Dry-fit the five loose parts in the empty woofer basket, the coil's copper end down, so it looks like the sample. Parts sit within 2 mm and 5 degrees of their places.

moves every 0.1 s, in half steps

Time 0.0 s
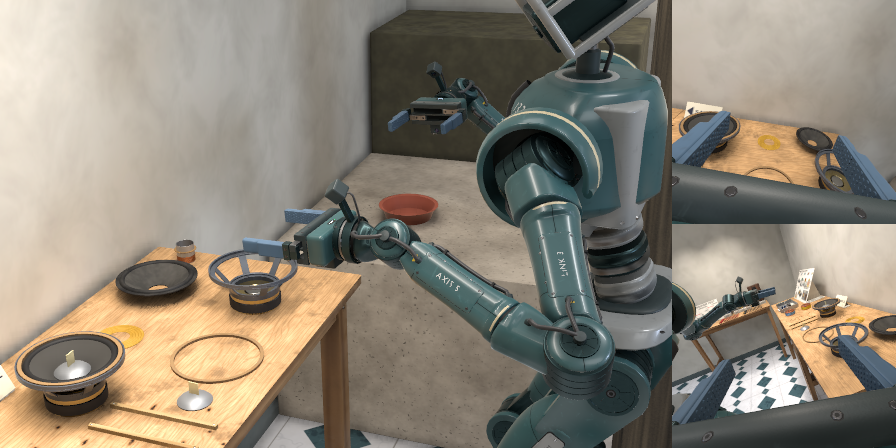C523 R533638704450506414414509551110e617678725 L467639576411507545545498589110e571655504

hold
R500494500 L500494500
R500480500e500482500 L500480500e500482500
R500464500e500464500 L500464500e500464500
R500454500e500454500 L500452500e500454500
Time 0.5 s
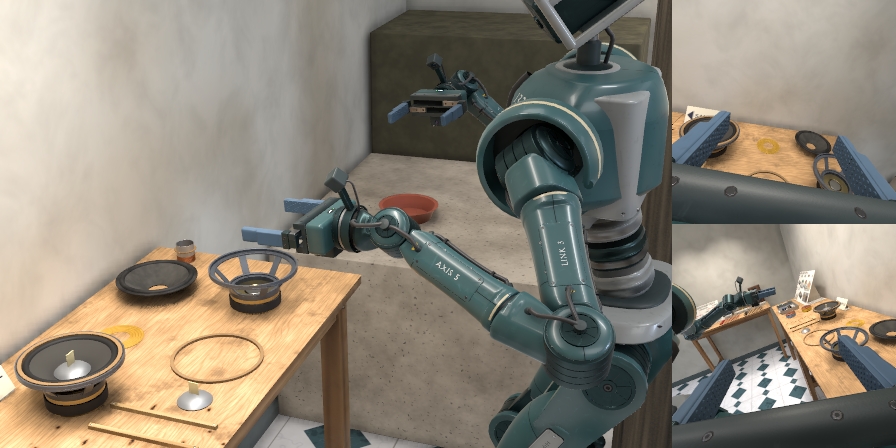C523 R533633704450506414414509551110e616674725 L467634577411507545545498589110e571651504

R500452500e500454502 L500452500e498452498
R500458500e500458500 L500458500e500456500
R500472500e502468496 L500474500e504468502
hold
R500500500
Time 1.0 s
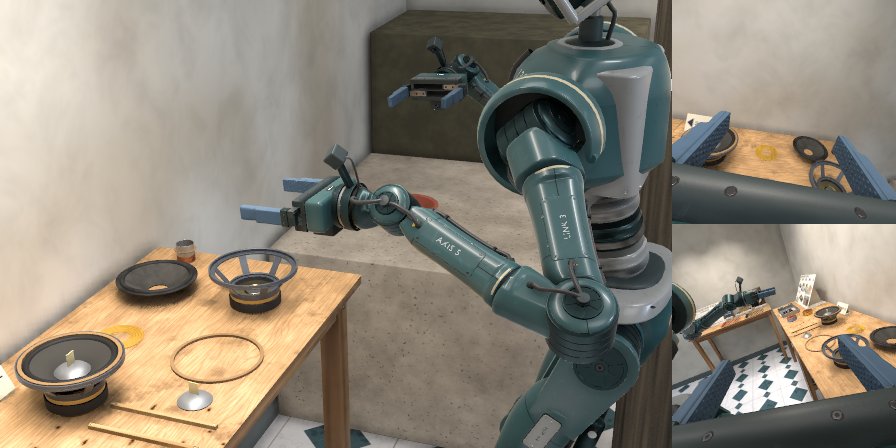C523 R533625704450506414414509551110e617665725 L467627576411507545545498589110e571642504

hold
hold
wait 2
B502503503
B505508507
B509513511
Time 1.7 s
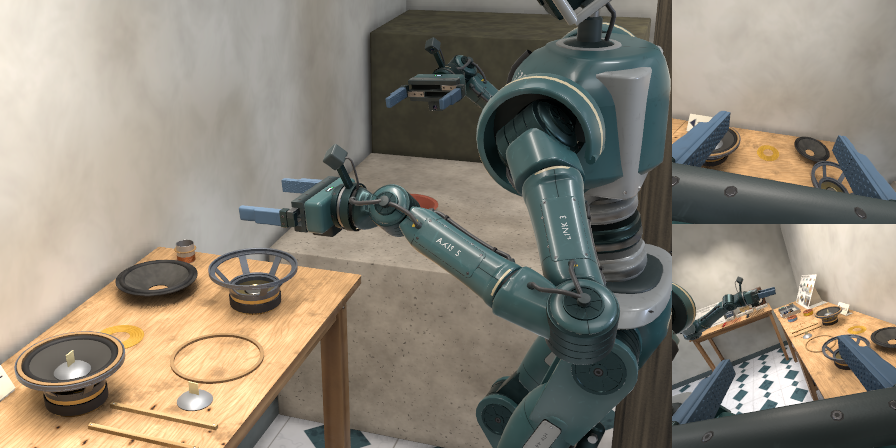C523 R531625702450506413414509550110e614665724 L466626575411507545545498589110e571642503

B512517515
B515520518
L500500500 B517524522
B519528525
B521531527
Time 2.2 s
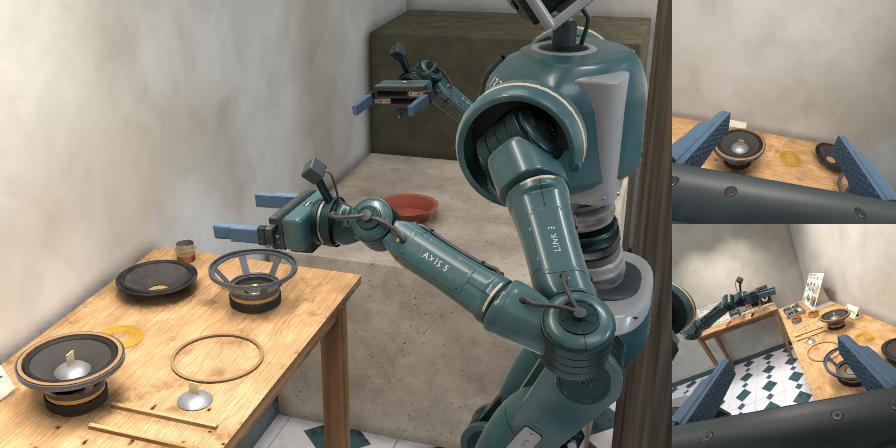C523 R513625690457506410410509544110e595665717 L457626558408507538538498592110e567642494

B523534529
B525536532
B526538534
B526539534
B526539534
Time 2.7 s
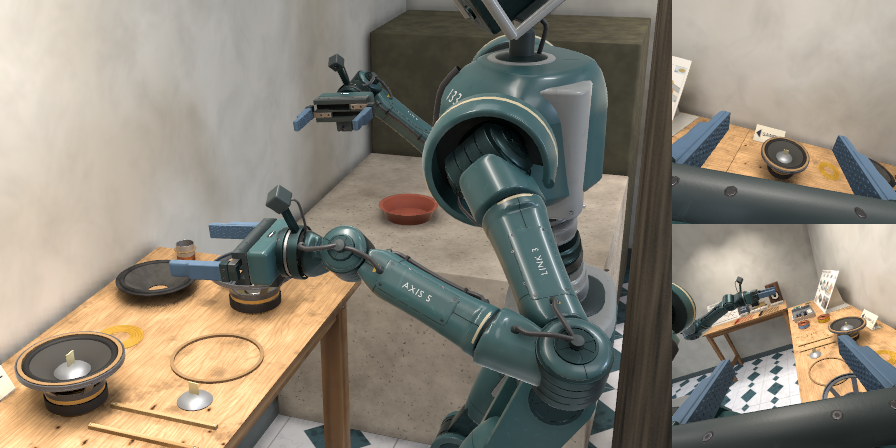C523 R485625666468506406406509533110e563665703 L446626528404507527527498596110e562642478

B526539535
B526539534
B526538533
B525536532
B523533530
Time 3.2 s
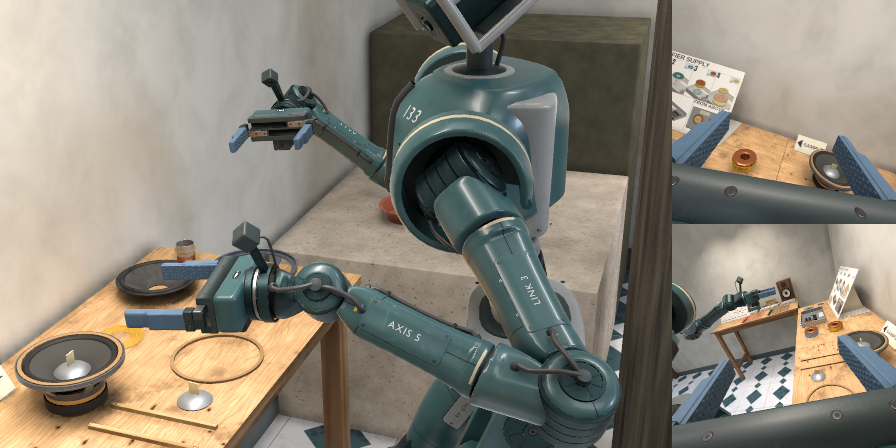C523 R460625637480506402403509521110e532665684 L437627495401507515515498599110e560642460

B521531528
B519529525
B517525522
B515521519
B512517516
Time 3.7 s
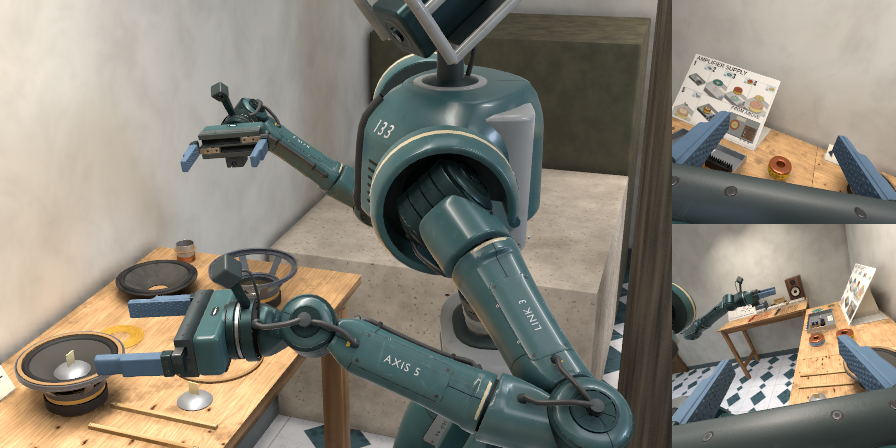C523 R444625615489506401401509512110e512665668 L434627472400507506506498600110e559642448

B509513512
B506508507
hold
hold
hold
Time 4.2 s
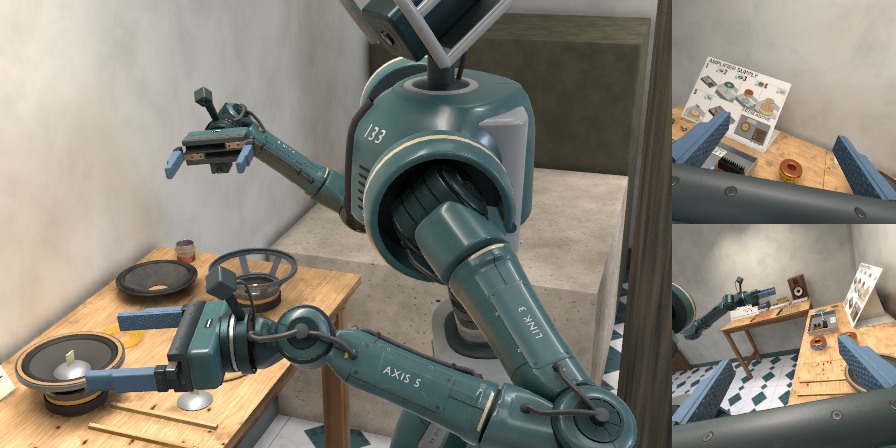C523 R440625609491506401401509509110e506665664 L434626466400507503503498600110e559642444

hold
hold
hold
hold
E496501
E478503
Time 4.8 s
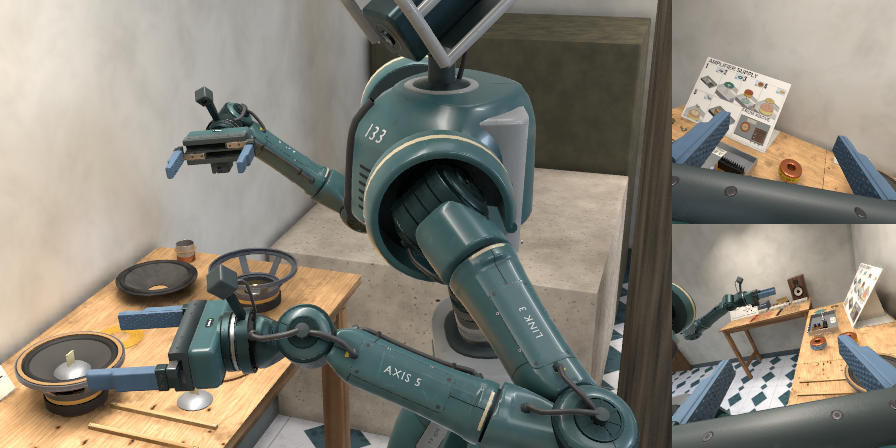C523 R440625609491506401401509509110e506665664 L434626466400507503503498600110e559642445

E449506
E415510
E385514
E362517
E349519
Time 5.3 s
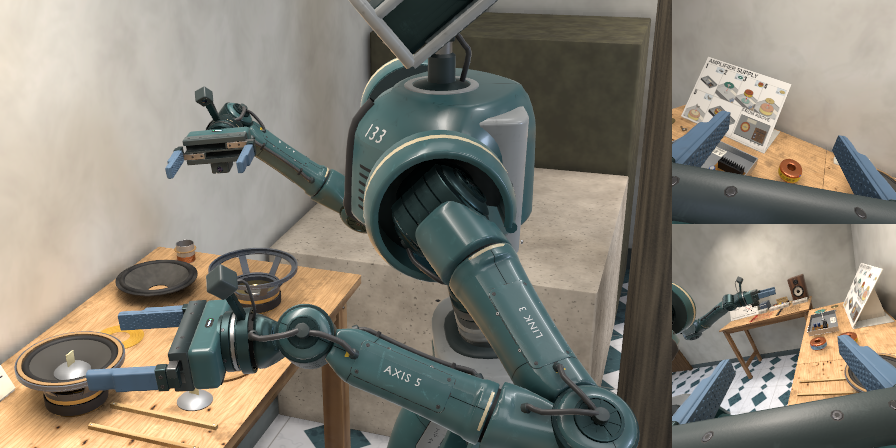C523 R440625609491506401401509509110e506665664 L434626466400507503503498600110e559642444

E348519
E359517
E380514
E411511
E447507
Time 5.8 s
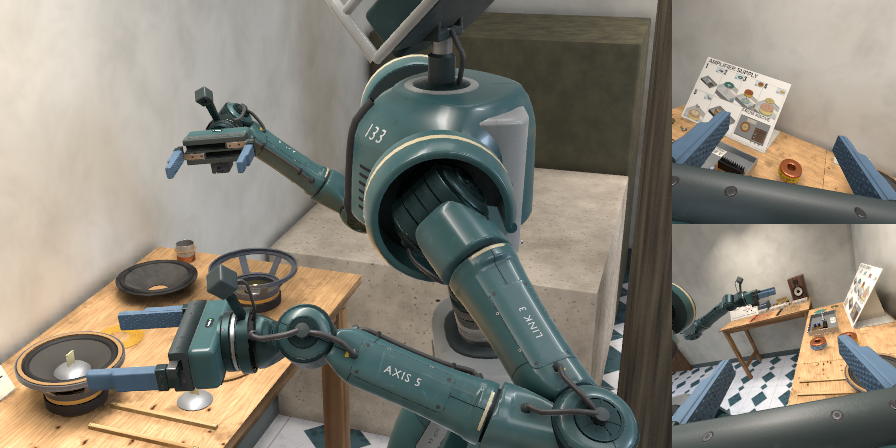C523 R440625609491506401401509509110e506665664 L434626466400507503503498600110e559642444

hold
hold
hold
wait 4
R499502499
R493504493501498496500
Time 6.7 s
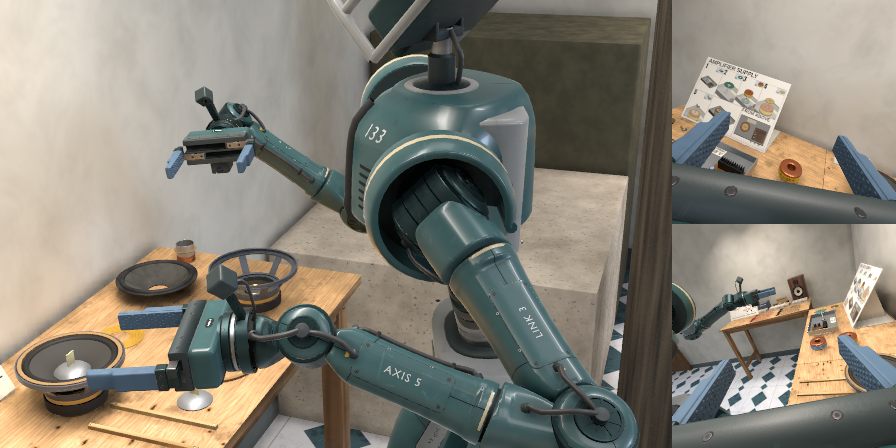C523 R440625609491506401401509509110e506665664 L434626466400507503503498600110e559642444

R487510484503498492500
R482516479506496489500
R476520470507494485500
R472526463510494482500
R469534454514494478500
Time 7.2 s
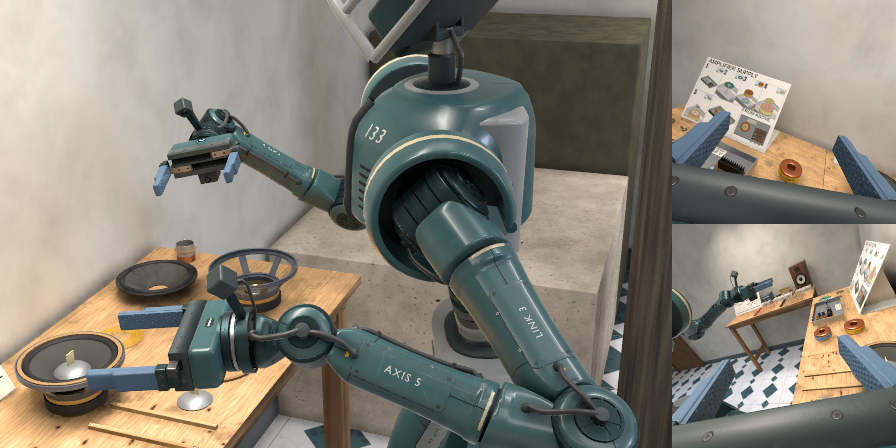C523 R435630602497513401402520506110e500663663 L434626466400507503503498600110e559642444

R468542450519494476500
R465548447522494473500
R464554446527496471500e448472492
R465562447533498471500e446466494
R467568454539500474500e446462494
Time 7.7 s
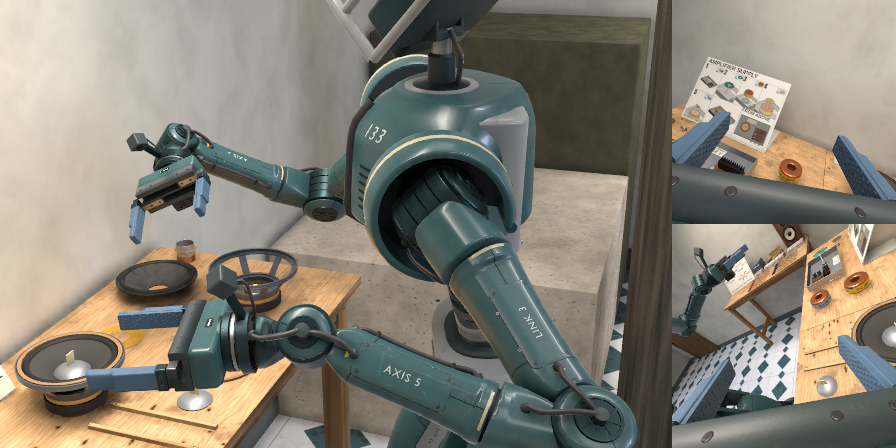C523 R425643588508534406410543508110e486657660 L434626466400507503503498600110e559642445

R468574461543502475500e446460491
R466578474547506477500e448454492
R466580488551508478500e449450491
R463578505553512482500e451448492
R462574521554516487500e458448494
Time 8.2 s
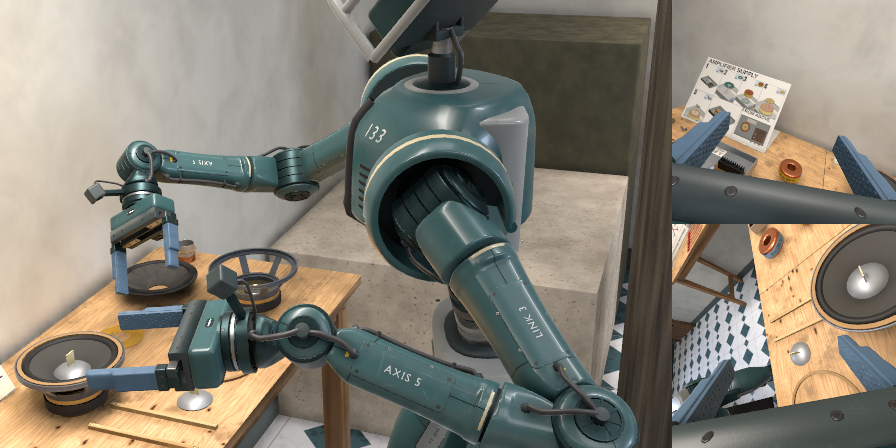C523 R416664582514568428422552534110e472645657 L434626466400507503503498600110e559642445

R459568538555518491500e460444494
R457560553554520495500e465446492
R455550566551522498500e469448494
R457538573550522499500e475450494
R457524576545522503500e477454494
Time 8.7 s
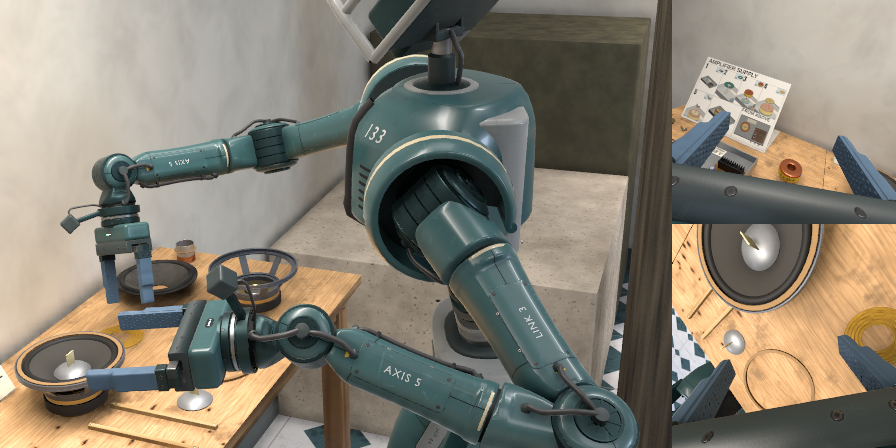C523 R405679596509594466434531569110e463631655 L434626466400507503503498600110e559642444

R459514576541520505500e483456497
R464508572535518505500e486460497
R470502563530516505500e490470496
R477498551523512506500e493476498
R484496538517508506500e496480501
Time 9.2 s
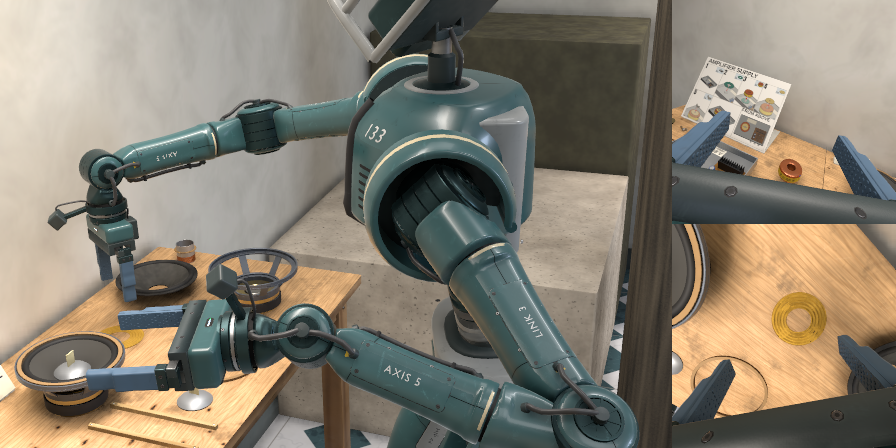C523 R396681614502600495446505584110e460621654 L434626466400507503503498600110e559642445

R490496524511506503500
R496498510
R499500501
hold
hold
R500508500500500500460
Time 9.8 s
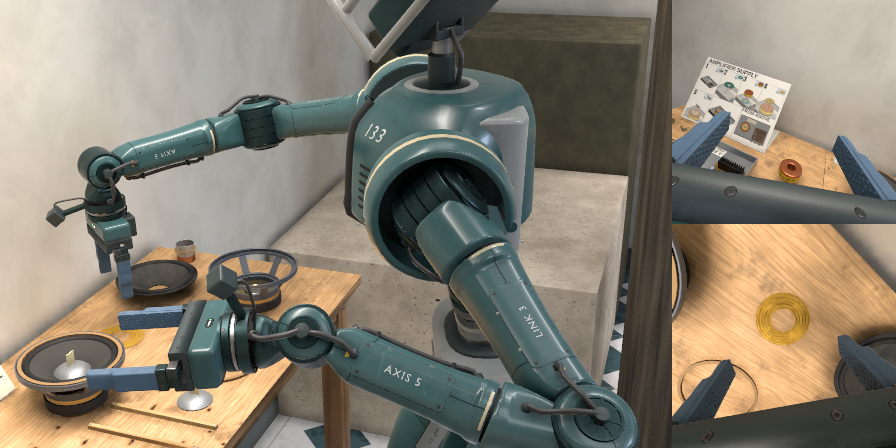C523 R394681617500600500448500585110e459620654 L434626466400507503503498600110e559642445

R499518499500500500460
R499530499500500500460
R497538497500500500460
R496544499500500500460
R496546499500500500460
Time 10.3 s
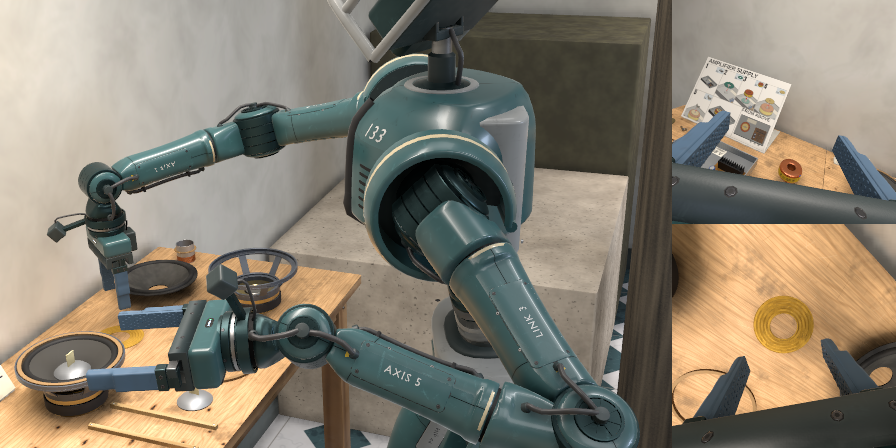C523 R394689617500600500448500586072e459623652 L434626466400507503503498600110e559642445

R497548497500498500460
R497546497500498500460
R497544497500500500460
R496544499500500500463
R496536499
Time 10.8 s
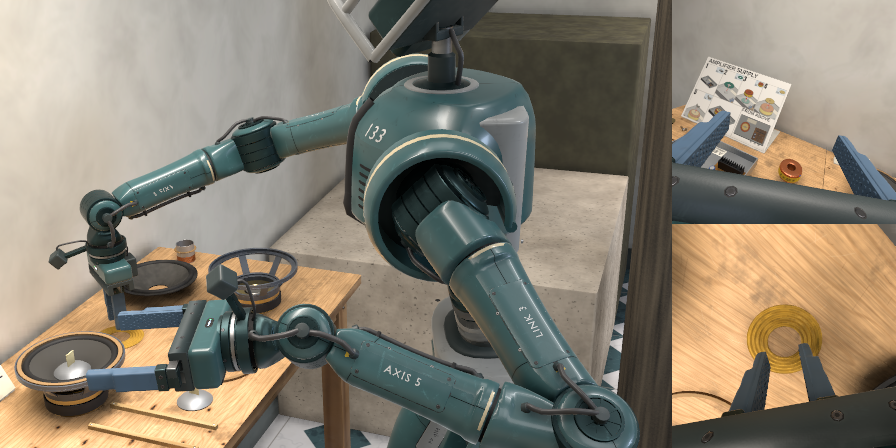C523 R393701616501600500448501585027e459629647 L434626466400507503503498600110e559642445

R499528499
R500522500
R500518500
R500514500
R500512500
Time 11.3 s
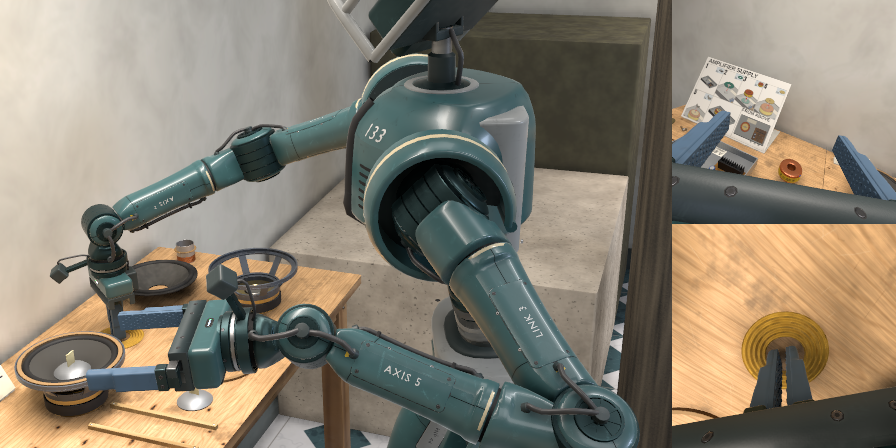C523 R393707616501600500448500585007e459631644 L434626466400507503503498600110e559642445

hold
hold
hold
R499502501500502500518
hold
hold
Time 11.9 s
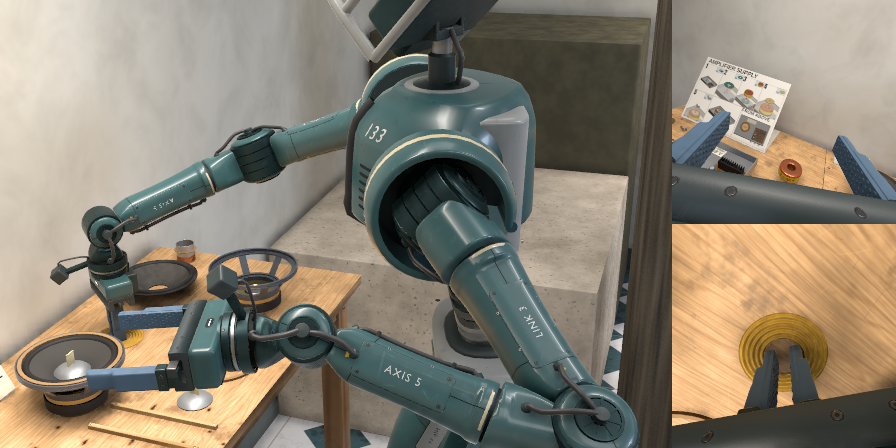C523 R392708617501600500448500586017e459632644 L434626466400507503503498600110e559642445

R501502496
hold
hold
hold
hold
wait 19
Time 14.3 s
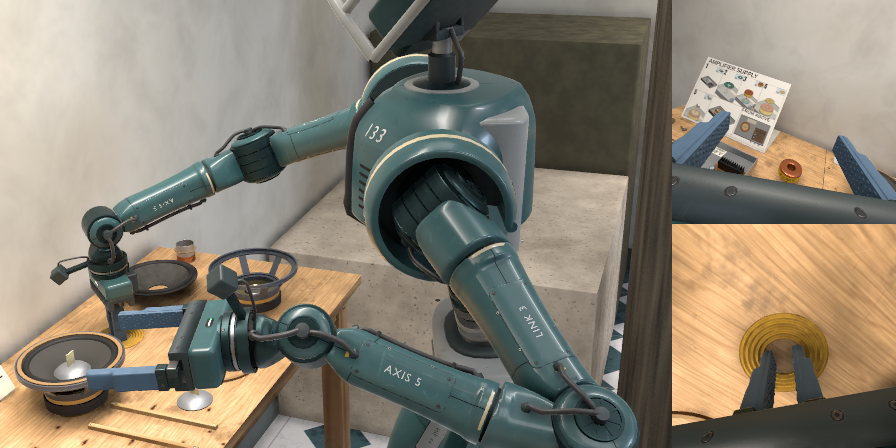C523 R392708616500600500448500586019e459632644 L434626466400507503503498600110e559642445

R501482499
R503460500499500501500
R508434509500504508500
R520422514500506514500
R536428526500508523500
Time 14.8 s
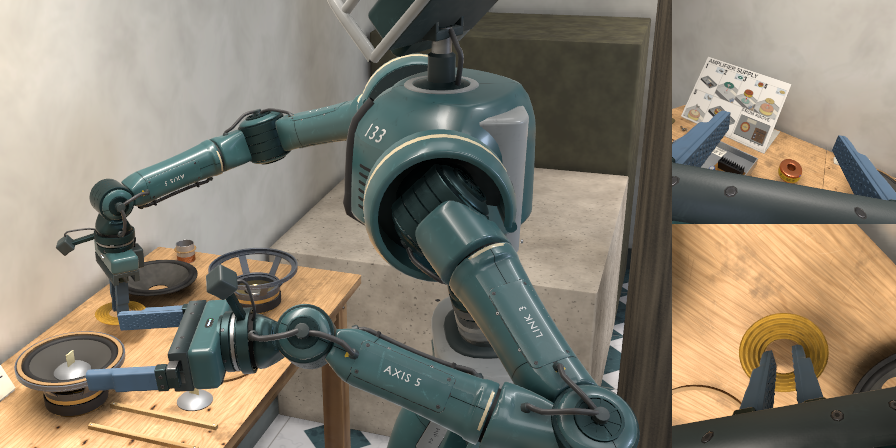C523 R396694618493600500451497587019e461626654 L434626466400507503503498600110e559642445

R552442533500512528500
R569454539500514528500
R579462543500516525500
R586470548498518516500
R590474549498518507500
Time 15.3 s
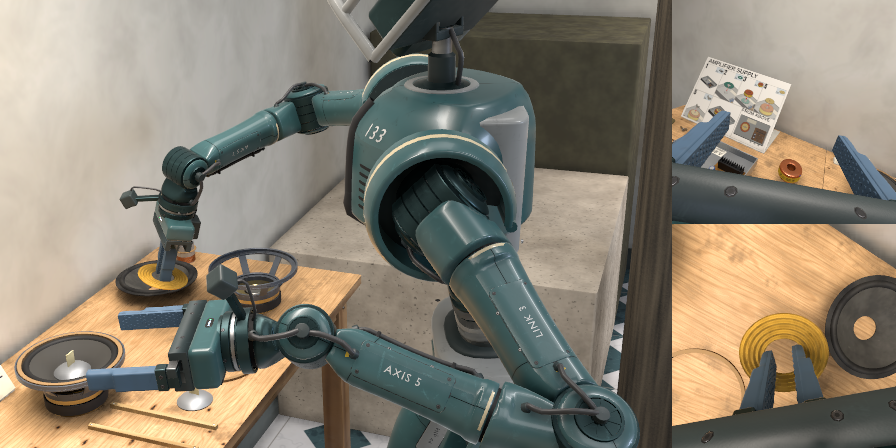C523 R415683630472596503466487593019e481621680 L434626466400507503503498600110e559642445

R591476551500518500500
R594478551500520494500
R594480551497520486500
R594482548496518476500
R589494542493516470500
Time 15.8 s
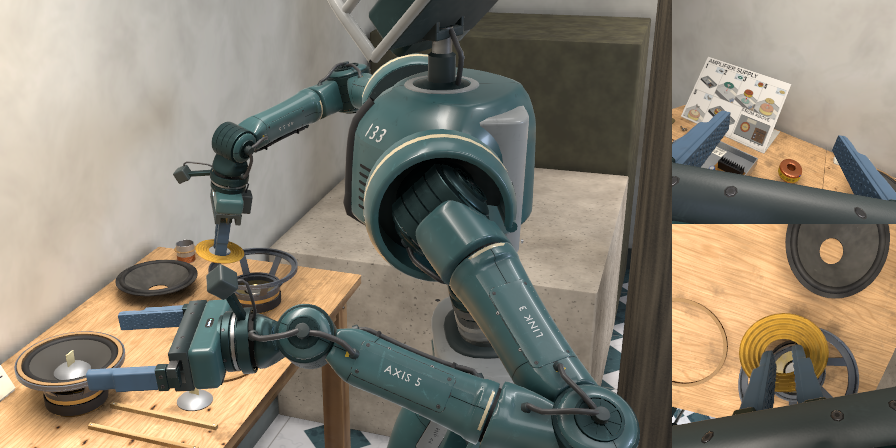C523 R440677643483598505481492598019e501614692 L434626466400507503503498600110e559642445

R577508536492514469500
R558530528493510473500
R537544517496506482500
R521544507497502489500
R508532503
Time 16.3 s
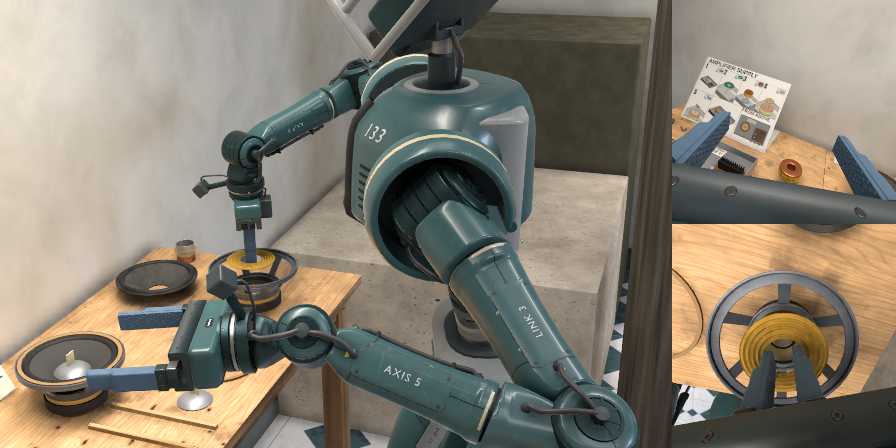C523 R452685648500600501486499599019e508613694 L434626466400507503503498600110e559642445

R501518501
hold
hold
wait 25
R501516499
R503530497
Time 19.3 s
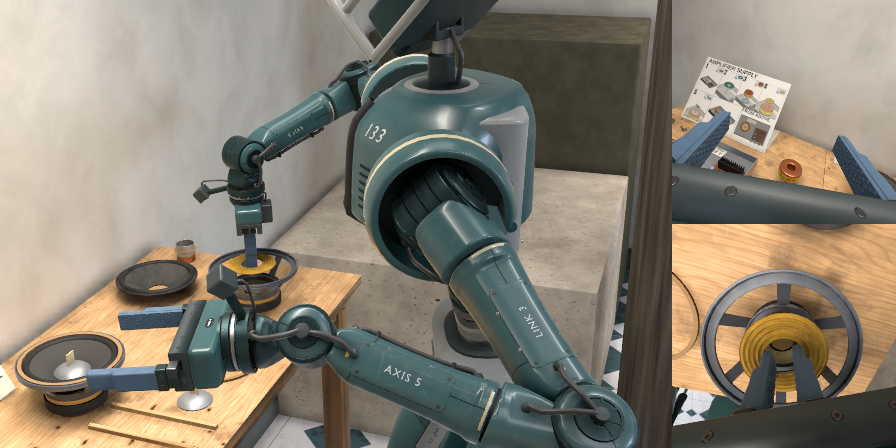C523 R452688648500600501486499599019e507614694 L434626466400507503503498600110e559642445

R504538496499500499500
R503538497497500500500
R501530499
R501520499
R501516499
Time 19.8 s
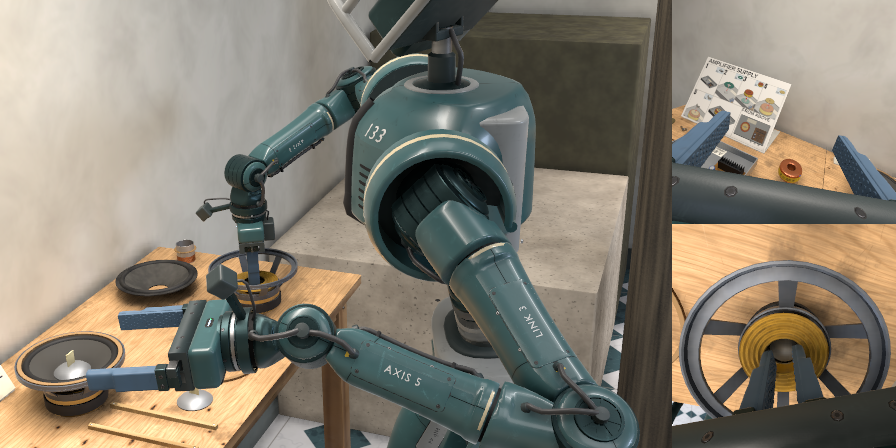C523 R452696647501600500486500599019e506617693 L434626466400507503503498600110e559642445

R500514500
R500508500
hold
hold
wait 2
R500502500500500500491
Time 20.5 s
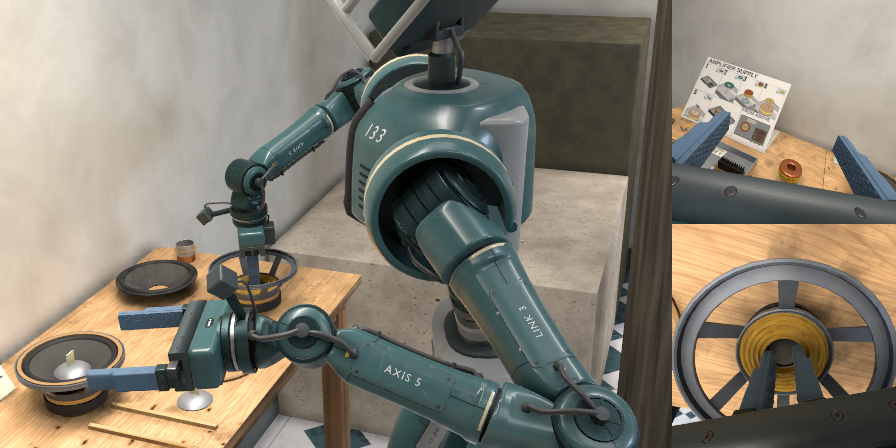C523 R452698647501600500486500599019e506617693 L434626466400507503503498600110e559642445

hold
R501502499
hold
hold
hold
R499480501
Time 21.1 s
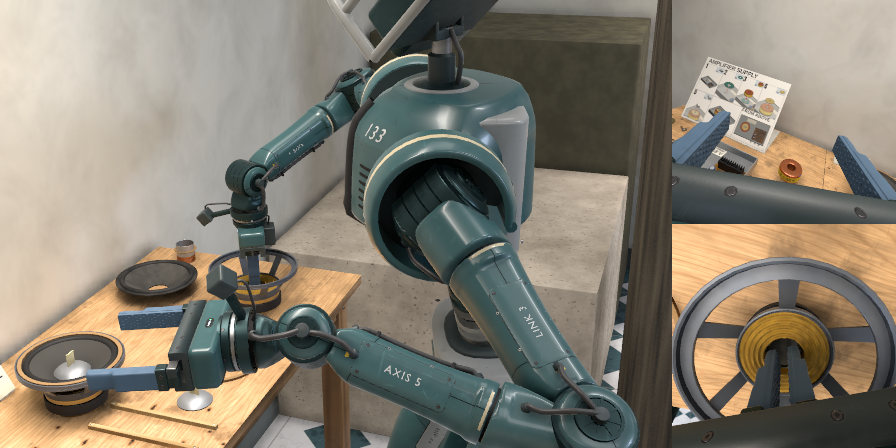C523 R452698647501600500486500599010e506617693 L434626466400507503503498600110e559642445

R496458504501502501500
R484440518504508510500
R470436535505514517540
R457448550507520524540
R448464559508522526540
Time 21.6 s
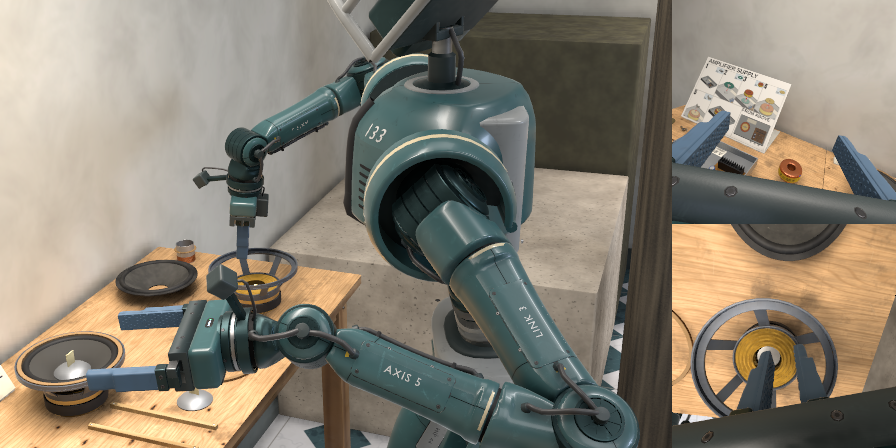C523 R445684655487599505498495600027e511612695 L434626466400507503503498600110e559642445

R444478566508526526500
R440484573505528526500
R437490578504530524500
R434492581503532520500
R433496583501534518500
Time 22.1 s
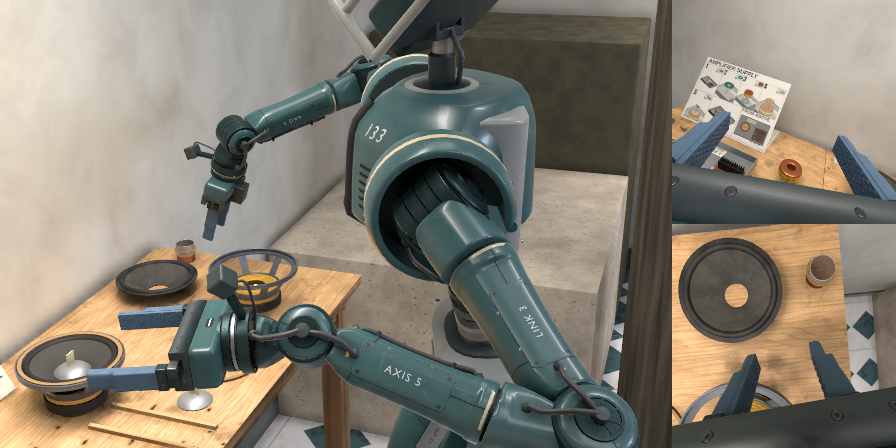C523 R428680676470594515527494596054e513611696 L434626466400507503503498600110e559642445

R431500587500534514500e476504495
R434510587497534508500e459510490
R437520584493534504500e449514485
R451538564493528501500
R466548545496520499500
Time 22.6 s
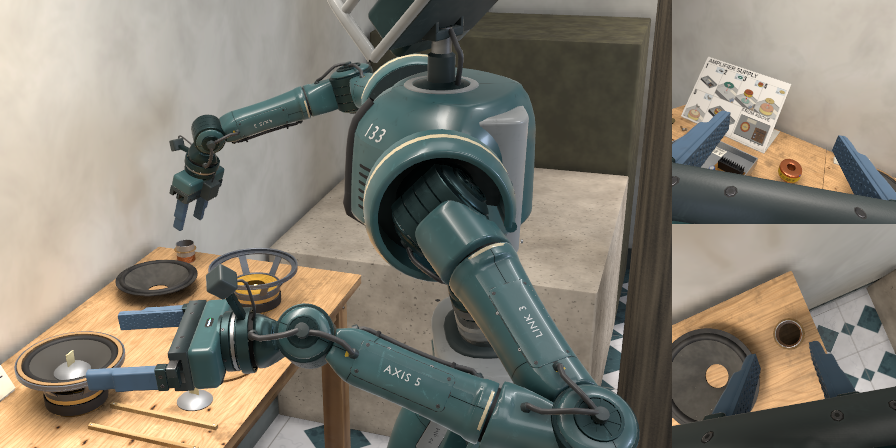C523 R412686696470593519553500585054e502614692 L434626466400507503503498600110e559642445

R483544522499510499500
R494532508
R500516503500500500500
R500506500
hold
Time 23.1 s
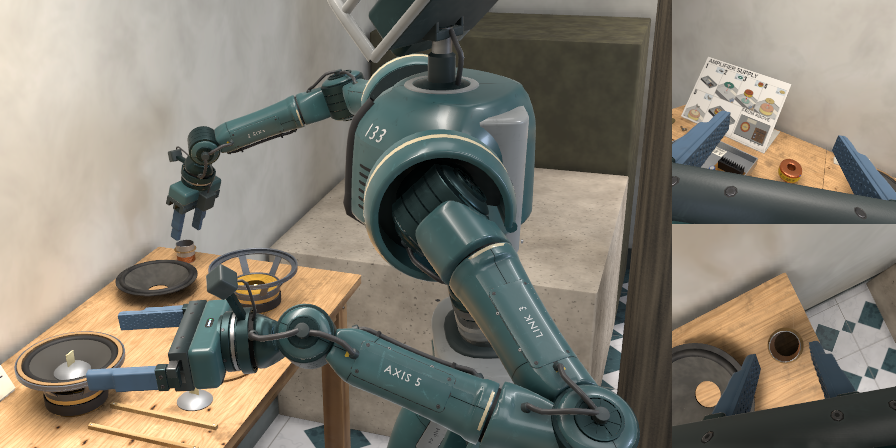C523 R411691698471594520556500583054e498617690 L434626466400507503503498600110e559642445

hold
R494512503
R490524507
R490530507
R496528504
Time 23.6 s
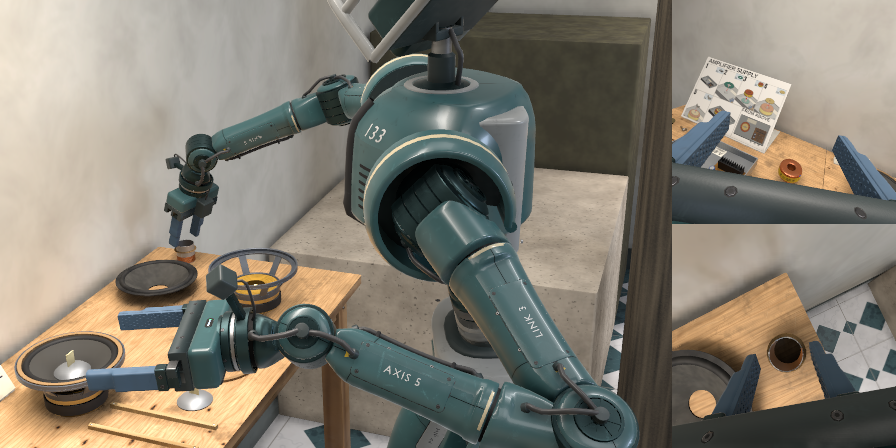C523 R409696699471594520556500583054e496619689 L434626466400507503503498600110e559642445

R499524501
R500520500
R499512499
hold
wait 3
R501500501500500500477
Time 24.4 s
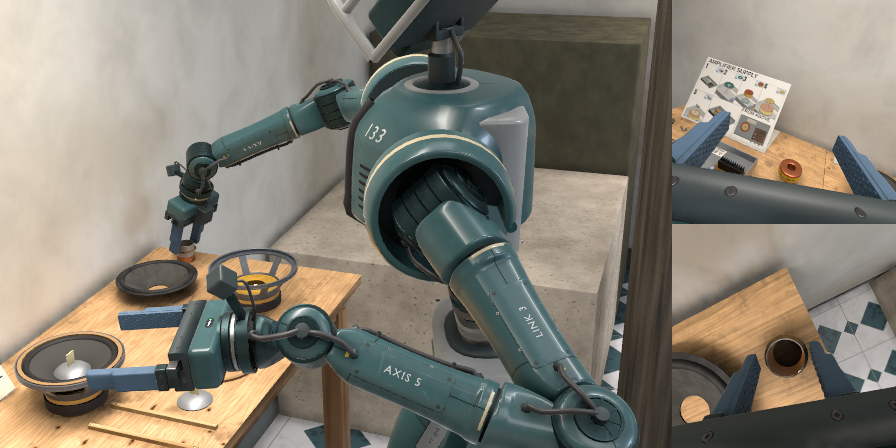C523 R409700699471594520556500583054e495621688 L434626466400507503503498600110e559642445

hold
R500500500
hold
hold
hold
hold
R500500500500500500490
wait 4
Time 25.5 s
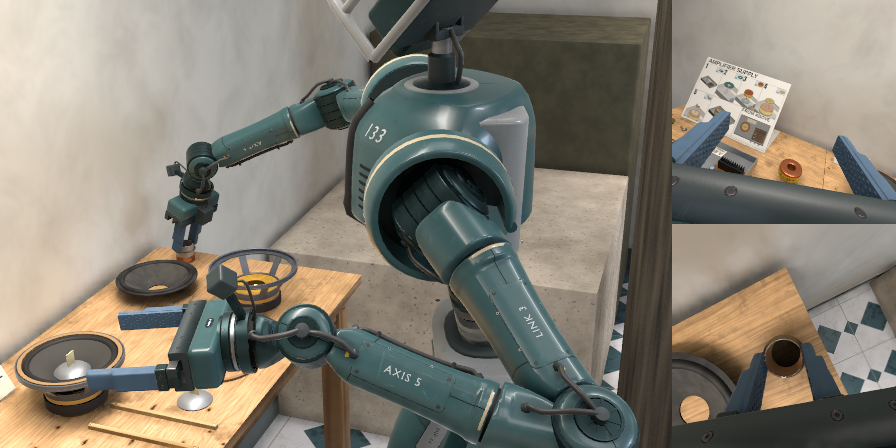C523 R409700699471594520556500583038e495621688 L434626466400507503503498600110e559642445

R500478500
R504456496
R517434478499500499500
R534426458497500497500
R549432438496500496500
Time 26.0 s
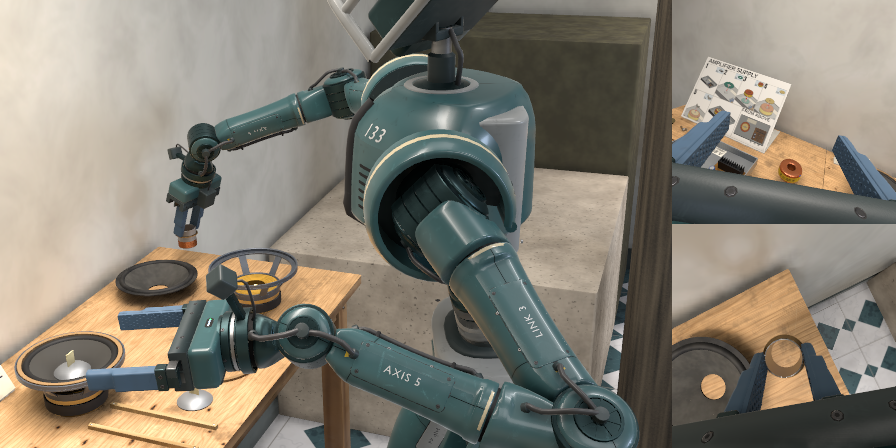C523 R413687695472594519556500583038e500616692 L434626466400507503503498600110e559642445

R560448424496500493500
R568462415496502493500
R570470412494502491500
R572476413494500491500
R572478413494500491500
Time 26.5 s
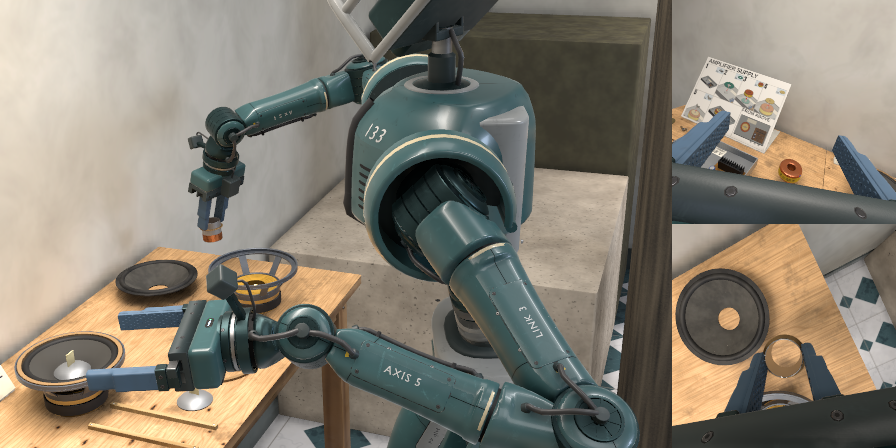C523 R430677673477596516556500583038e510611695 L434626466400507503503498600110e559642445

R572482410494500491500
R572490410494500491500
R568508415494500491500
R560526424496500493500
R542546448
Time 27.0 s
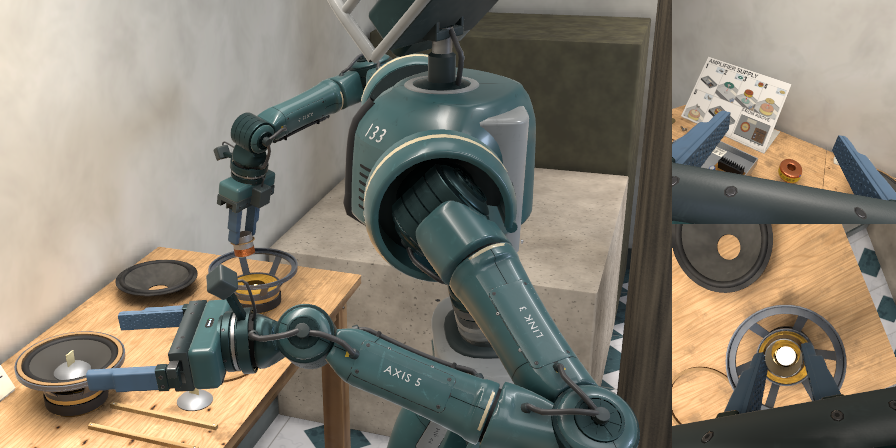C523 R448676651484598512556499583038e512611695 L434626466400507503503498600110e559642445

R522558473497500497500
R507552490
R503536497
R501518499
hold
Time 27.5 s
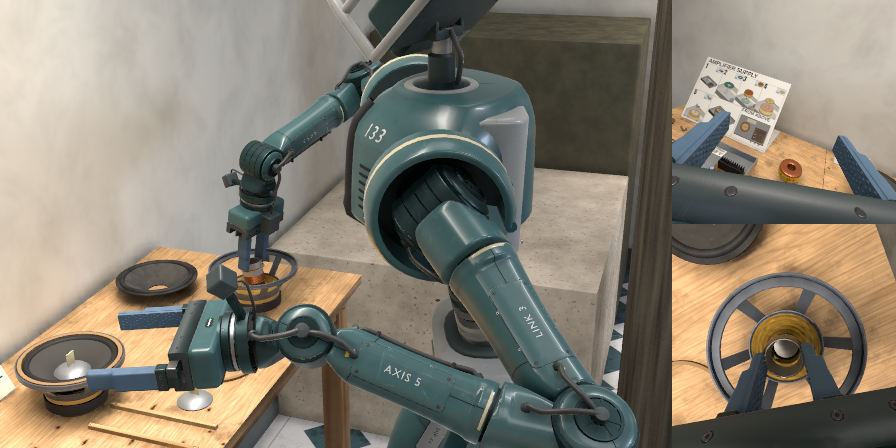C523 R451687648485598511556499583038e510614694 L434626466400507503503498600110e559642445

hold
hold
R499502501e499494501
R499506501e494492500
R499508501e497498500
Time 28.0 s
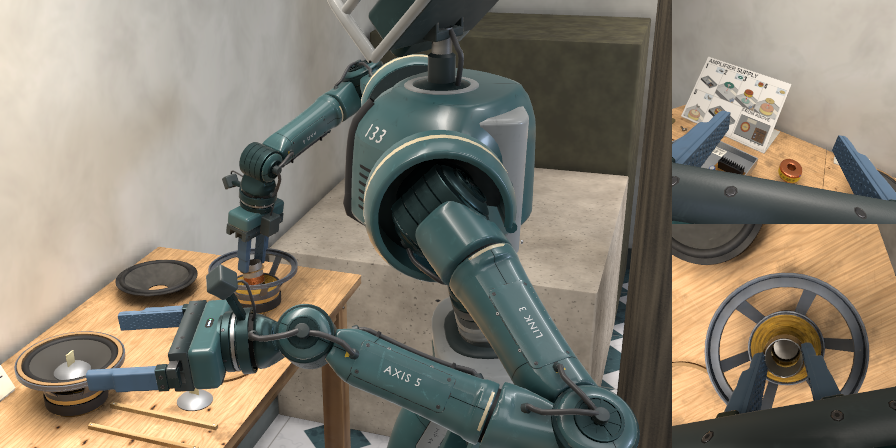C523 R451688648485598511556499583038e509614694 L434626466400507503503498600110e559642444

R500508500
R499506501
R497502503503500503500
R497502500504500507500
R501504496507500513500
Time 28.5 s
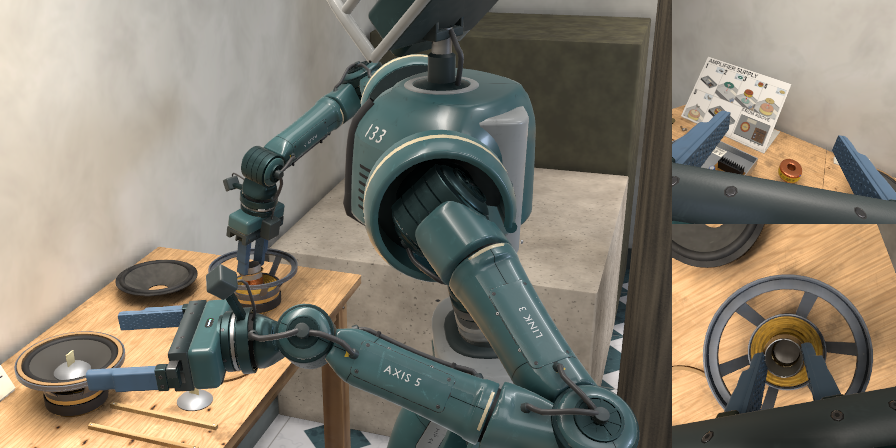C523 R451690648482597513556499583038e509614694 L434626466400507503503498600110e559642444

R504504496510500516500
R504504499510500513500
R504506499508500511500
R504508499506500509500
R501508499
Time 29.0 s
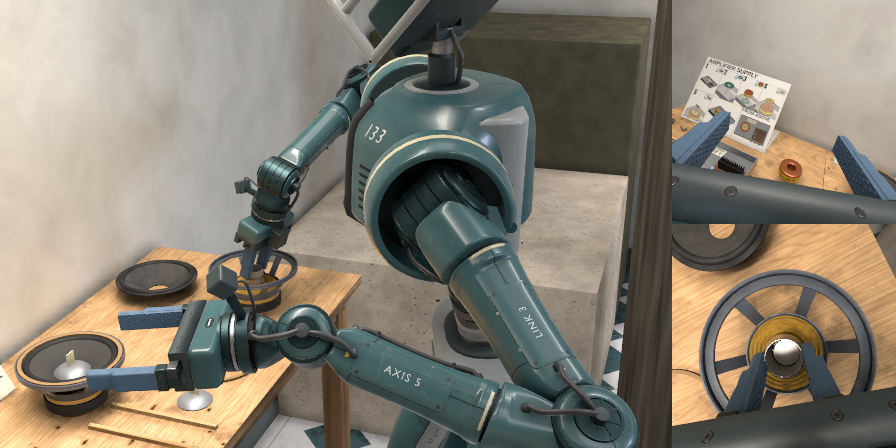C523 R452691648471594520556499583038e509616694 L434626466400507503503498600110e559642444

R500508500
R500508500
R500508500
R500510500
R500510500
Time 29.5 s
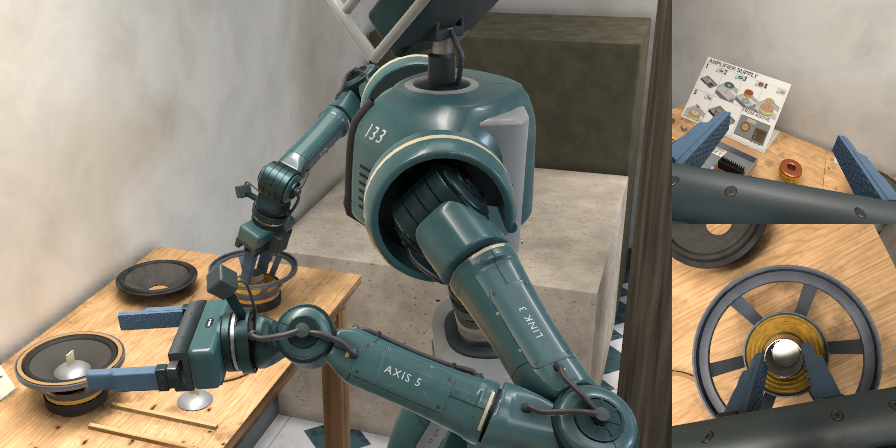C523 R452694648471594520556499583038e509616694 L434626466400507503503498600110e559642444

R500510500
R500510500
R499510499
R500508500
hold
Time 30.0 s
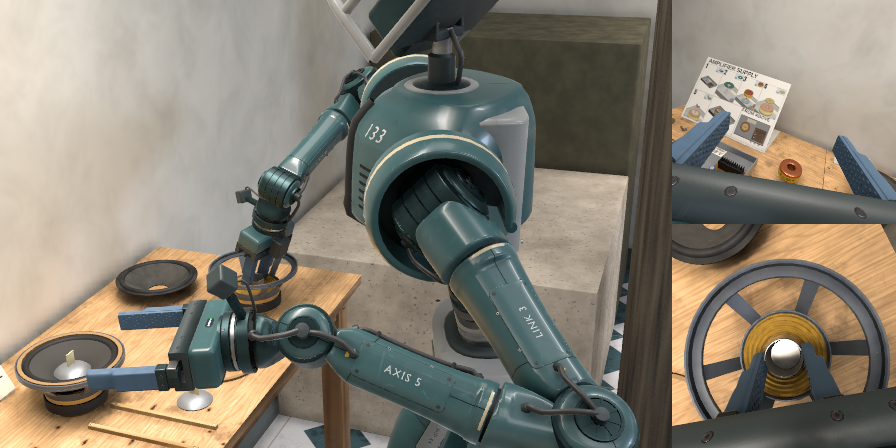C523 R452696648471594520556499583038e508617694 L434626466400507503503498600110e559642444

hold
R500500500500500500511
hold
hold
hold
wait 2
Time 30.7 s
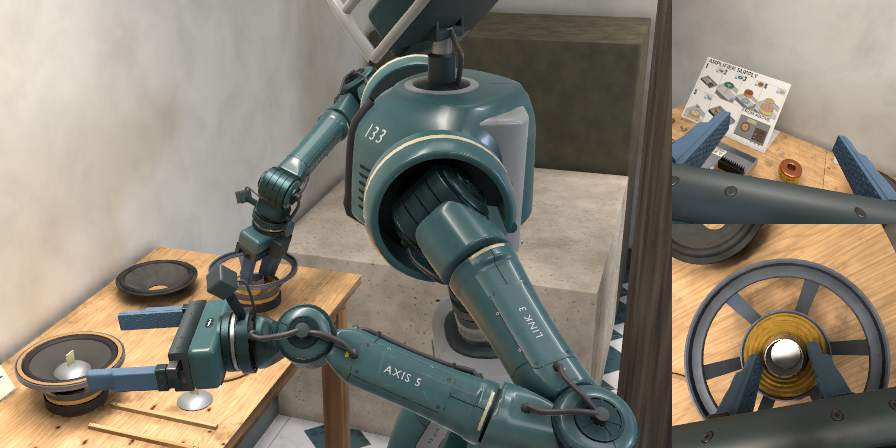C523 R452696648471594520556499583049e508617694 L434626466400507503503498600110e559642444

R500480500
R496458501501500501500
R476444507501498504500
R455442514500494506540
R429454525500490503540
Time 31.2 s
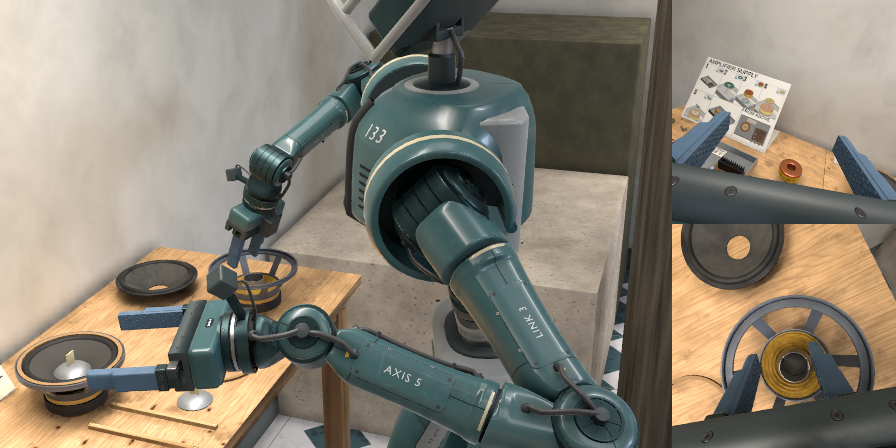C523 R445684650468593520554501584056e509614695 L434626466400507503503498600110e559642444

R409474530500486500540
R399492531497484494534
R398502533493484487500
R403510533492486480500e432508474
R408514531490486476500
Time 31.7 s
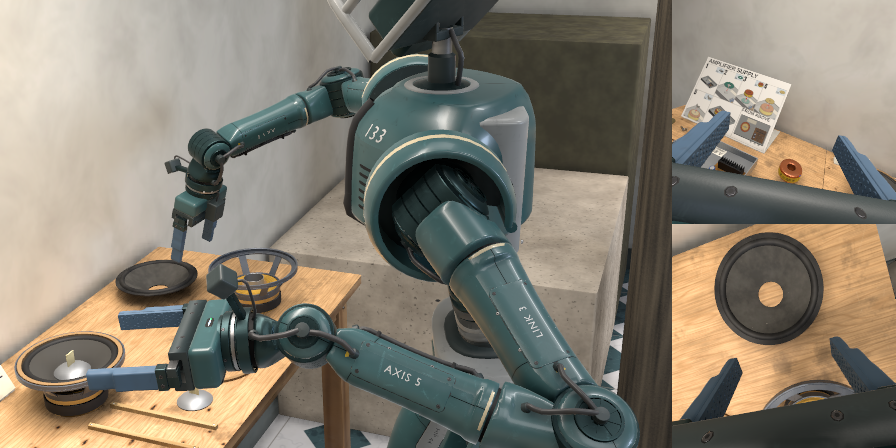C523 R419683658477597511542500591094e498616690 L434626466400507503503498600110e559642444

R416518529490486473500
R433524523489490472500
R452526516490492476500
R467524512493494482500
R480522508496496487500
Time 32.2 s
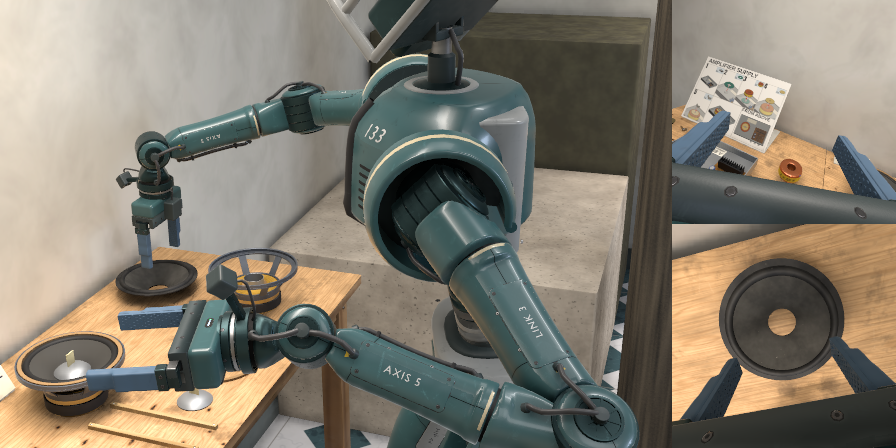C523 R404689663498600501534500594094e479620678 L434626466400507503503498600110e559642445

R489518506499498493500
R496516501
R499512501500500500500
hold
hold
hold
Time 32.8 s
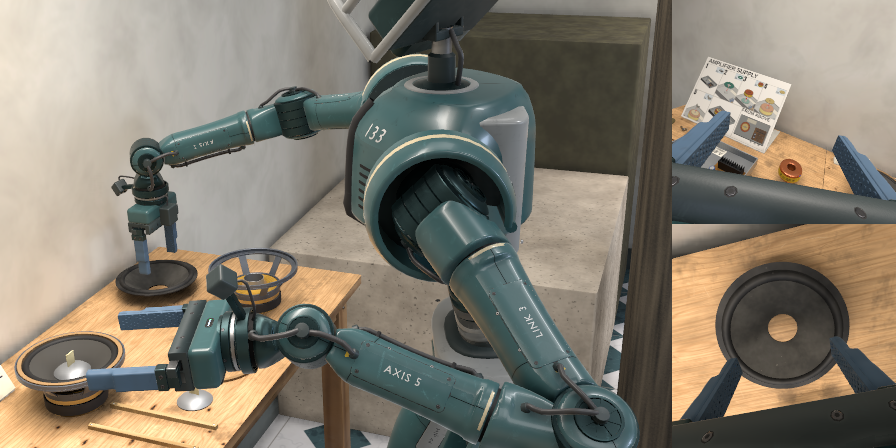C523 R403692663500600500533500594094e476622675 L434626466400507503503498600110e559642445

R496512501
R490524504
R487532504499500499500
R491530503497500500500
R496524501
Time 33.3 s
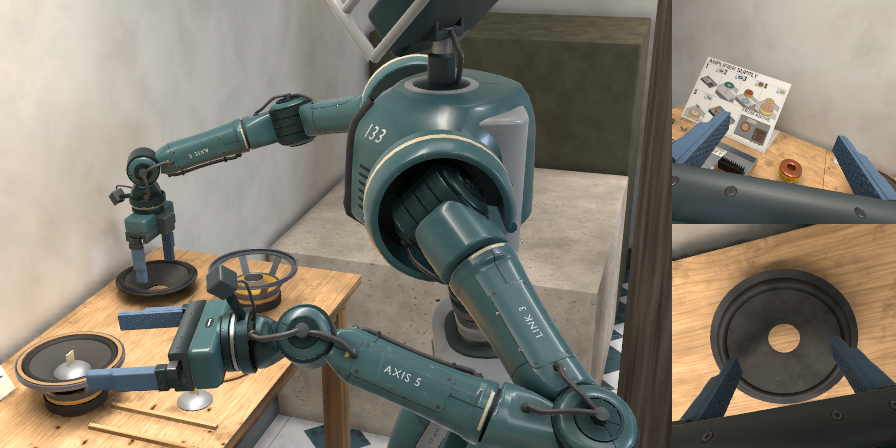C523 R401698664500600499533501594094e474625672 L434626466400507503503498600110e559642445

R499518501
hold
hold
hold
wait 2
R500500500500500500515
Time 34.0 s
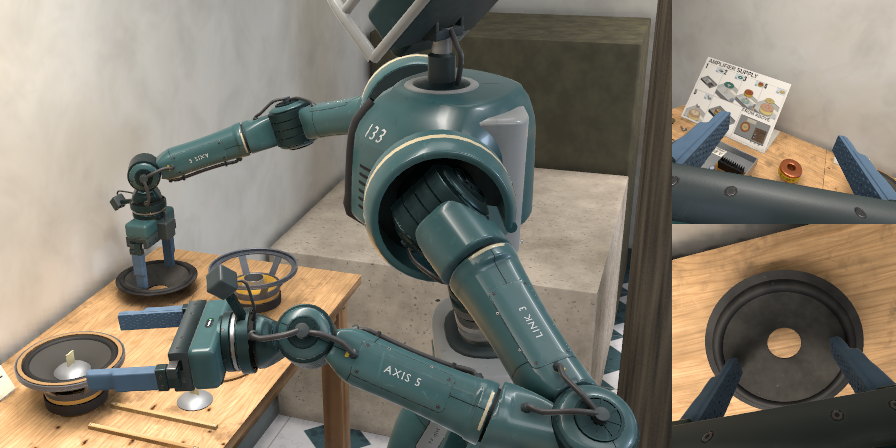C523 R401700664500600499533501594094e474626672 L434626466400507503503498600110e559642445

R500500500500502500500
hold
hold
hold
hold
R500480500
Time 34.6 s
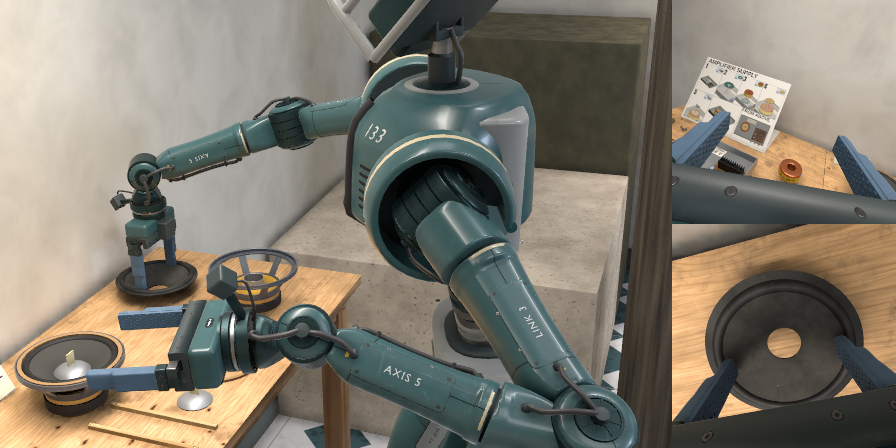C523 R401700664500600499534501594104e474626672 L434626466400507503503498600110e559642445

R500458500
R504432499501498504500
R511420494503496506500
R528426492505490514500
R547440485508484523500
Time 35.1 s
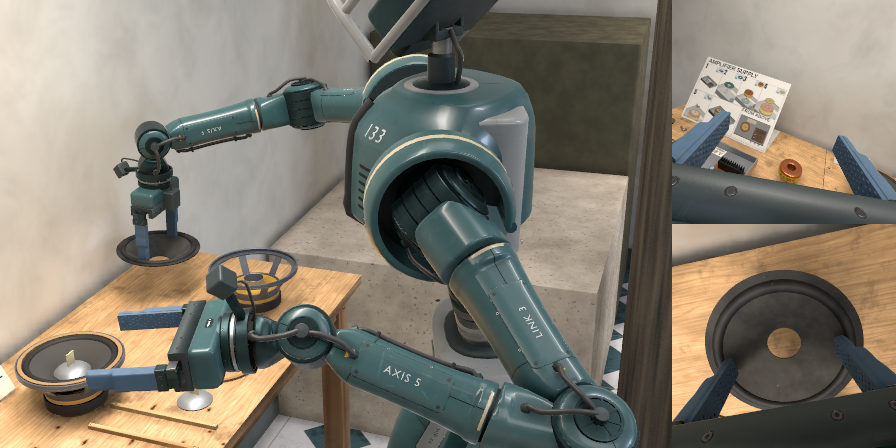C523 R406682663492600502529501596104e480618679 L434627466400507503503498600110e559642445

R567456480510480524500
R580466473510478521500
R589478469507474513500
R597484467503472503500
R602492467502474493500
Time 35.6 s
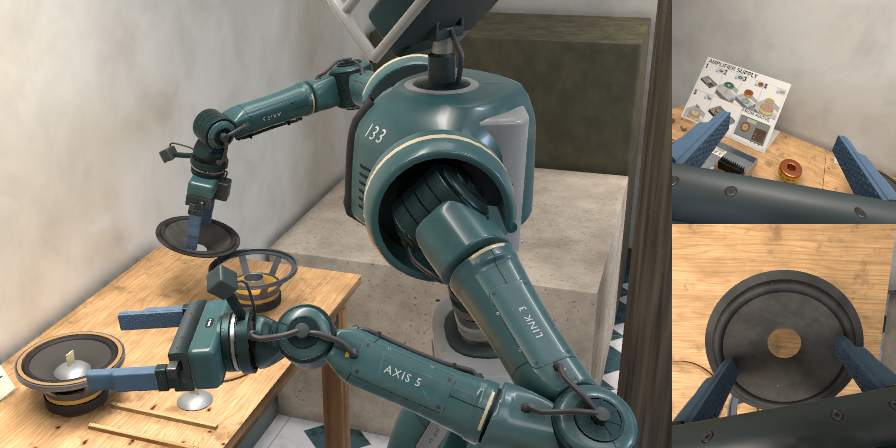C523 R428675655478597505507497600104e502613692 L434626466400507503503498600110e559642445

R602500467497474486500
R594512470495476477500
R581520474490478473500
R564534477492482474500
R545542484492488480500
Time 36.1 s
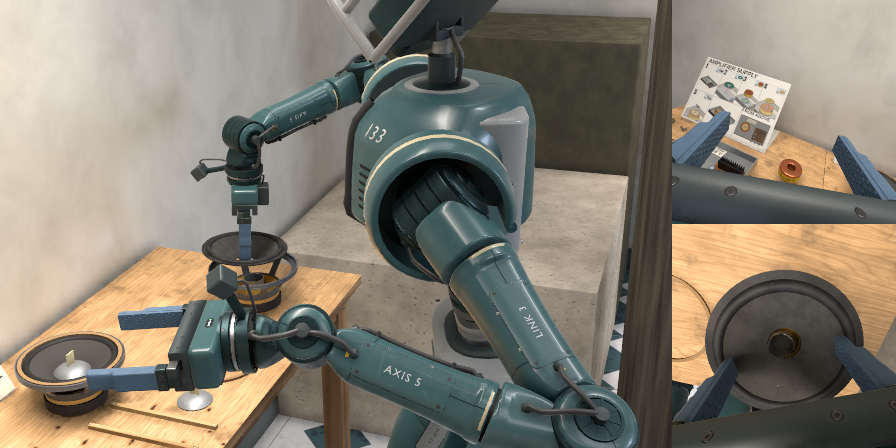C523 R450680648496600497488502599104e511611695 L434626466400507503503498600110e559642445

R527538490494494489500
R511528497497498494500
R501516499
R500506500
hold
hold
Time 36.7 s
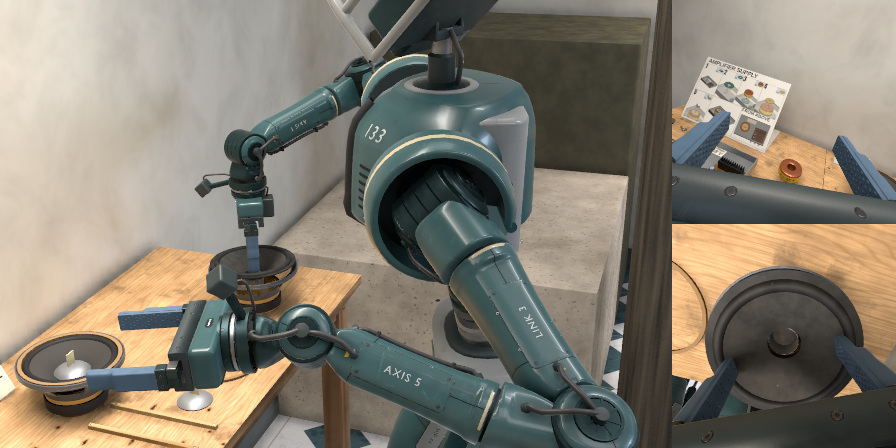C523 R452685648500600495486505599104e510612695 L434626466400507503503498600110e559642445

R500500500
R500504500
R500510500
hold
R499504499
R499502496
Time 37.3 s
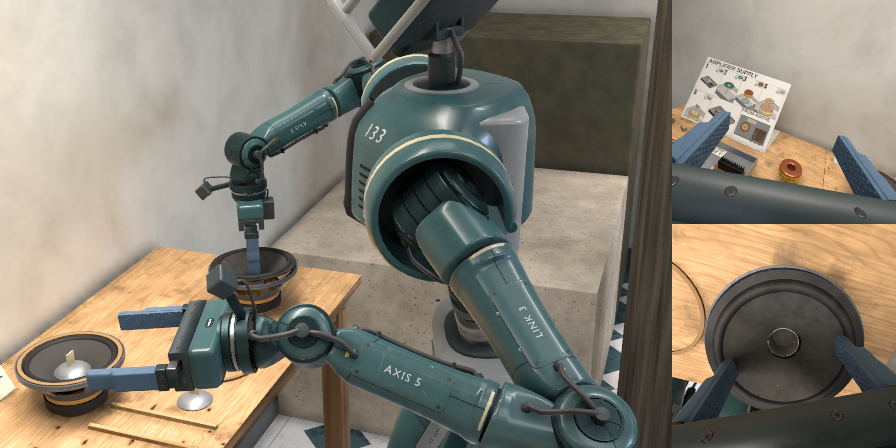C523 R452686648500600495486505599104e510613695 L434626466400507503503498600110e559642445

hold
R500502497
R501504499504500501500
R501506499506500500500
R500506500506500500500
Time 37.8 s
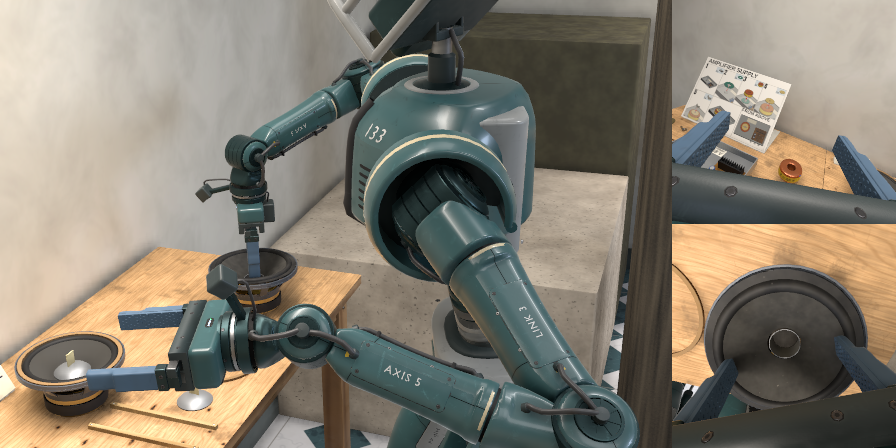C523 R452687647500600497486503599104e509613694 L434626466400507503503498600110e559642445

R499508501
R500508500
R500506500
hold
hold
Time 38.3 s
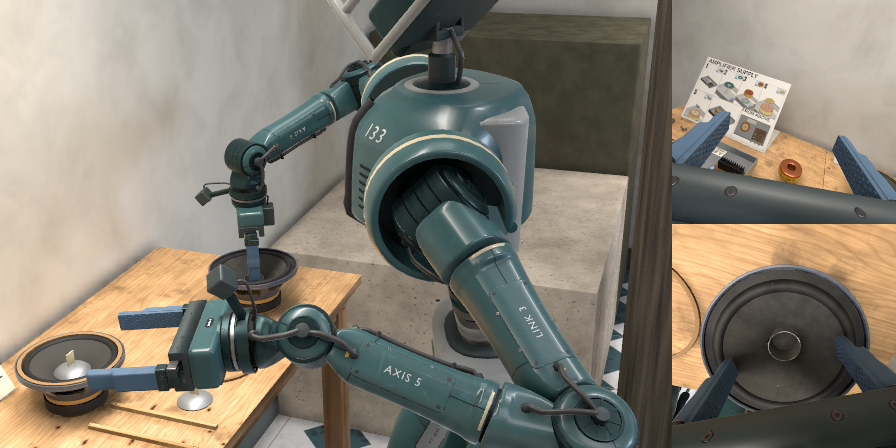C523 R452688647500600499486501599104e508614694 L434626466400507503503498600110e559642445

R500502500500500500490
R500502500500500500490
R500502500500500500497
hold
hold
hold
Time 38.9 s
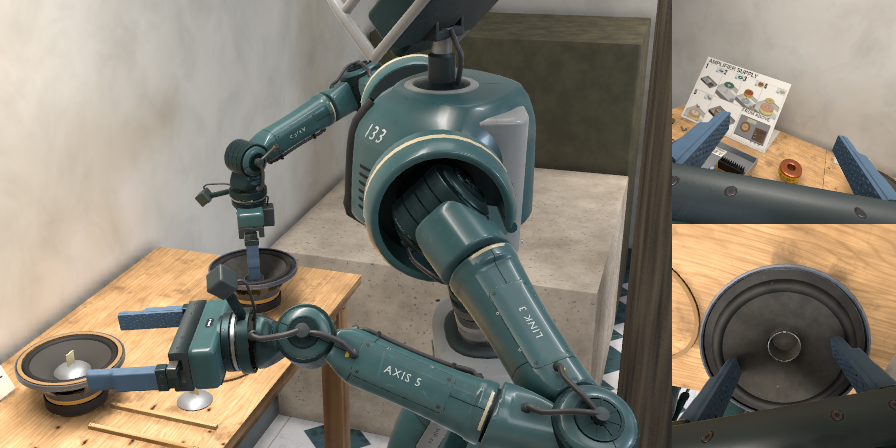C523 R452689647500600499486501599097e508614694 L434626466400507503503498600110e559642445

R500480500501500501500
R497460497501498504500
R485458484501492513500
R474468470501484521460
R467480460501478527460e484494496
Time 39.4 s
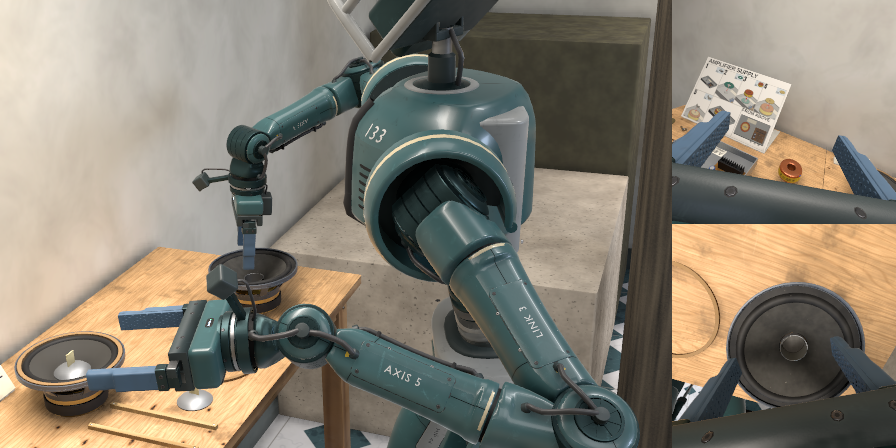C523 R448681643489599499478498598091e508613694 L434626466400507503503498600110e559642445

R462490456501474527460e482500496
R457498447500470525460e473510493
R457506439497468523460
R454510436496466518460
R454516433494464514460
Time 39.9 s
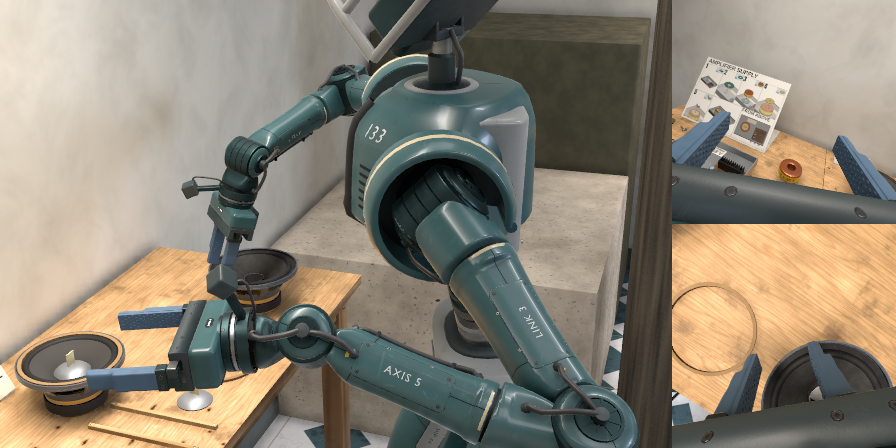C523 R437681628470595491452493587046e500615692 L434626466400507503503498600110e559642445

R454526430493464504500
R457538430494464497500
R467552443494470491500
R479558459496478490500
R489550477497488494500
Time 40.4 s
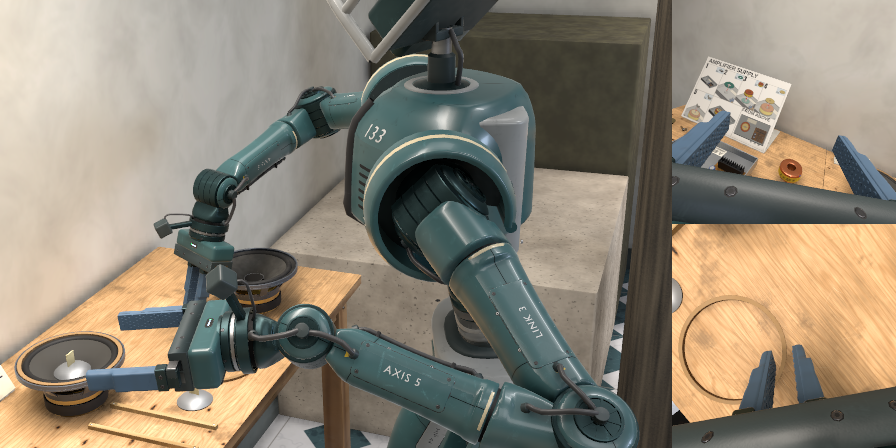C523 R428693613478595479430500572020e486623683 L434626466400507503503498600110e559642445

R496534490499496499500
R500516500
R500504500
hold
hold
R493514493e489502491
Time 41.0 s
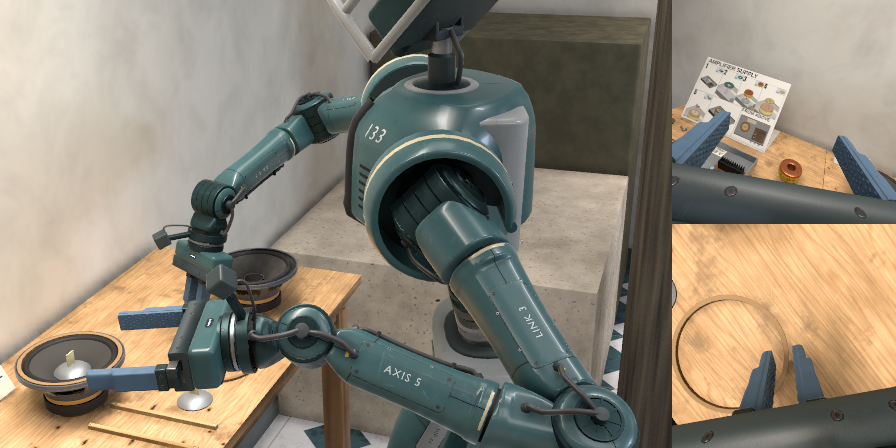C523 R428697612478595479430500571020e485626681 L434626466400507503503498600110e559642445

R487530487e482508484
R485536487
R489534491
R494530494
R499524496
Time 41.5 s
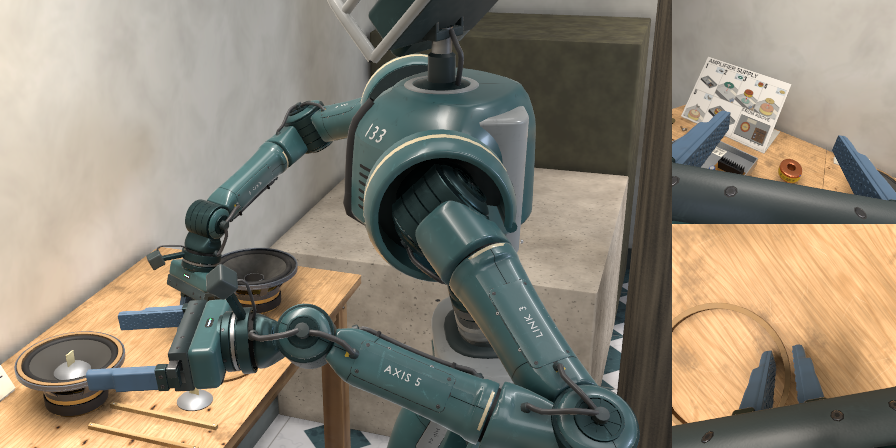C523 R425706609478595479430500571020e481629677 L434626466400507503503498600110e559642445

hold
R500504500
hold
hold
R500500500500500500480
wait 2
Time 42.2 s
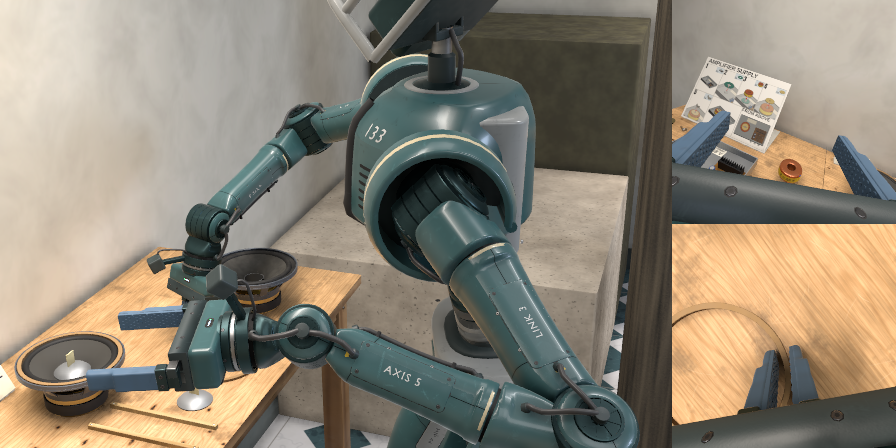C523 R425707609478595479430500572009e481630677 L434626466400507503503498600110e559642445

hold
hold
hold
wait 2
R500478500
R499452501
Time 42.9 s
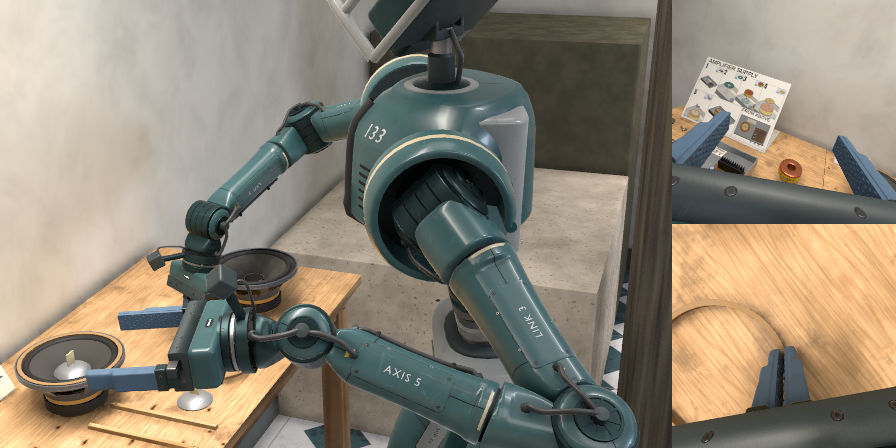C523 R425704609478595479430500571004e481629677 L434626466400507503503498600110e559642445

R500426503
R504414507500502500500
R511416528501508499500
R519428551501516499500
R530448574500524500500
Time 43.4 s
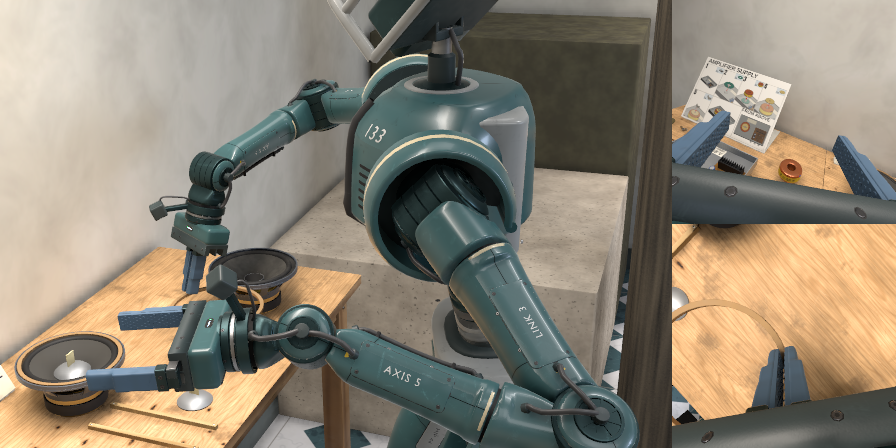C523 R428683617476595481436499577004e486620684 L434626466400507503503498600110e559642445

R537464590500530500500
R540480598499532499500
R541488600501532499500
R541492600501532499500
R541494600501532499500
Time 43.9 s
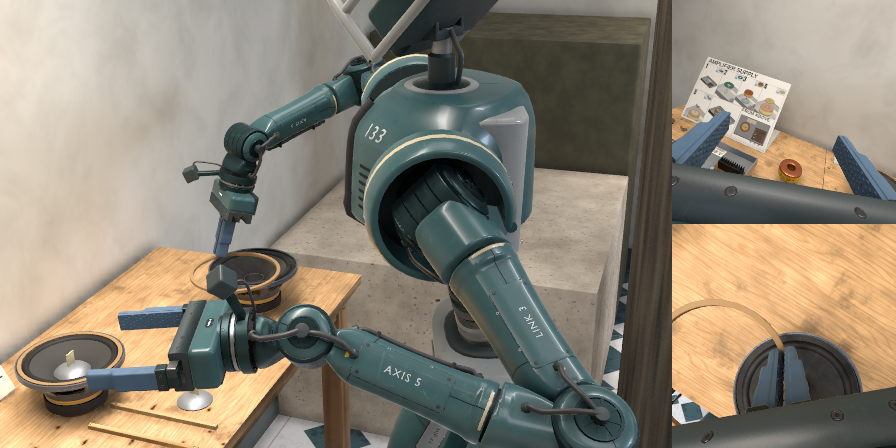C523 R439678643472595489462499592004e509612695 L434626466400507503503498600110e559642445

R541498600500532500500
R541504597500532500500
R534514584501528499500
R526524564501522499500
R515526538
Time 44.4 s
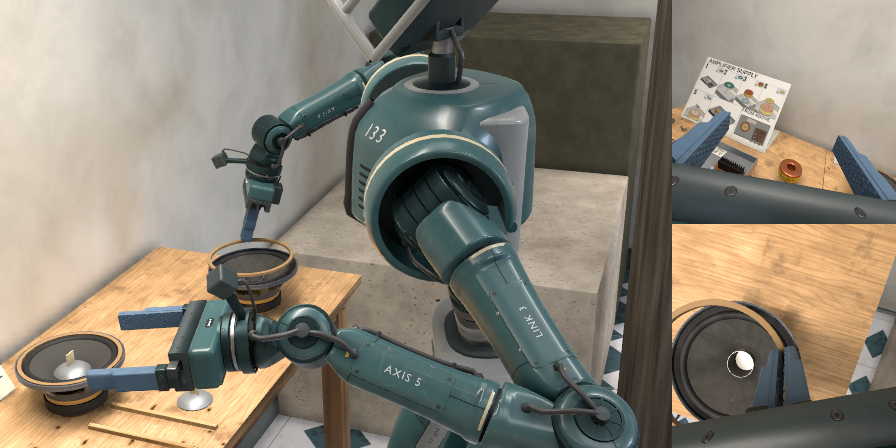C523 R448682665471596497485499599004e527604697 L434626466400507503503498600110e559642445

R508522517501506501500
R503514506
R500506500500500500500
hold
hold
R500502500
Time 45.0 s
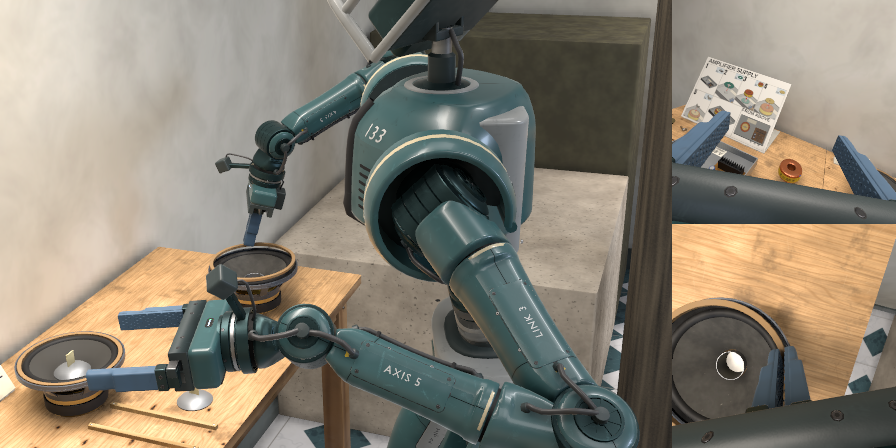C523 R448684666471596497487499599004e527604697 L434626466400507503503498600110e559642445

R499508501501500501500
R500510503
R500508500
R500508500
R500508500
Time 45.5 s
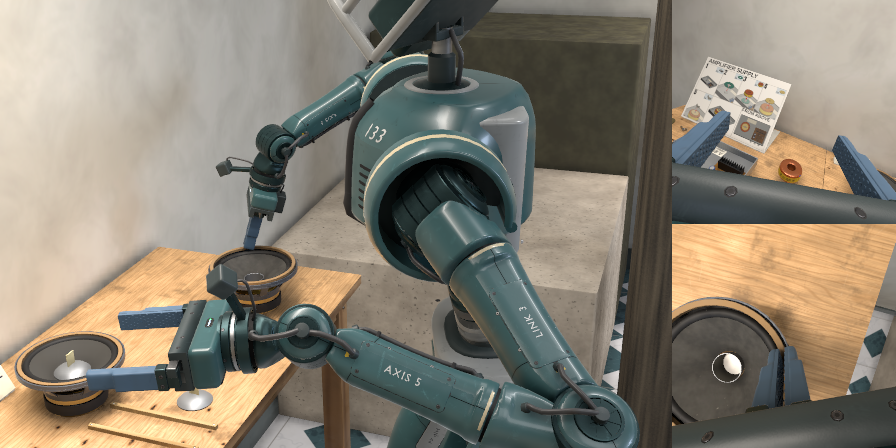C523 R448686666470595498487498599004e527605697 L434626466400507503503498600110e559642445

hold
hold
hold
R500500500500500500510
R500500500500500500508
hold
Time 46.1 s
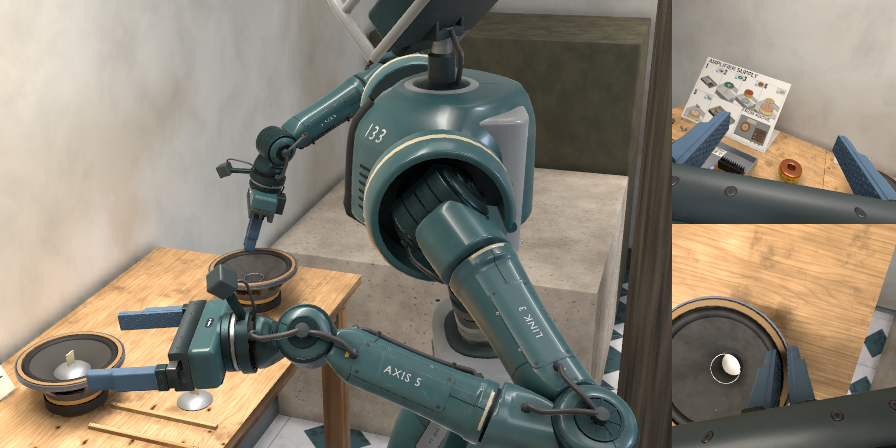C523 R448687666470595498487498599012e527605697 L434626466400507503503498600110e559642445

hold
hold
hold
R500480500
R499458496500498500500
R496446476500492500500
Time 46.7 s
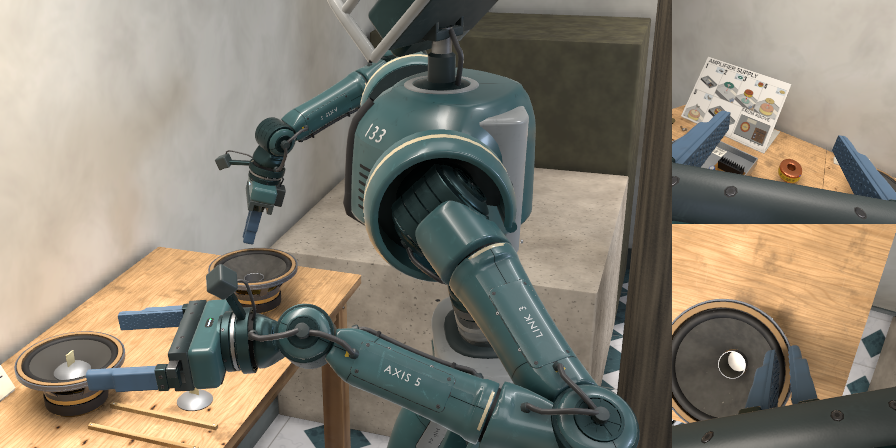C523 R448681666470595497485498599012e528604697 L434626466400507503503498600110e559642445

R492448452500486500522
R488466422500478500500
R486488399500472503500
R486506388499468501500
R486516388499466501500e420532489
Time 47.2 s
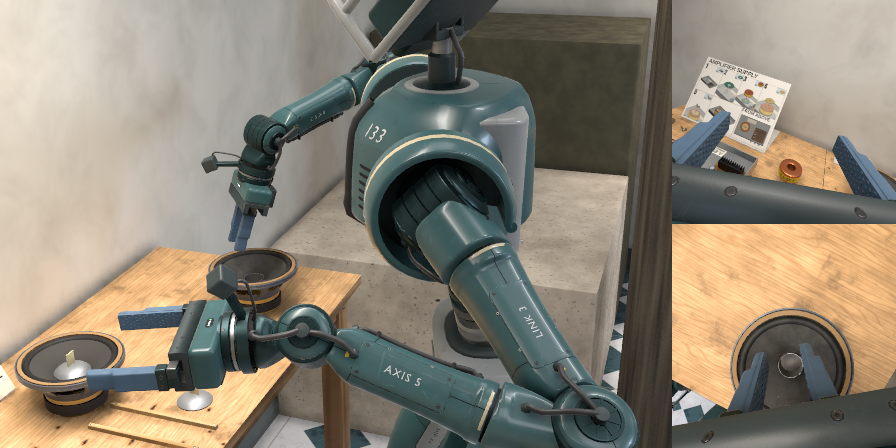C523 R445676642471595490462498593034e518608697 L434626466400507503503498600110e559642445

R487522390499468501500
R486522388499468501500
R487526387499466499500
R487526390499468501500
R487524390499468501500
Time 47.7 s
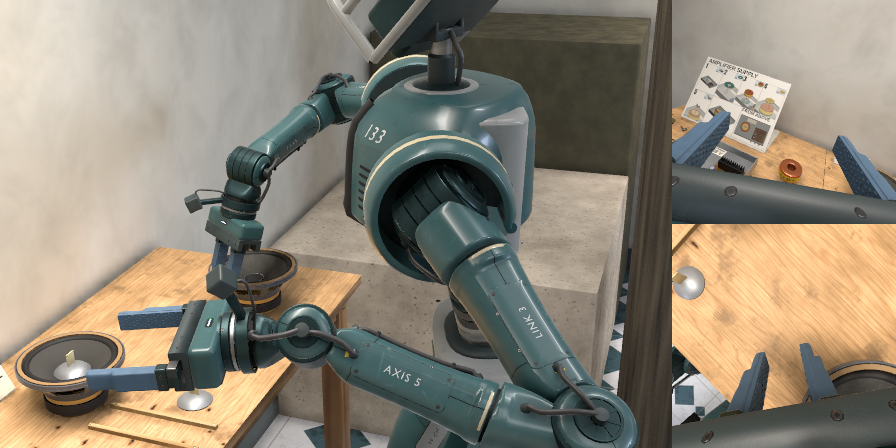C523 R441683612474595481437498577034e494618688 L434626466400507503503498600110e559642444

R489524388497468500500
R489524388499468499500e416530434
R489524391500466500500
R487522390500466500500
R489524391499468499500
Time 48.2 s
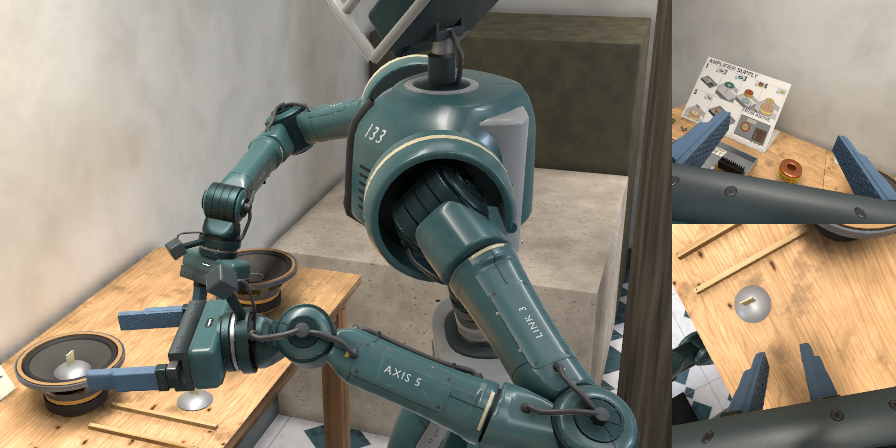C523 R438689582482595474416499554034e473627670 L434626466400507503503498600110e559642444

R490520404499472499500
R492516421497478500500
R495510446499484501500
R498508469500490500500
R497504486
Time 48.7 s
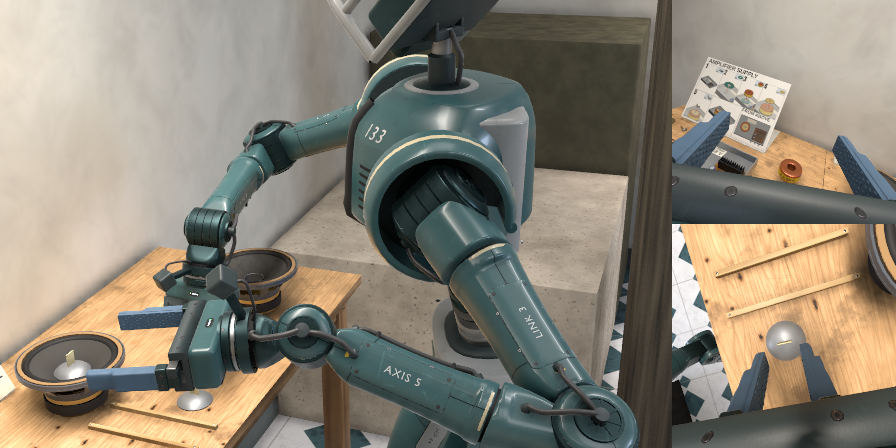C523 R437693566487595471408500540034e464632655 L434626466400507503503498600110e559642444

hold
hold
hold
hold
R497514494500502500500
R493526490500506500500
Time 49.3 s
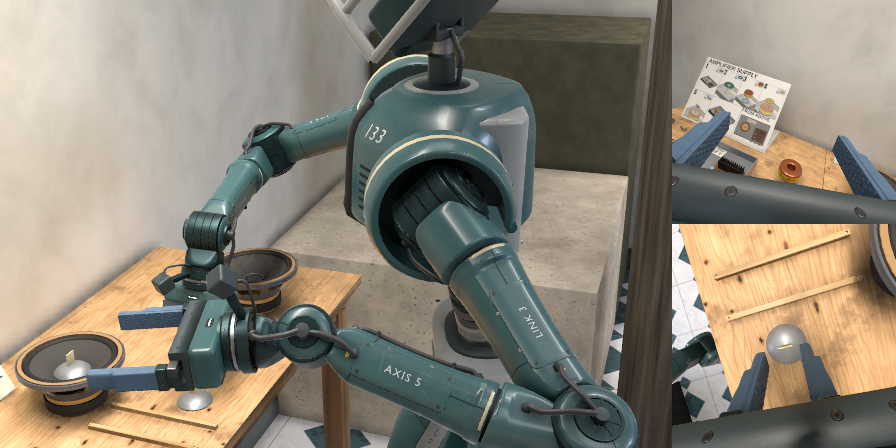C523 R436695565487595471409500541034e463633654 L434626466400507503503498600110e559642444

R494534491
R496532496
R500528497e501508496
R500524500e500504497
R500514500
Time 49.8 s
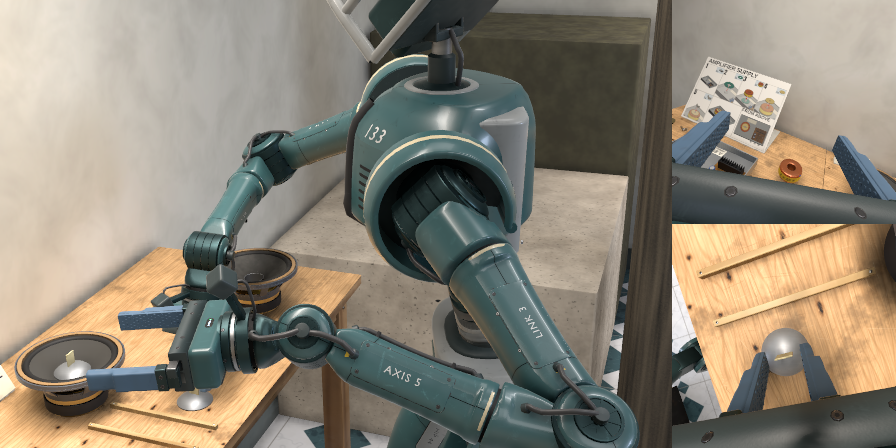C523 R436702565487595471410500543034e463636651 L434626466400507503503498600110e559642444

hold
hold
R501500501500500500475
hold
hold
hold
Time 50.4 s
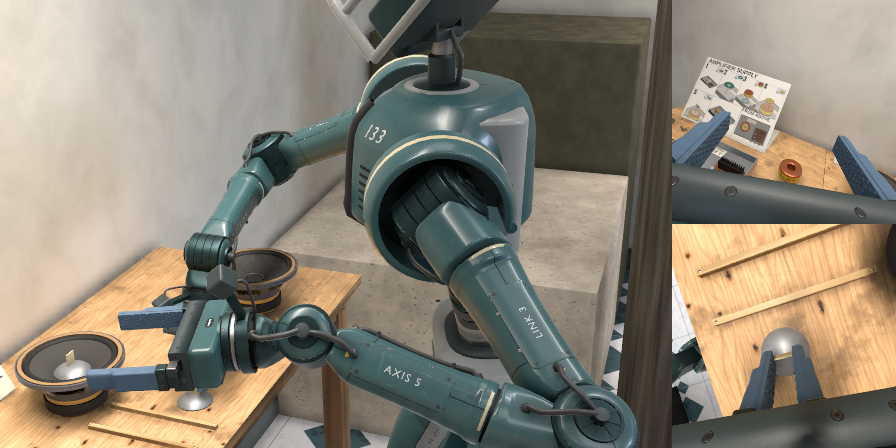C523 R436702565487595471410500543018e464636651 L434626466400507503503498600110e559642444

hold
hold
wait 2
R499478501
R500456506500502500500
R504436527499508501500
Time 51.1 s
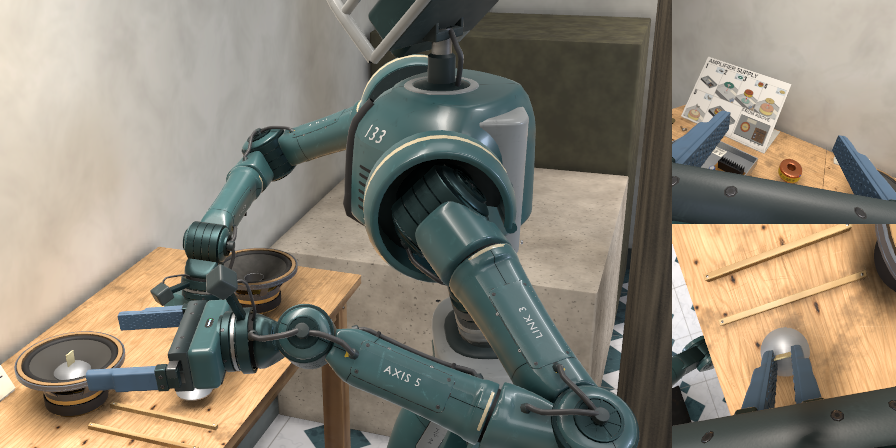C523 R436696566486595471410500544017e463634652 L434626466400507503503498600110e559642444

R511430551497514500500
R515436578497520500500
R519452596499524499500
R521466605499526499500
R523476606499526499500
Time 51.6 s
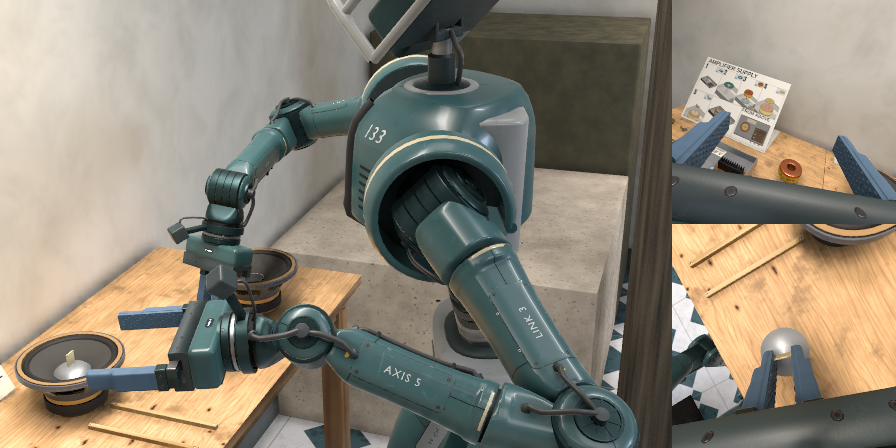C523 R440682589480594473421501561017e474626672 L434626466400507503503498600110e559642444

R523480609497528500500e587462583
R523480609497528500500
R523480609497526500500
R523482609499526499500
R523482609500528500500
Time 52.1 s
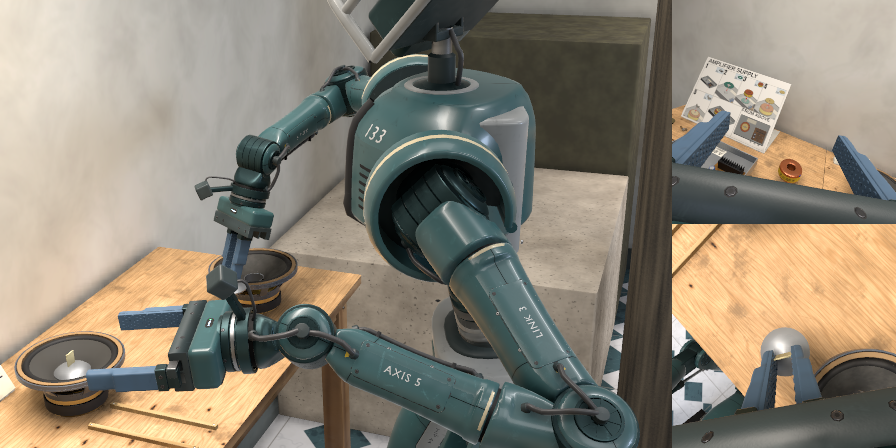C523 R446677618473593476439503579017e500616691 L434626466400507503503498600110e559642444

R523484609499528501500
R523494612497528500500
R523506609497526500500
R519524588499522499500
R513540562500516500500
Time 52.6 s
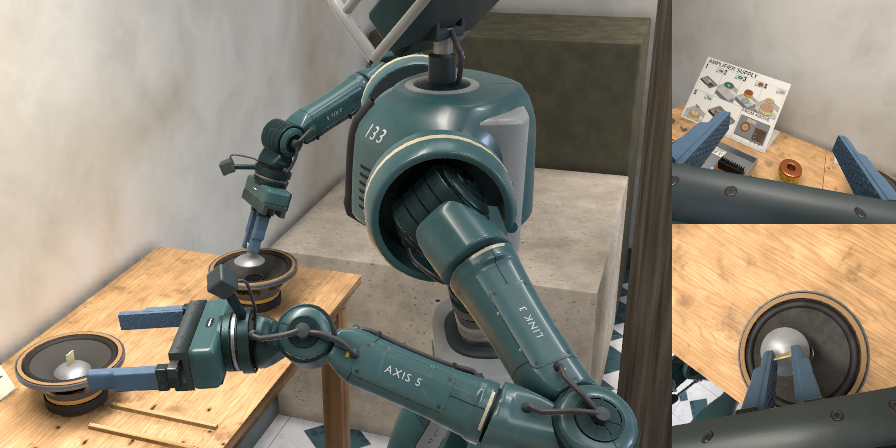C523 R452679645468593481459504591017e526605697 L434626466400507503503498600110e559642444

R505540534500508500500
R503530514
R503516503
R500506500
hold
hold
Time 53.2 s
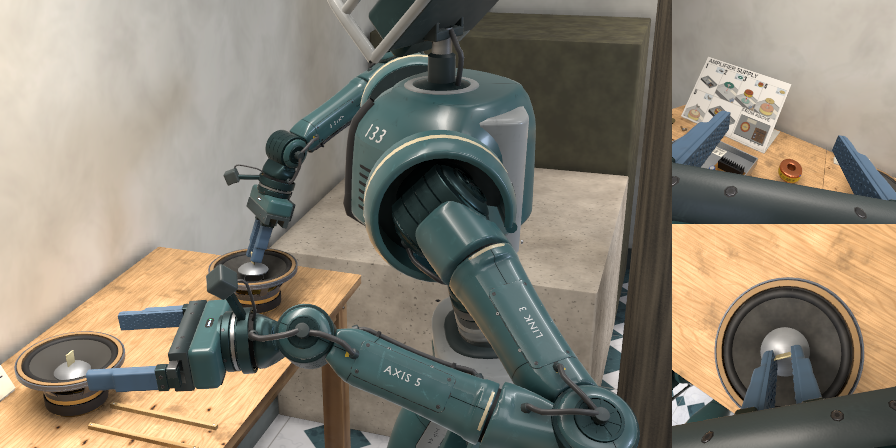C523 R452684648468593482461504592017e527605697 L434626466400507503503498600110e559642444

R500508500501500499500
R500516500
R500520500501500499500
R500516500
R500512500
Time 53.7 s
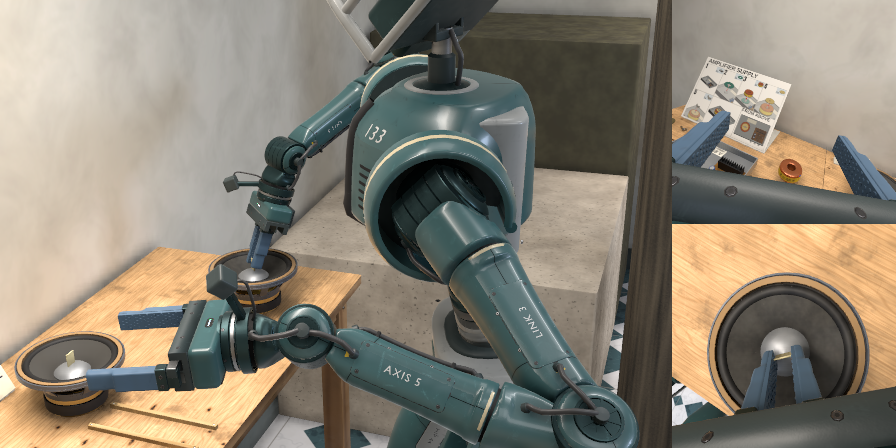C523 R452688648468593483461504592017e525606697 L434626466400507503503498600110e559642444

R500508500
R500506500
hold
hold
hold
R501502501499500499513
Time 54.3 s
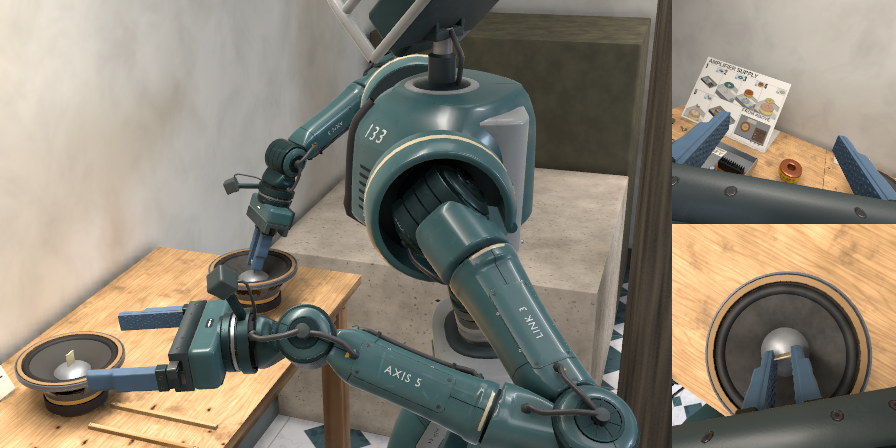C523 R452689648468593483460503592017e525606697 L434626466400507503503498600110e559642444

hold
hold
hold
hold
hold
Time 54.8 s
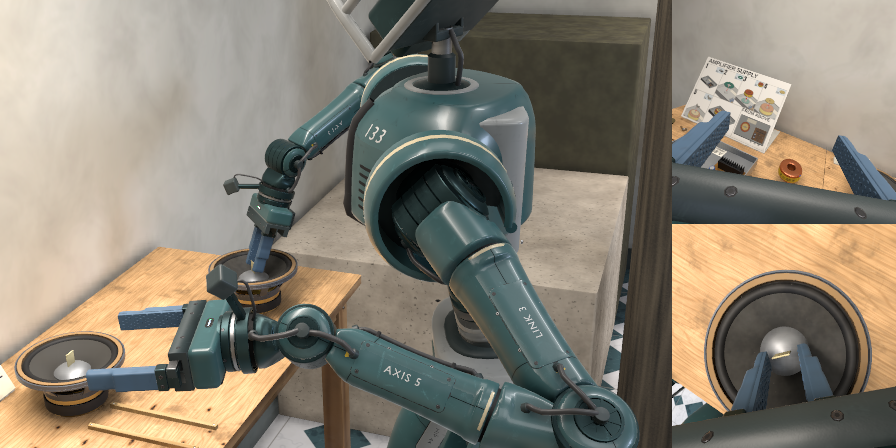C523 R452689648469593482461504592030e525606697 L434626466400507503503498600110e559642444

R499496499
R499480499
R501458499500500500540
R509432497500500497540
R517416495499500493537
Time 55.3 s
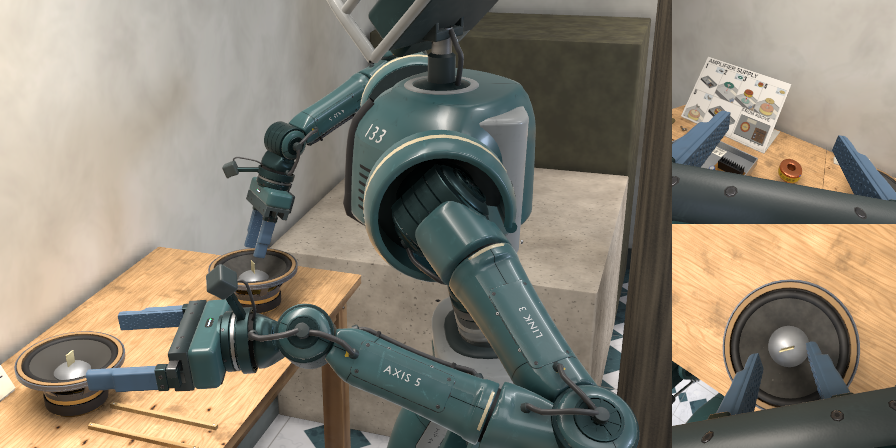C523 R453678647470594482461505592052e528604697 L434626466400507503503498600110e559642444

R520418492497500491500
R520432492496500493500
R514452495497500494500
R509470497e508504500
R503486497
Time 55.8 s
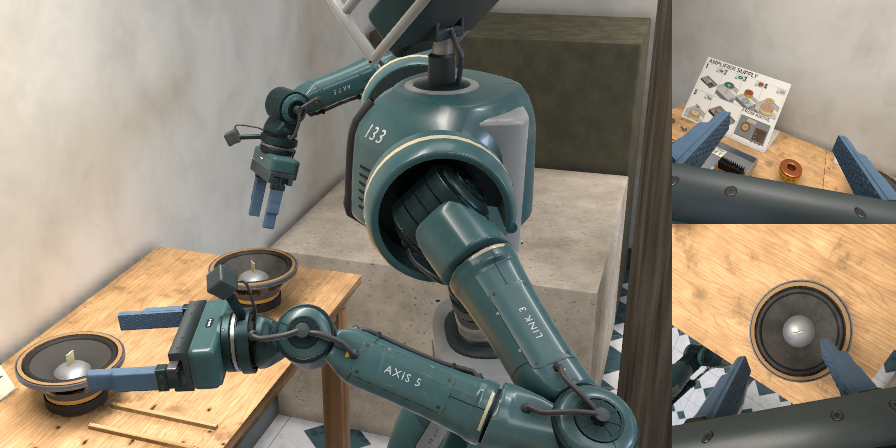C523 R457664646474595480461508592076e534601697 L434626466400507503503498600110e559642444

hold
hold
hold
hold
hold
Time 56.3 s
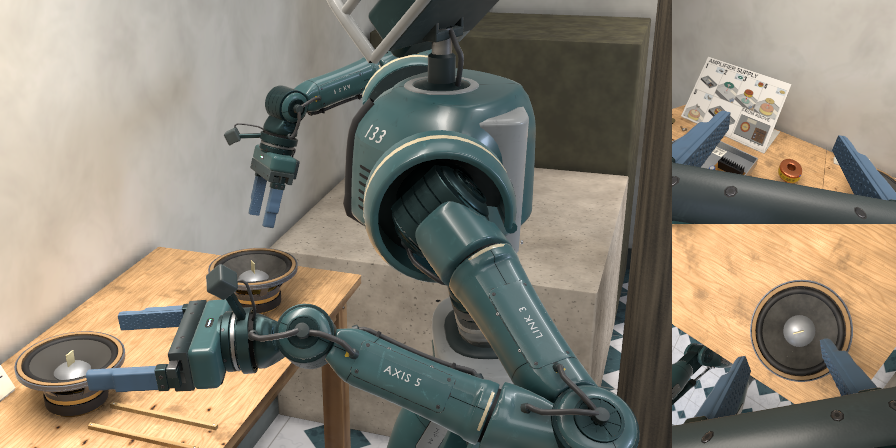C523 R457664646474595480461508592076e534602697 L434626466400507503503498600110e559642444

hold
hold
hold
hold
hold
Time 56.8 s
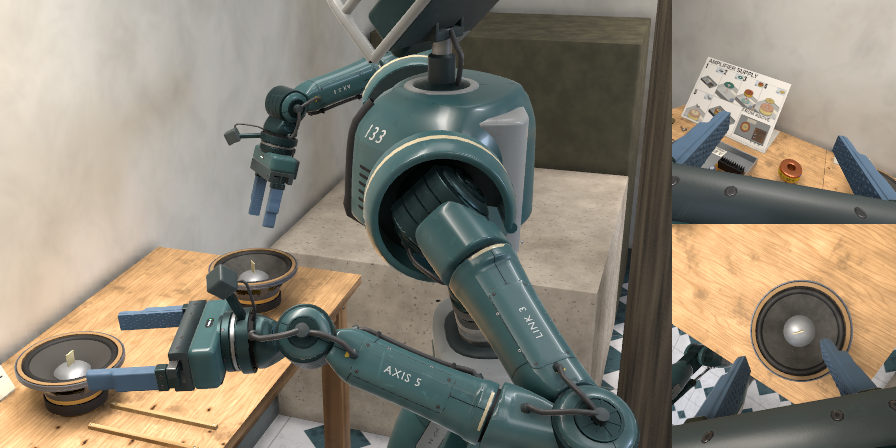C523 R457664646474595480461508592076e534602697 L434626466400507503503498600110e559642444

done
